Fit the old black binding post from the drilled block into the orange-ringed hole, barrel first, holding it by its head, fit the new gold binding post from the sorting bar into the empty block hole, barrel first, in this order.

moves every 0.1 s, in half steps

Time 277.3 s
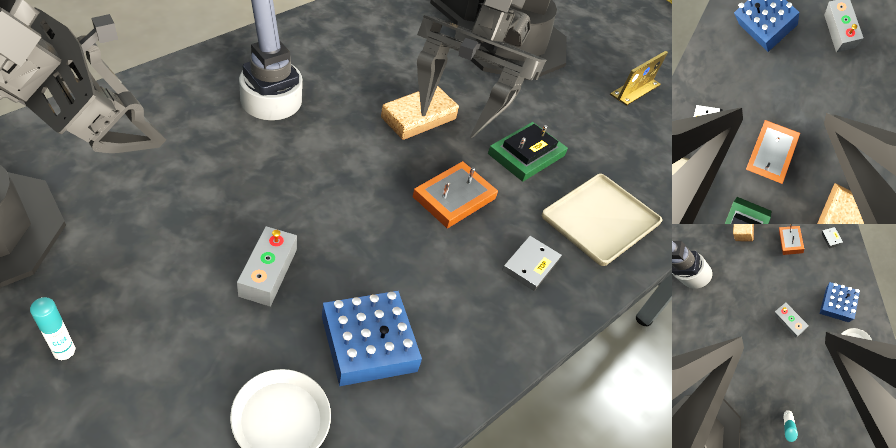C550 R459607369548584526555494417066 L542633407474586457417503556066

R503492501498500496496 L498482496496500502500
R512500498501502497500
R529512495503506496493
R561524487503512494500
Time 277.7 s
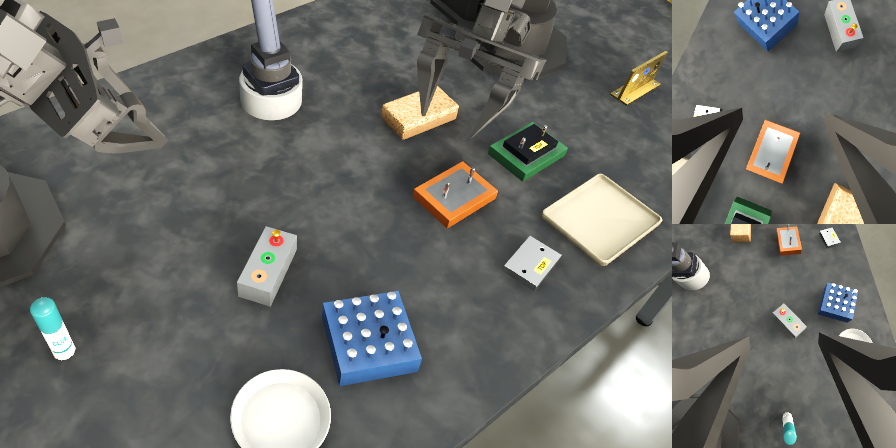C550 R462608368549583525553494416055 L542633407474586457417503556066

R593532479504518491492
R614540472505522488500
R623546472505524488491
R625546471504524486500
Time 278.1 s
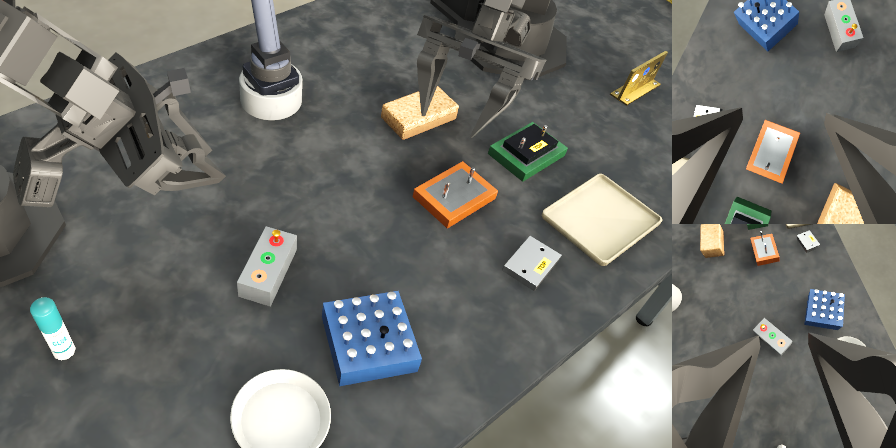C550 R475615365554581523544495410039 L542633407474586457417503556066

R626548472505524484492
R626550472505524484500
R625554471506526485492
R624556469506526485500
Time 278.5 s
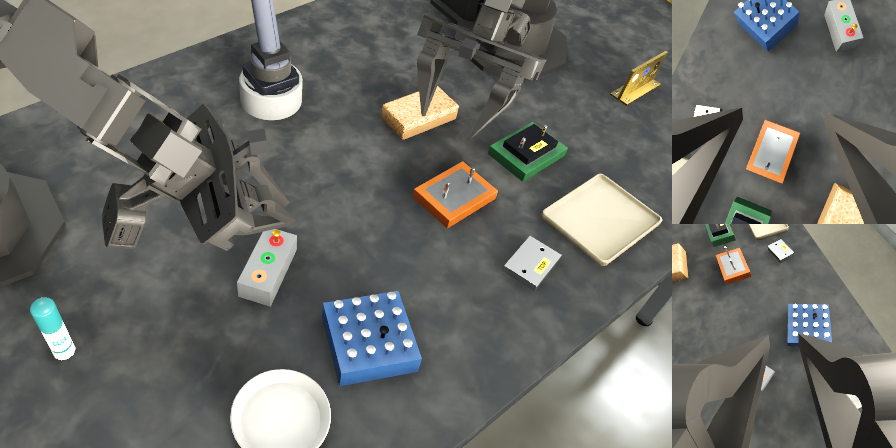C550 R494626360561578518532497405023 L542633407474586457417503556066

R622558470506526485494
R622562470503526485500
R621564471504526486500
R611566474504524486500
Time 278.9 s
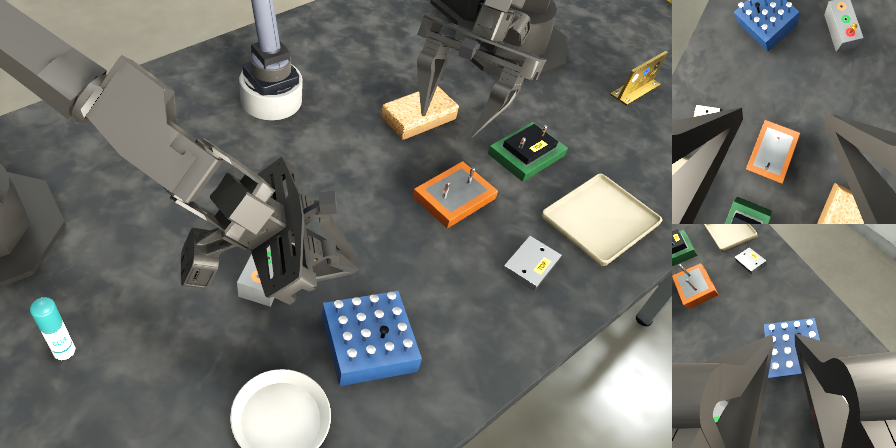C550 R512639356566574511518498402017 L542633407474586457417503556066

R599566476504520486500
R578558480502514487500
R559542484500508491500
R543522490
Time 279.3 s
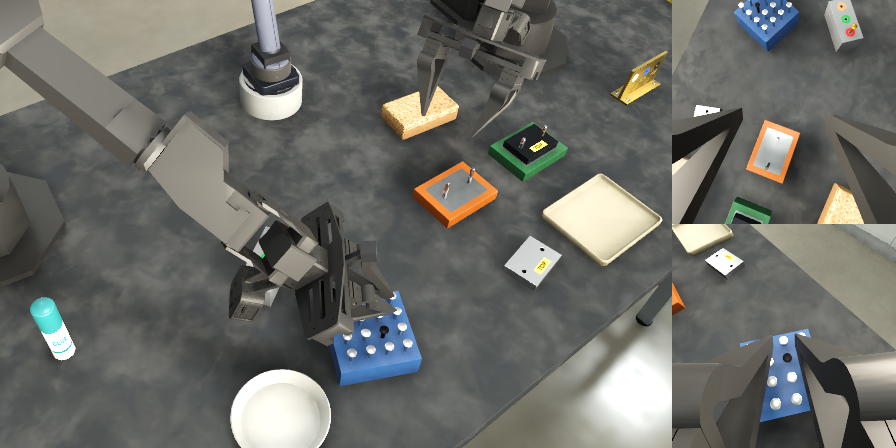C550 R524652353569572507510500400017 L542633407474586457417503556066

R530504493
hold
hold
R512480498
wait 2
R510484493
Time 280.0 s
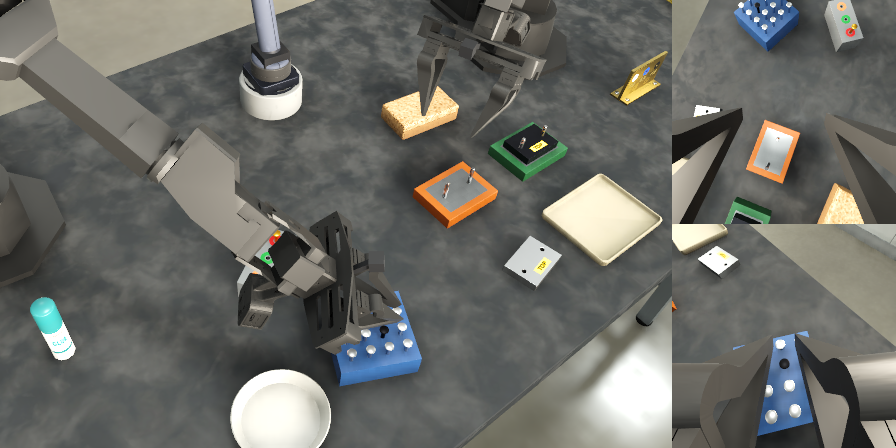C550 R526655352570572506509500400017 L542633407474586457417503556066

R507494480498496496500
R506506469498492496500
R503518460499492498500
R501524465499494498500
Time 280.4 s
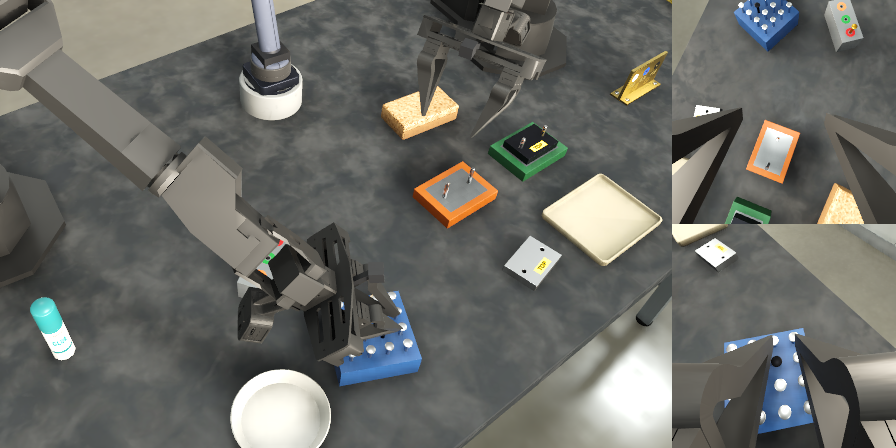C550 R526658350569572509513499401017 L542633407474586457417503556066

R500526479500498500500
R501520493
R504512498
R504508498
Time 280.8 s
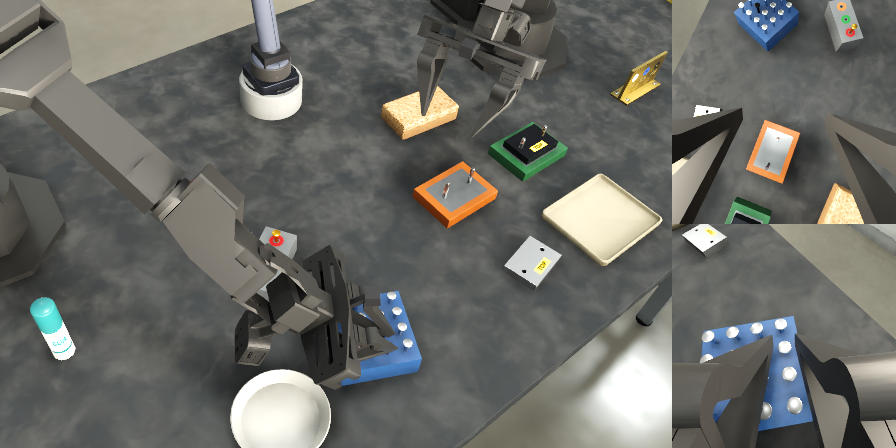C550 R525663347568573510515500401017 L542633407474586457417503556066

R502506499
R503502501
hold
R503496501
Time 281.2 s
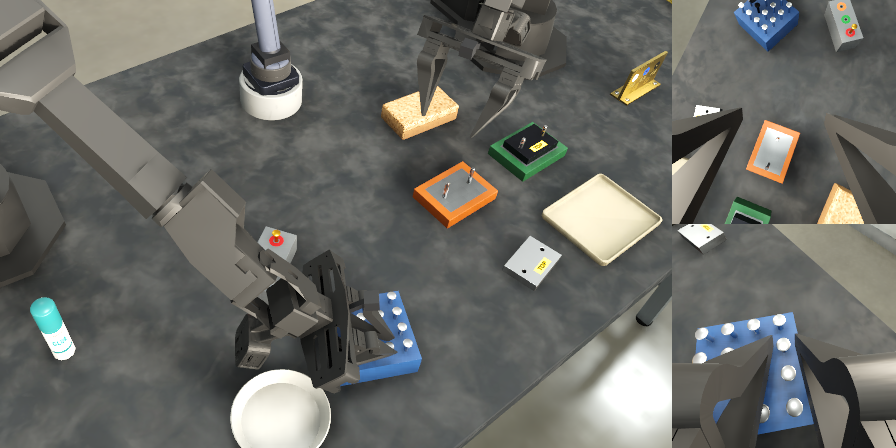C550 R525664347568572509514500401017 L542633407474586457417503556066

hold
hold
R502478508498502496500
R502452517497504495500
R501436527496506493500
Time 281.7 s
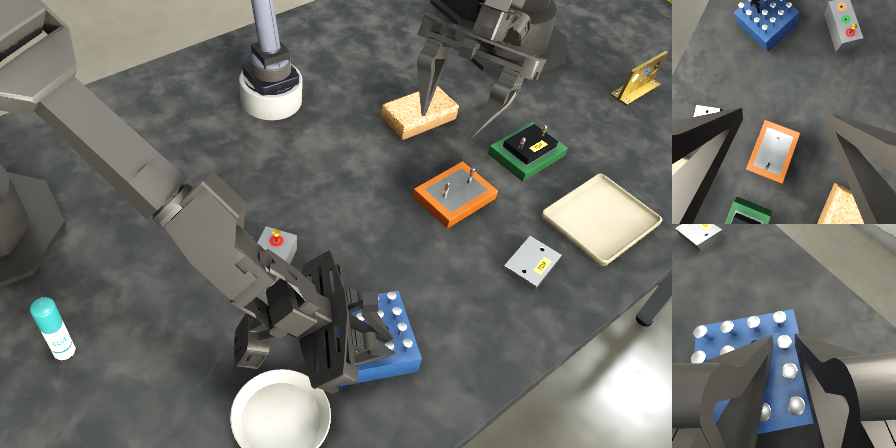C550 R525665348568573509513501401017 L542633407474586457417503556066

R502426533
R501434531494502489500
R502452524
R501460511496502493500
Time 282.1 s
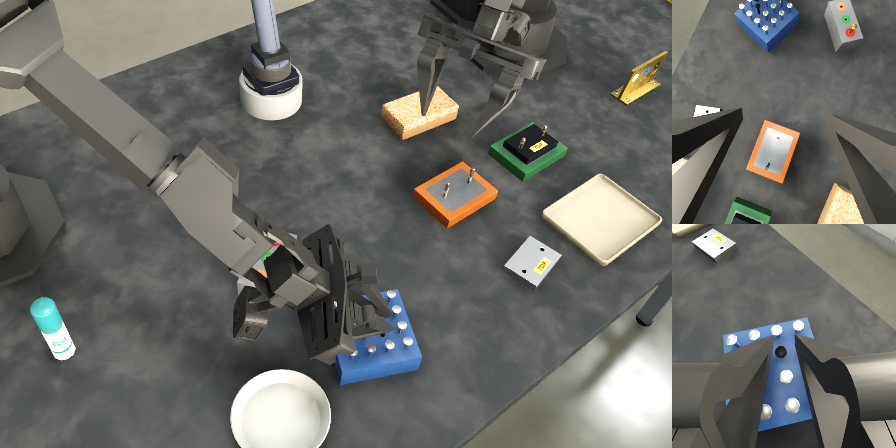C550 R524660353569572507511499401017 L542633407474586457417503556066

R503464501
hold
hold
hold
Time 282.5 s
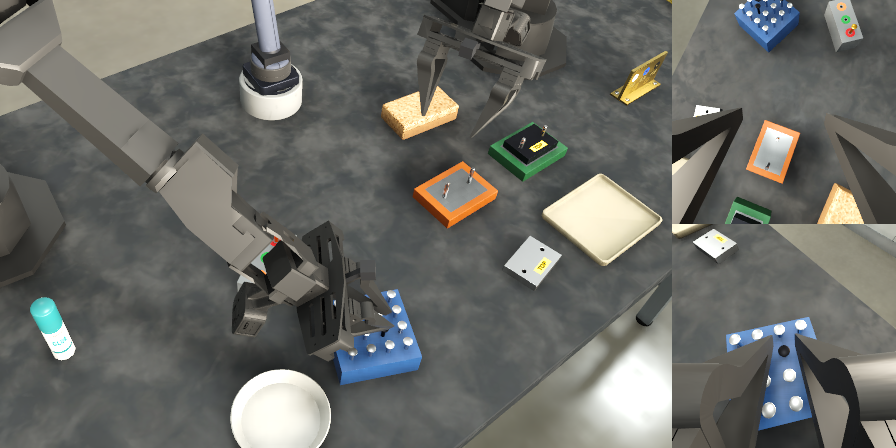C550 R524660353569572507510499401017 L542633407474586457417503556066

R504470500
R502490499498500496500
R502512499501498497500
R501520502502498499500
R501526502
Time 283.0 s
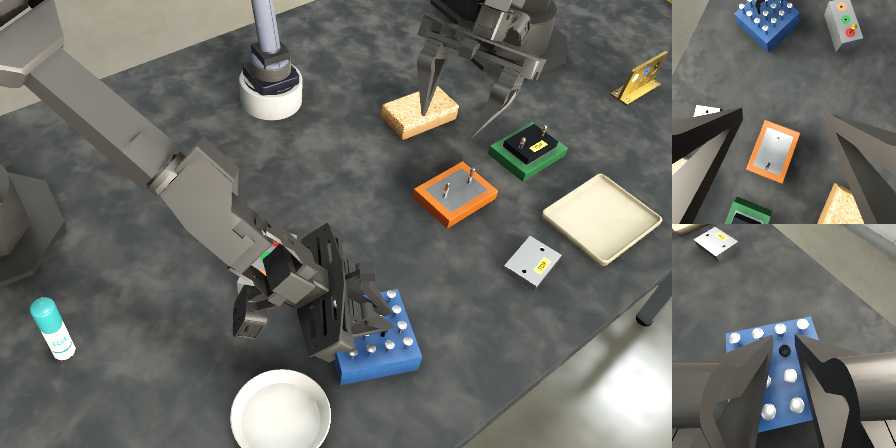C550 R524661353569572508512499401017 L542633407474586457417503556066

R501516497
R501506497
R500500496 L498484496
hold
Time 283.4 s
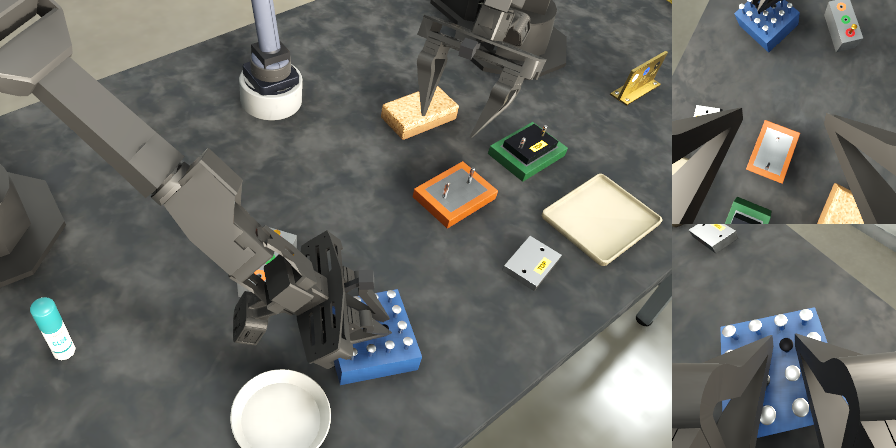C550 R524664354568572508512500401017 L542633407474586457417503556066

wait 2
R507480492497502495500
R512468489496502493500
R514464488
hold
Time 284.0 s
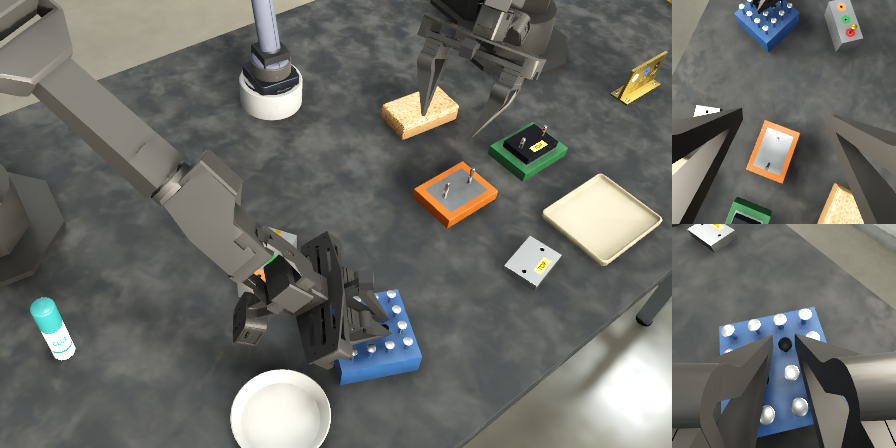C550 R524664353568573508511500401017 L542633407474586457417503556066

hold
hold
R511468492498500492483
hold
hold
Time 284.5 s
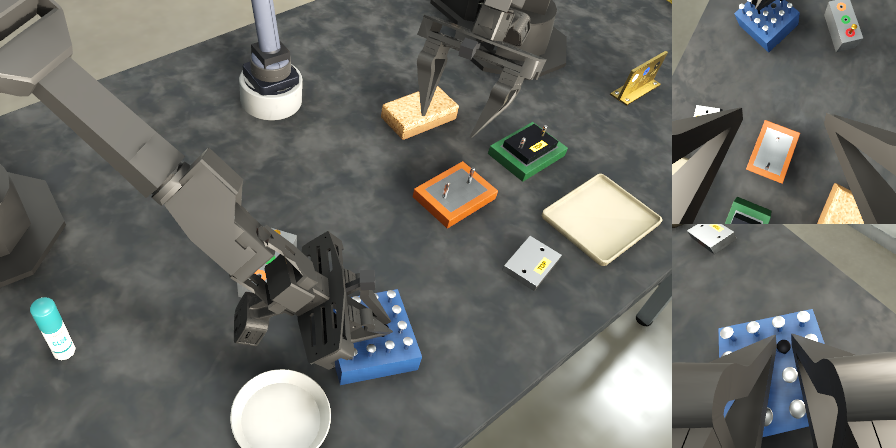C550 R524664353569572508512500401012 L542633407474586457417503556066

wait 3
R511458494498500492500
R511448494497500490500
R511436494
R511424494
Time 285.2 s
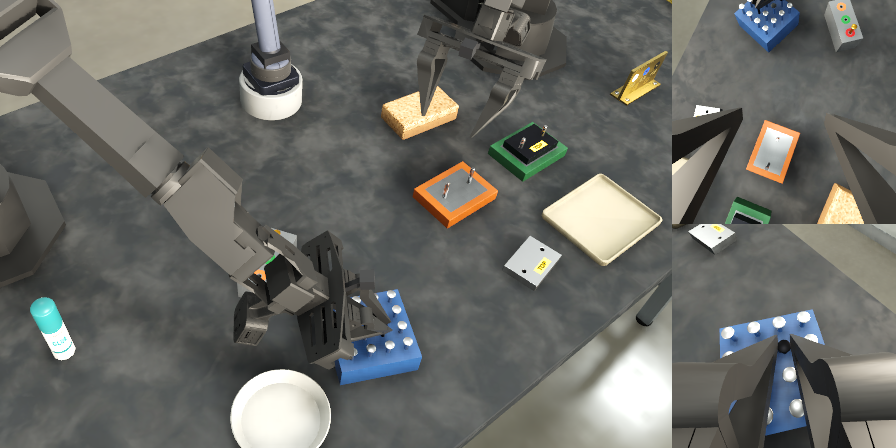C550 R524664353569572508512500401009 L542633407474586457417503556066

R510412493
R510404493
R503396494495500491500
R494394497
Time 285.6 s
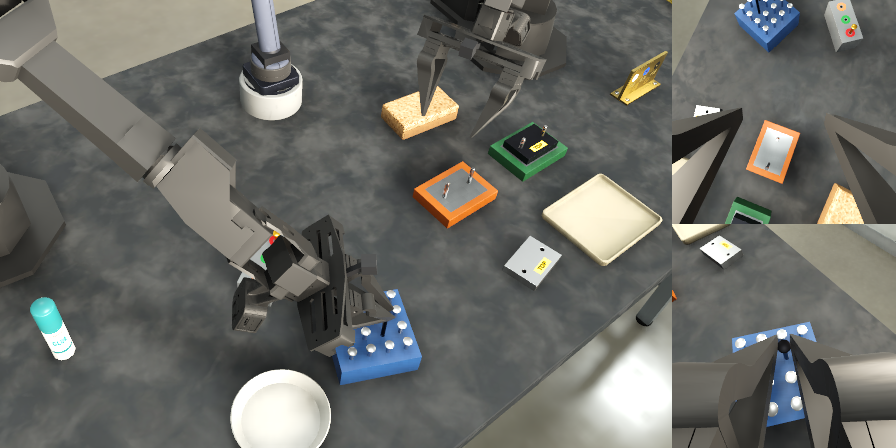C550 R524656353569572508511501401009 L542633407474586457417503556066

R465406507494498494500
R436422521496494493500
R406446533498492496500
R389464538498492496500
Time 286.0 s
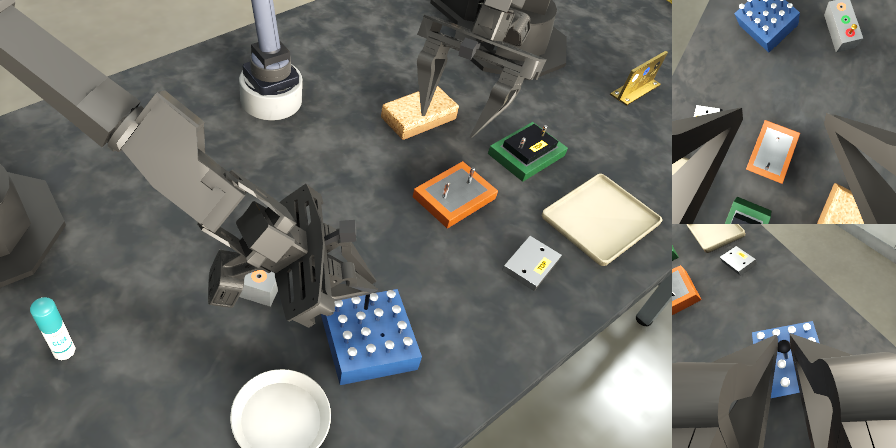C550 R516647356569572509514499401009 L542633407474586457417503556066

R383474541500492496500
R384482543500492496500
R391494539501492497500
R404502532503494496500
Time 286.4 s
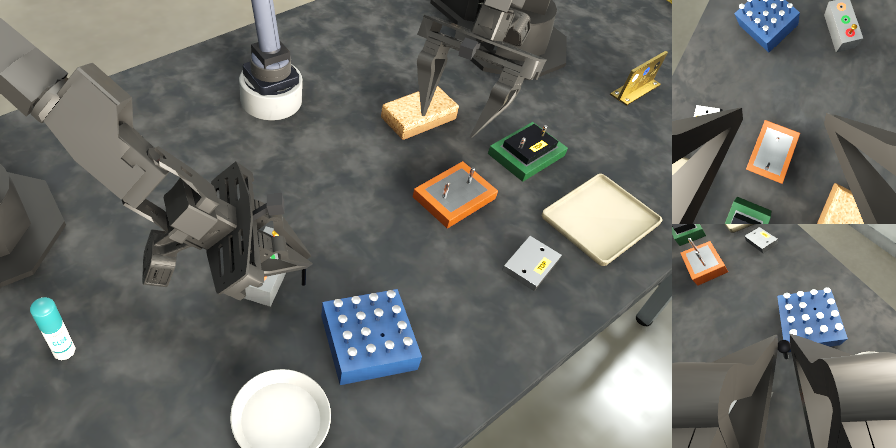C550 R498647363568572512520499402009 L542633407474586457417503556066

R427510521
R452512512500500496500
R473510505
R488502502
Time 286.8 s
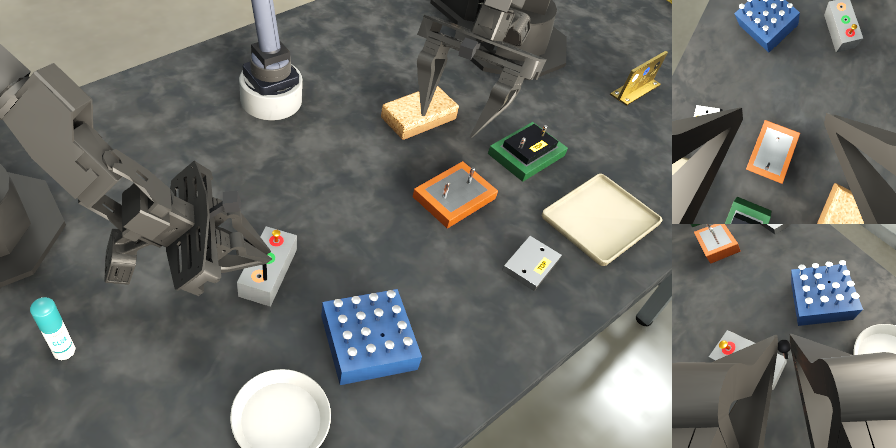C550 R488651366567572515522499402009 L542633407474586457417503556066

hold
hold
hold
hold
R497478511499498498500
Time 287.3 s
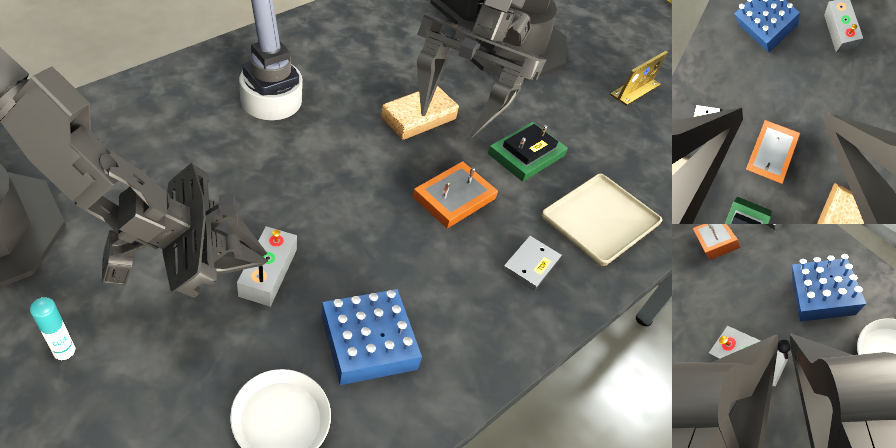C550 R487652366568572515521500402009 L542633407474586457417503556066

R493474524501496497500
R493486533502494499500
R494502535503492501500
R498502526500494500500
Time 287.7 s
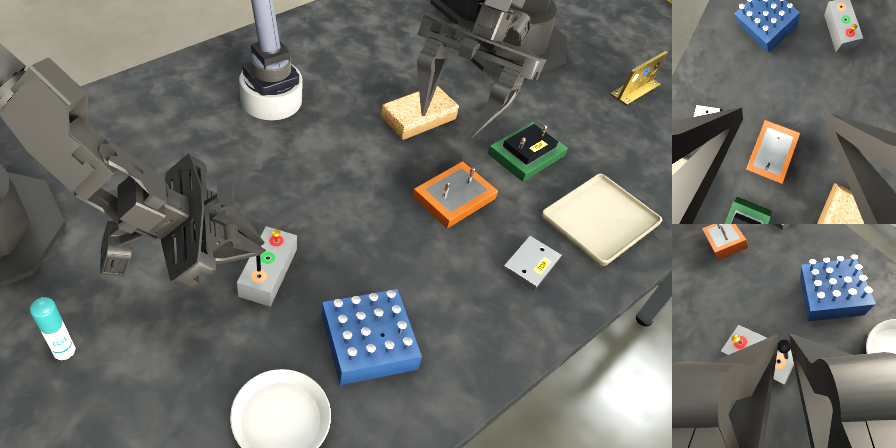C550 R486651370566573517523501403009 L542633407474586457417503556066

R500492516498498496500
hold
hold
hold
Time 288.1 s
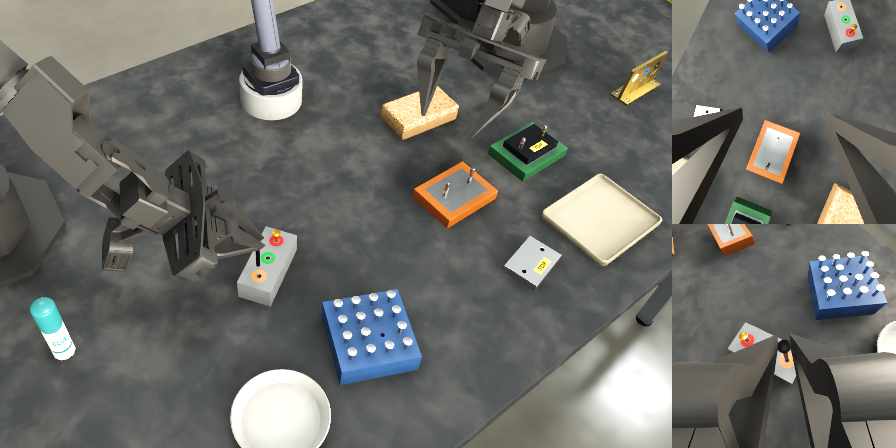C550 R486652372566573517524501403009 L542633407474586457417503556066

hold
R503490501500500496500
R503506501
R502524499499500498500
R501536497501500502500
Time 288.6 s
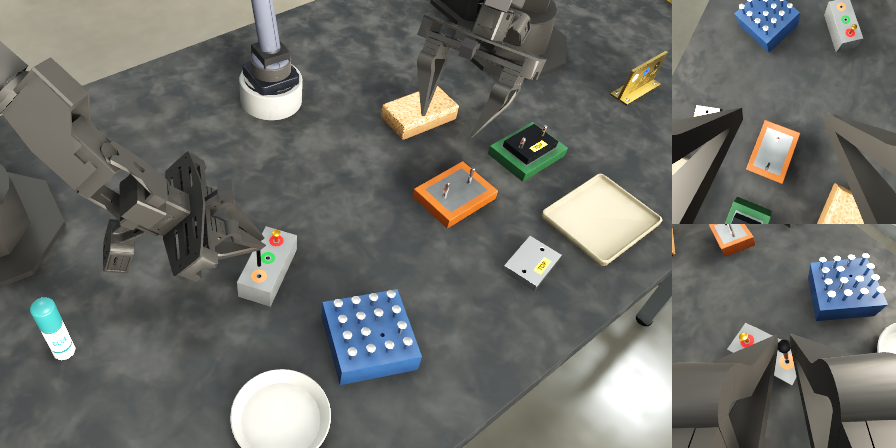C550 R486652372567572518525500403009 L542633407474586457417503556066

R501528497
R501514497
hold
hold
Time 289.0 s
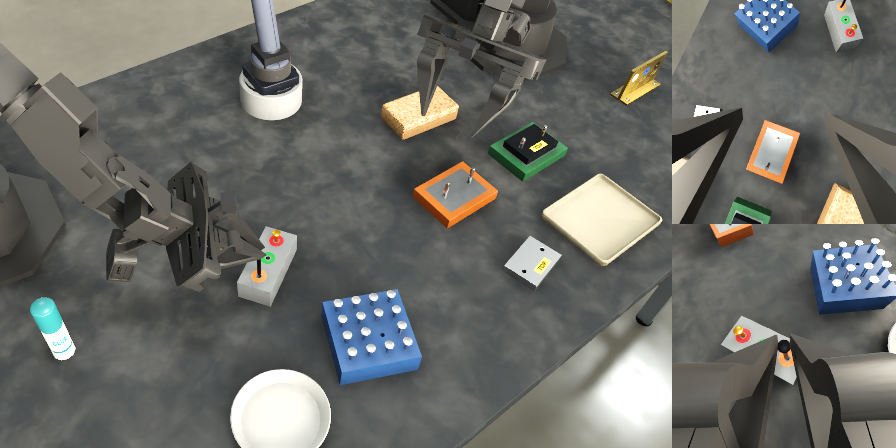C550 R486657372566573519526502403009 L542633407474586457417503556066

R500500496
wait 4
R500504496
R499510494
R499510494
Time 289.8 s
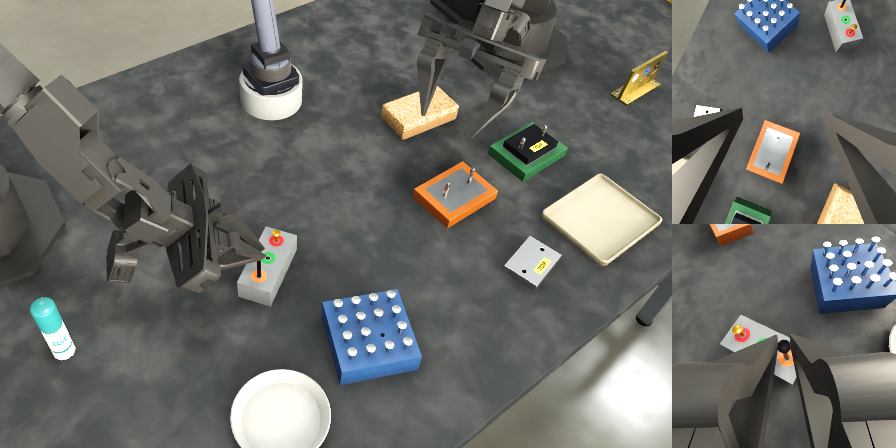C550 R486657372566573519526501403009 L542633407474586457417503556066

hold
R500502496
hold
hold
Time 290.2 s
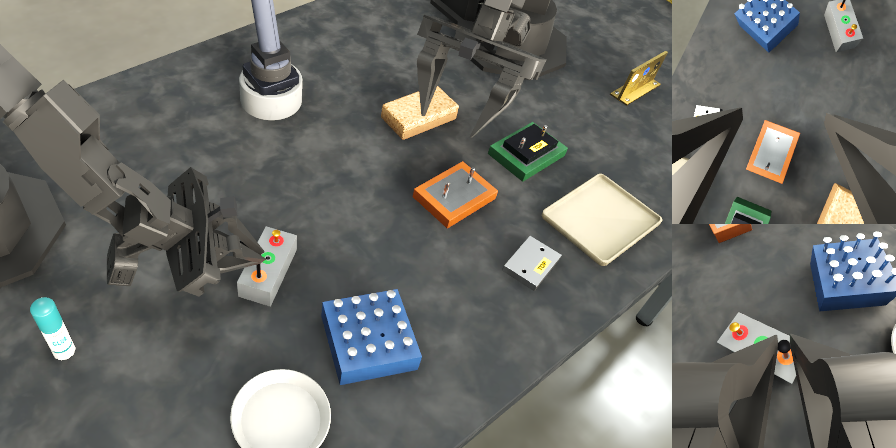C550 R486658372566573519526502403009 L542633407474586457417503556066

R499506498
R500514500
R500522500
R500526500
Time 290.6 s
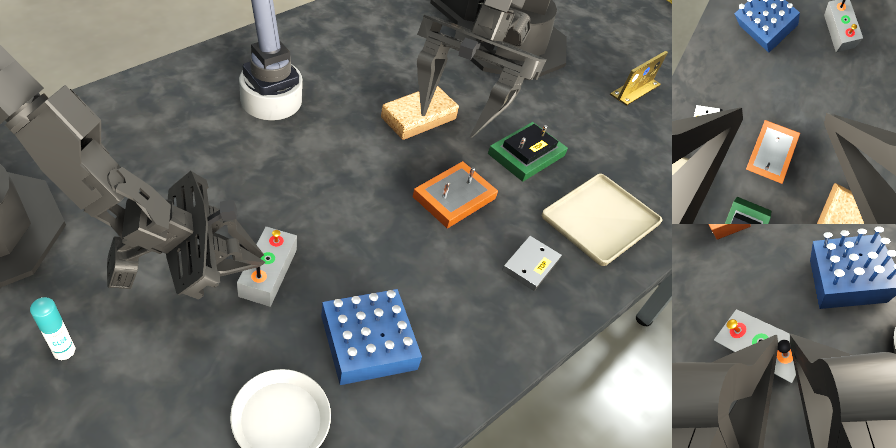C550 R486660372566573518526501403009 L542633407474586457417503556066

R500524500
R500522500
hold
hold
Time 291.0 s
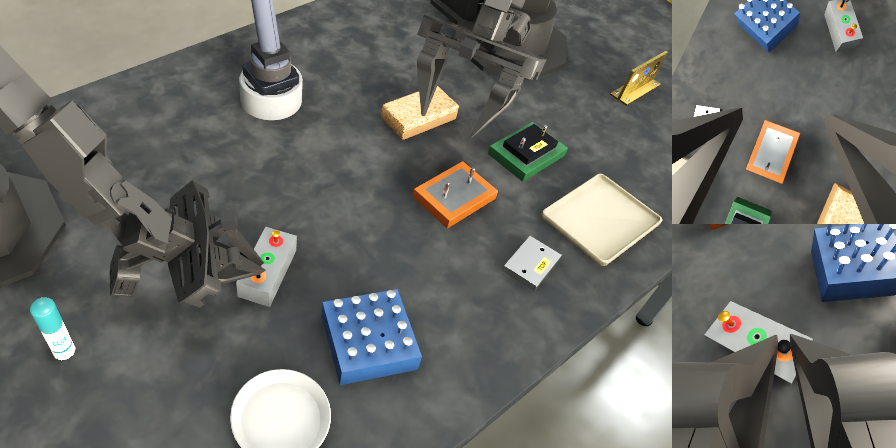C550 R486664372566573518526501403009 L542633407474586457417503556066

R499504498
hold
R499504498501500502510
R497504499501500502508
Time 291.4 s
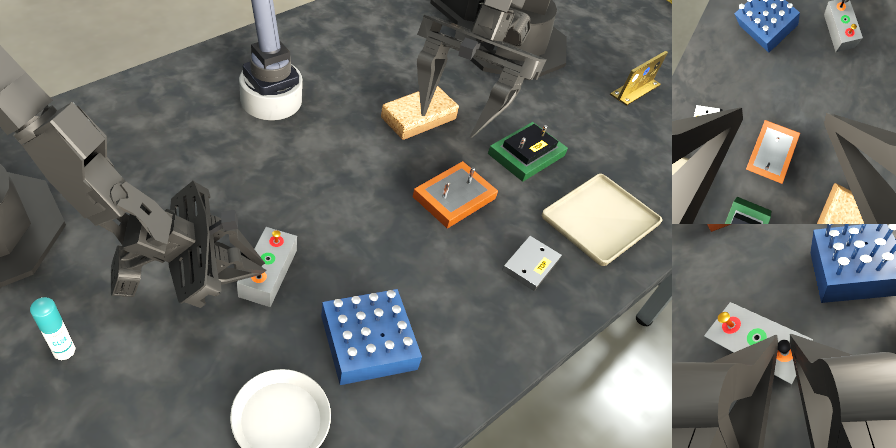C550 R486664372566573518525501403010 L542633407474586457417503556066

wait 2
R501494497499500498500
R507480496499500494500
R512464493497500490500
R512450493
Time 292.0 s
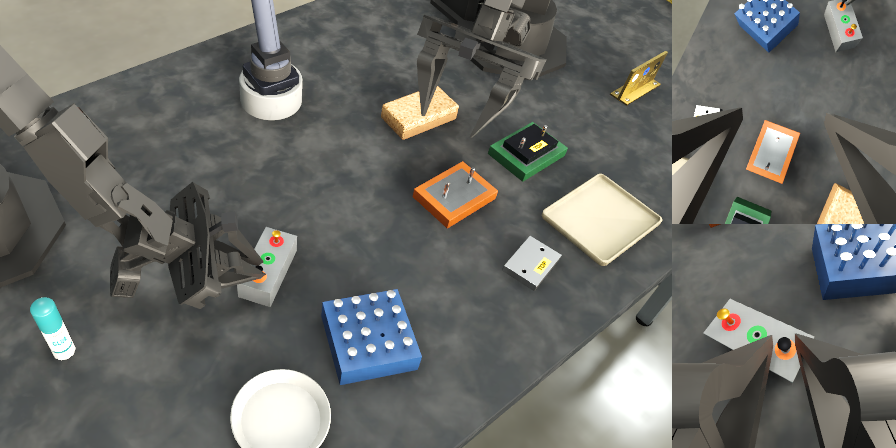C550 R486665372566573519526502403017 L542633407474586457417503556066

R511440496
R517436511496502493500
R523442533
R523464563494500497500
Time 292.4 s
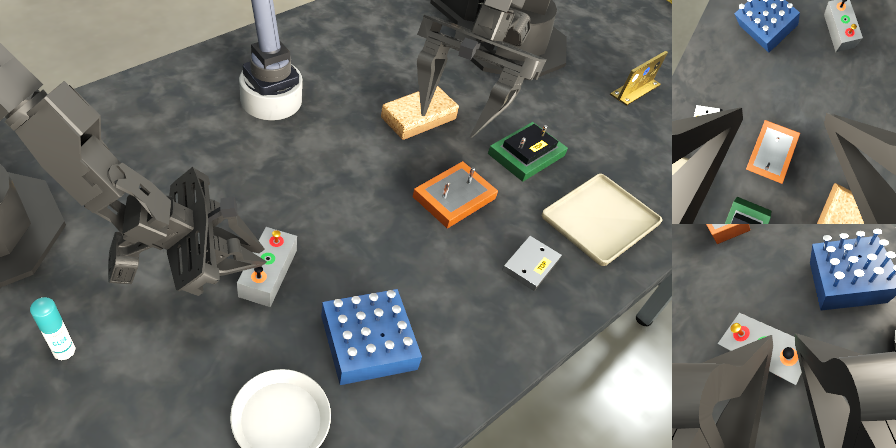C550 R486658374566573518523502403017 L542633407474586457417503556066

R521488580496498500500
R518504570
R511510549
R506512524497500499500
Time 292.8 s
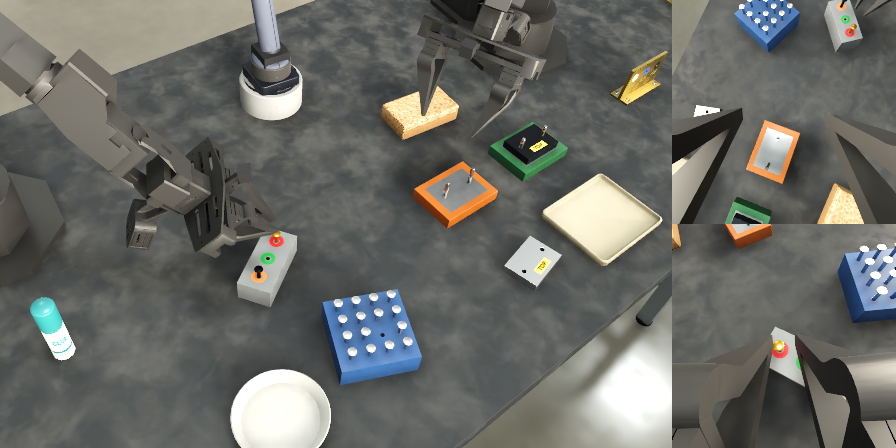C550 R489658385566573517525500403017 L542633407474586457417503556066

R503510510
R503504505
hold
hold
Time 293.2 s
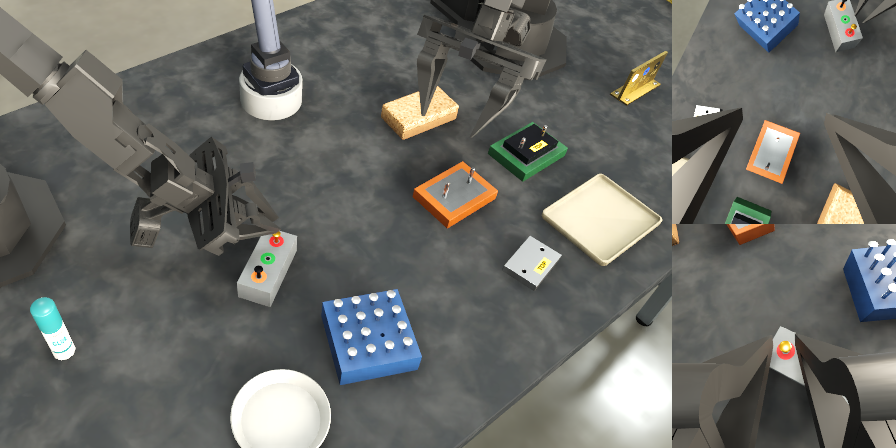C550 R490660386566574517524500403017 L542633407474586457417503556066

hold
R509502500501498497500
R515508499500496496500
R512514498
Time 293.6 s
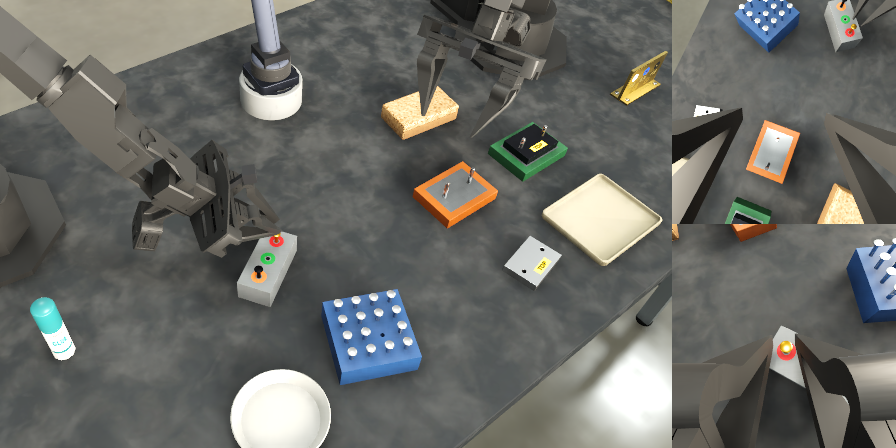C550 R490661387566573518527499404017 L542633407474586457417503556066

R505516497502500499500
R502512499
R500510500
R500508500
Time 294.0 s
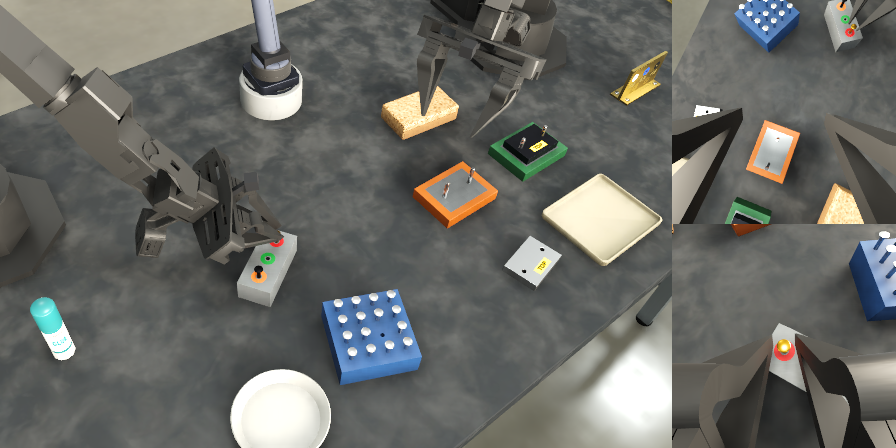C550 R491663386566573518527499404017 L542633407474586457417503556066

hold
hold
hold
R499498498500502500482
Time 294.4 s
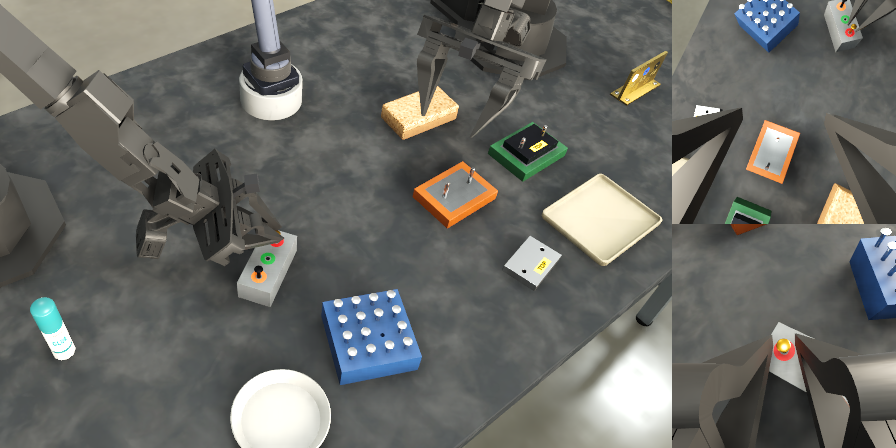C550 R491664386566573518526500404017 L542633407474586457417503556066

hold
hold
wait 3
R504482500500500496500
R508466498501500493500
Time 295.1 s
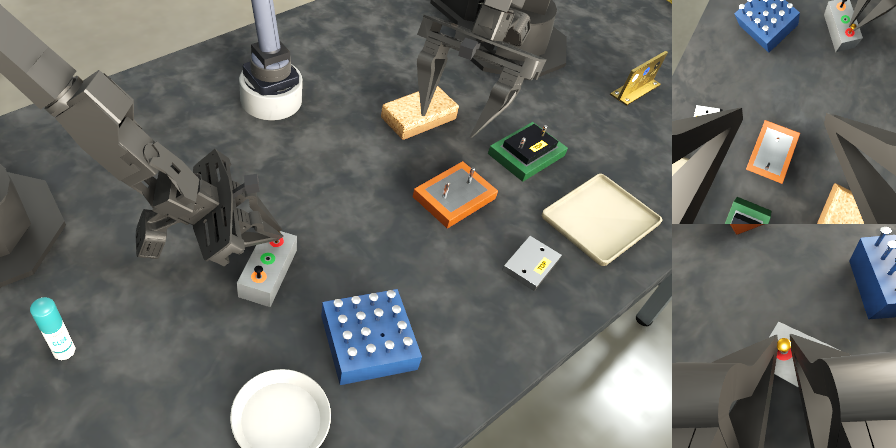C550 R491664386566573518526500403009 L542633407474586457417503556066

R511452499500500491500
R511442499
R511432496498498492500
R511428496496498493500
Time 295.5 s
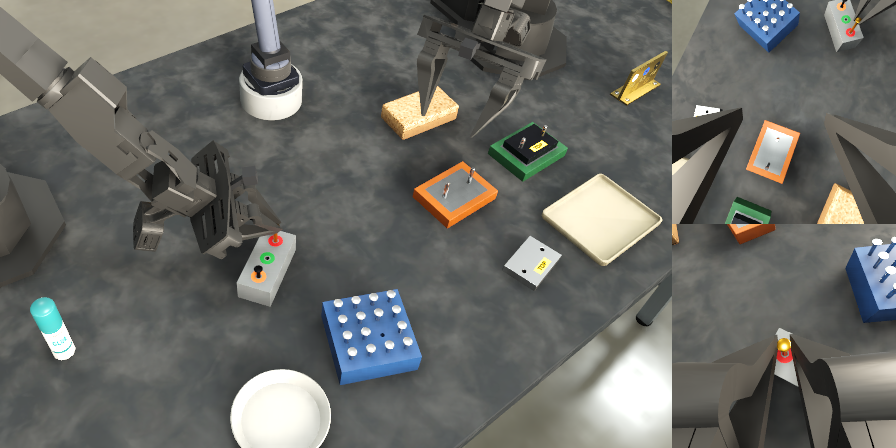C550 R490660386566573518525501403009 L542633407474586457417503556066

R514418492
R520416482494498494500
R542428459494500497500
R567444434492506498500
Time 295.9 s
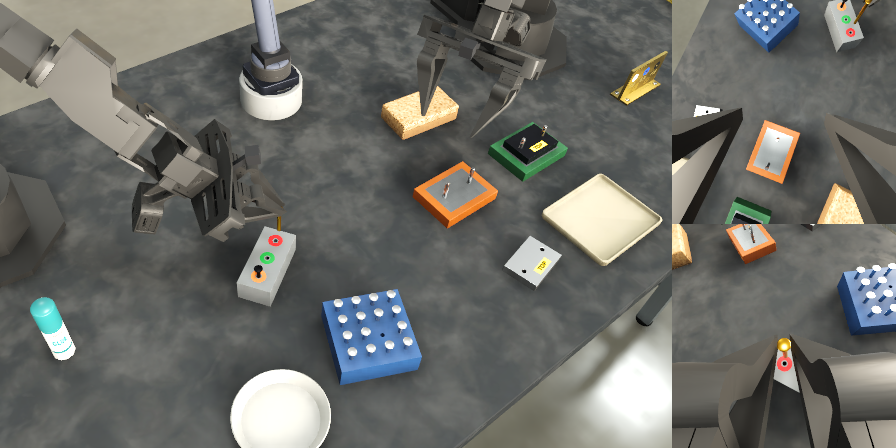C550 R492651385566573518524501403009 L542633407474586457417503556066

R590458410494510497500
R604472398495512498500
R609478395496512497500
R609482395496514497500
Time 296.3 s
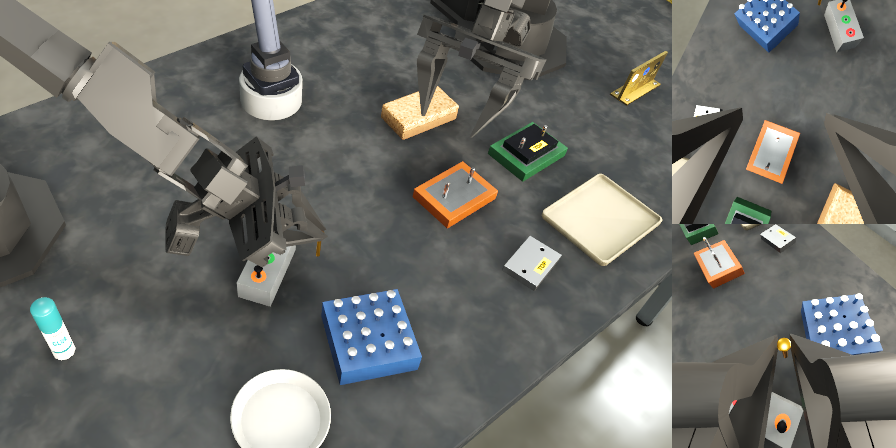C550 R504647373566574512520499402009 L542633407474586457417503556066

R605492400496514497500
R598500404498512496500
R578506421497508495500
R557508442
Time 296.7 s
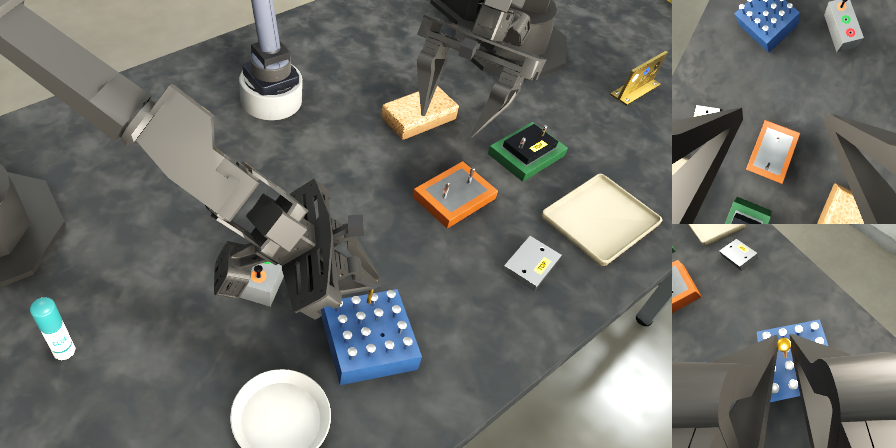C550 R520649356566574507512499401009 L542633407474586457417503556066

R538502466
R527494483499502494500
hold
hold
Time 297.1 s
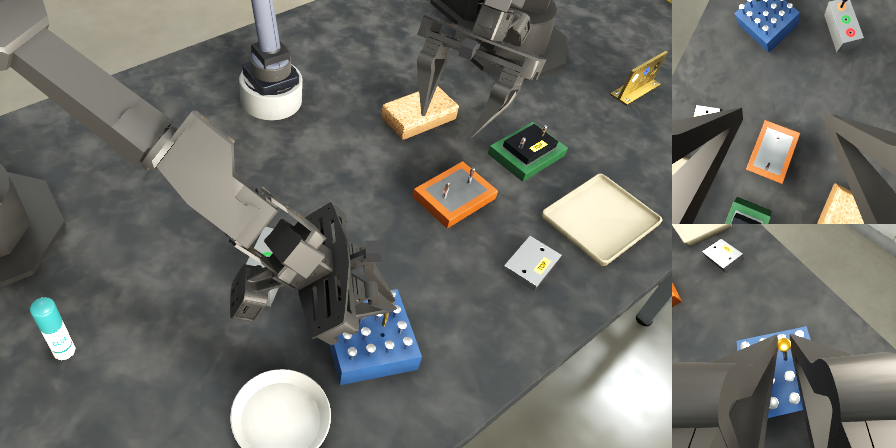C550 R524652353567574506511498401009 L542633407474586457417503556066

hold
hold
R511484494
R509500495499500494500
R505520497
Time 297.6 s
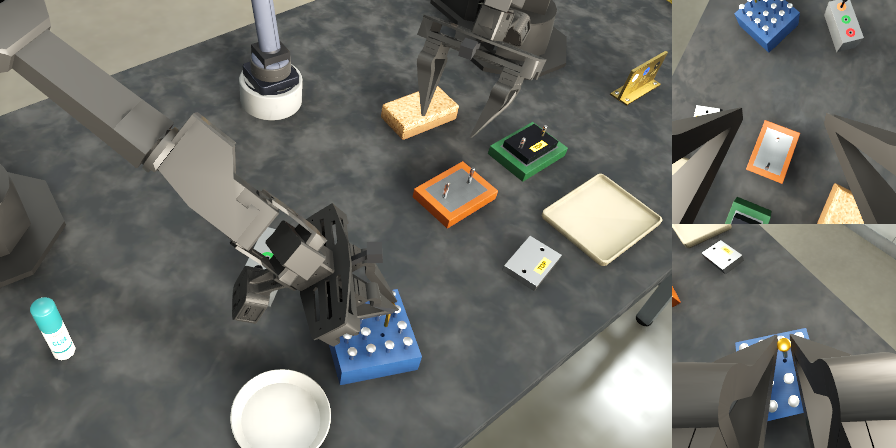C550 R525653353567574506511498401009 L542633407474586457417503556066

R502530499502500495500
R496528497
R498512496
hold
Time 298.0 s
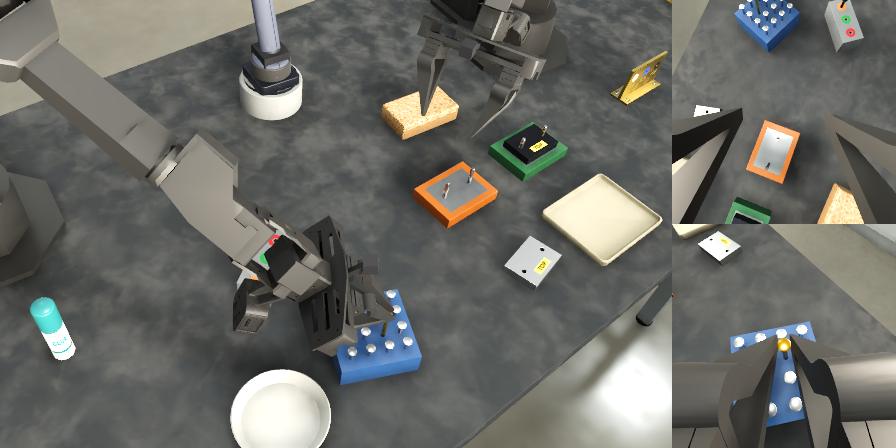C550 R524658353568573507512499401009 L542633407474586457417503556066

hold
hold
R502494495499502498500
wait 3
R498498496
R498502496
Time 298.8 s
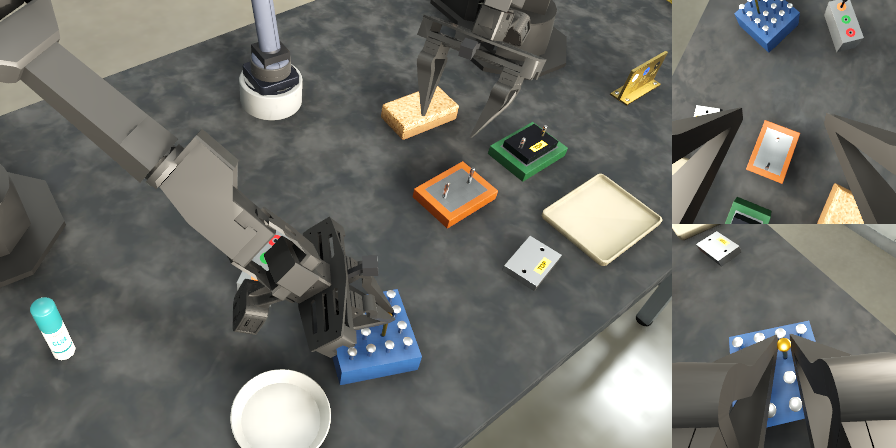C550 R524658353568573507511499401009 L542633407474586457417503556066

R498502496
hold
hold
R500496496
R500496496
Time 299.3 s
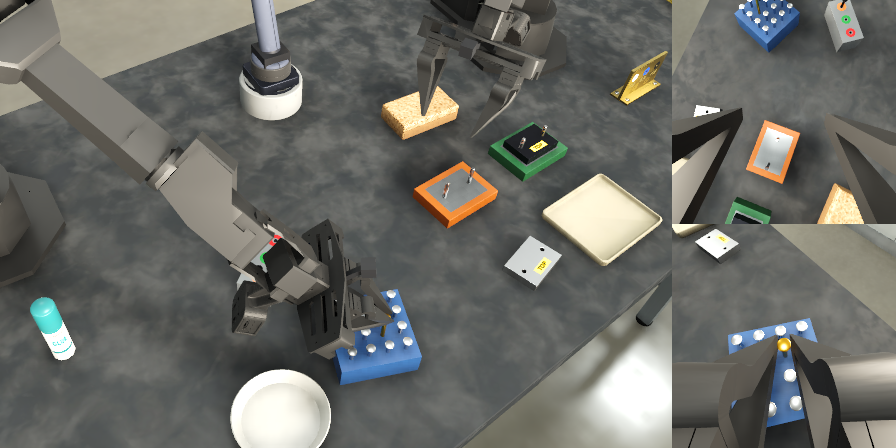C550 R524659353568573507511499401009 L542633407474586457417503556066

R501500497
R504508498
R504516498
R504522498
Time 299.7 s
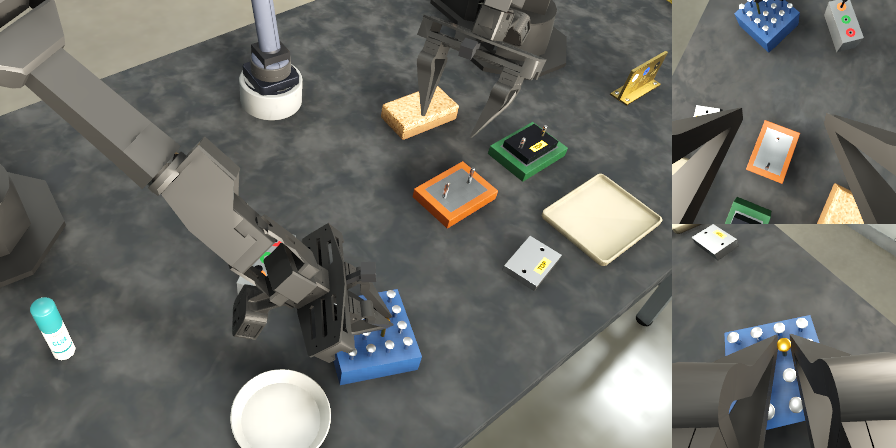C550 R524661353568573507511499401009 L542633407474586457417503556066

R502520499
R502516499
R501510497
hold
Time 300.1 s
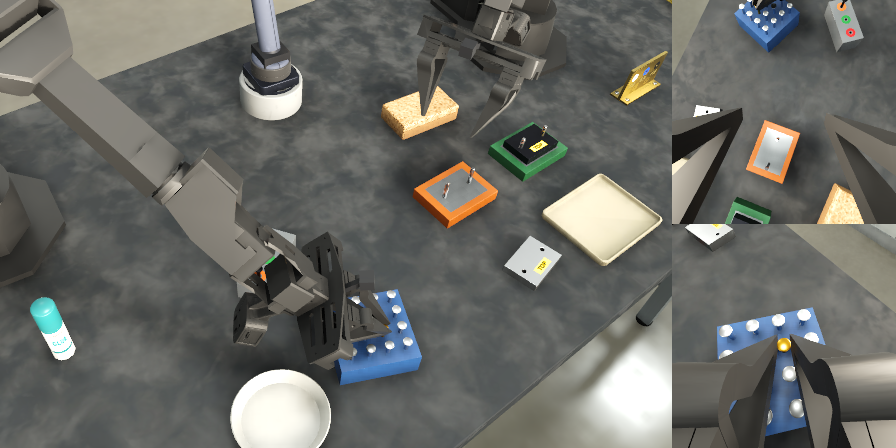C550 R524665353568573507512499401009 L542633407474586457417503556066

hold
hold
R501496497499502498510
R501496497499502498508
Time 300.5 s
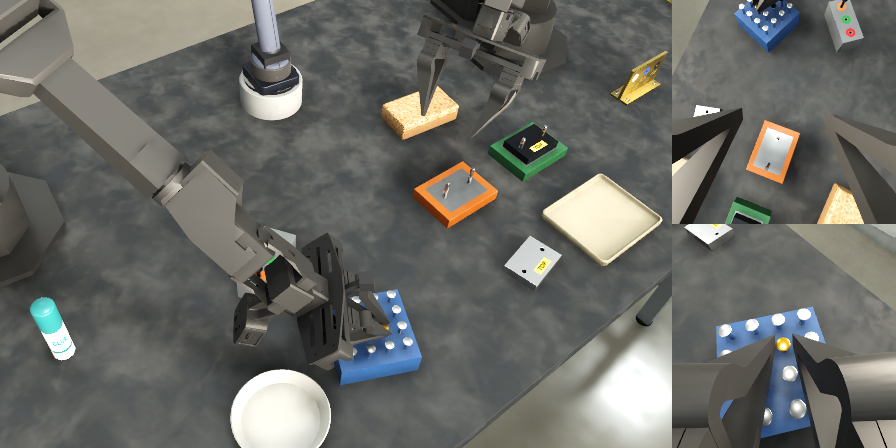C550 R524665353568573507511499401018 L542633407474586457417503556066

hold
hold
R505480497498500496500
R511456496496498493500
R514440497495498491500
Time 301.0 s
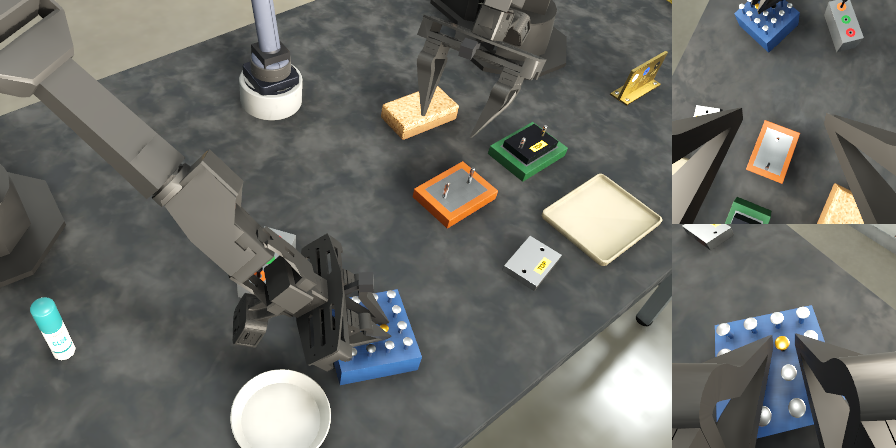C550 R524665353568573507511499401017 L542633407474586457417503556066

R516426496
R509412495496500489507
R496406500495500491500
R474400503496500493513
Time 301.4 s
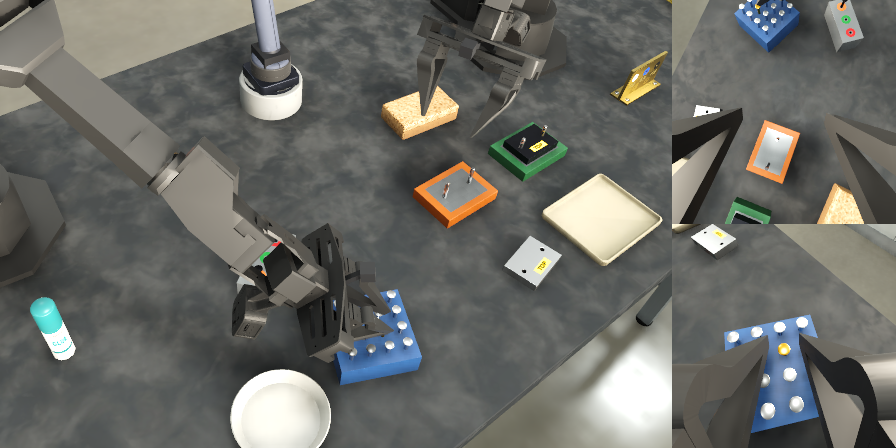C550 R524659353568573506511499401024 L542633407474586457417503556066

R451394506497500495500
R430398509498500496509
R418406504
R417420502
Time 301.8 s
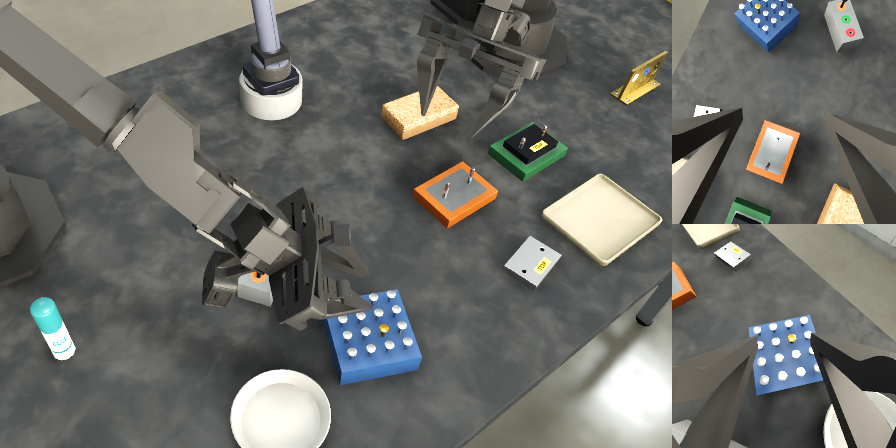C550 R515647355568573506511499401042 L542633407474586457417503556066

R424436503
R442450502496500497500
hold
hold
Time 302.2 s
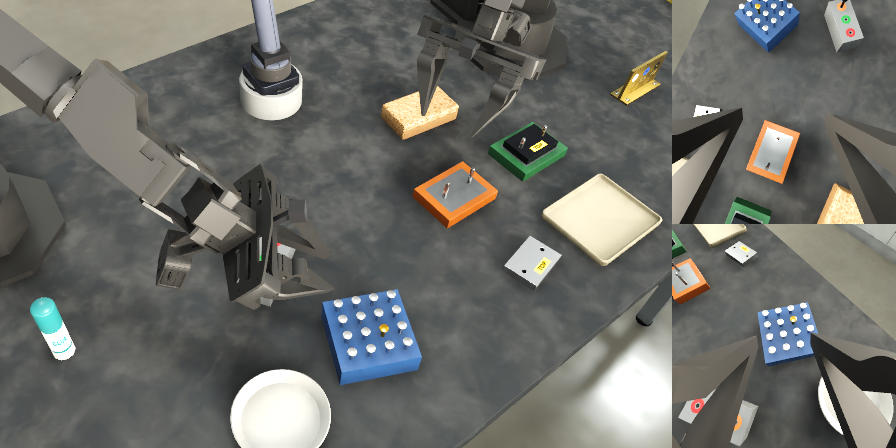C550 R506642355568573506511498401042 L542633407474586457417503556066

R494478501
hold
hold
hold
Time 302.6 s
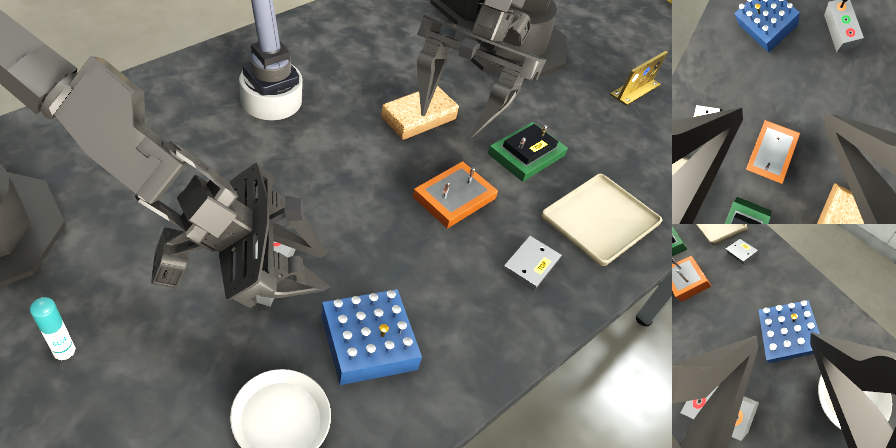C550 R504641355568573506511498401042 L542633407474586457417503556066

hold
hold
hold
hold
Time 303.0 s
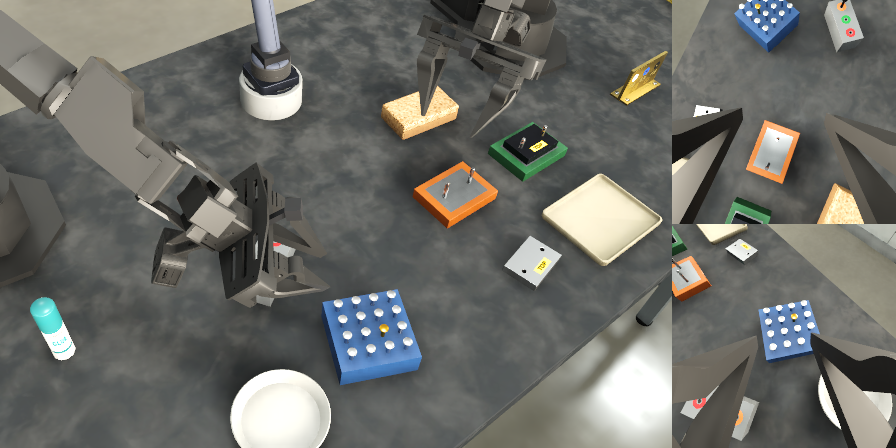C550 R504642355568573506511498401042 L542633407474586457417503556066

done
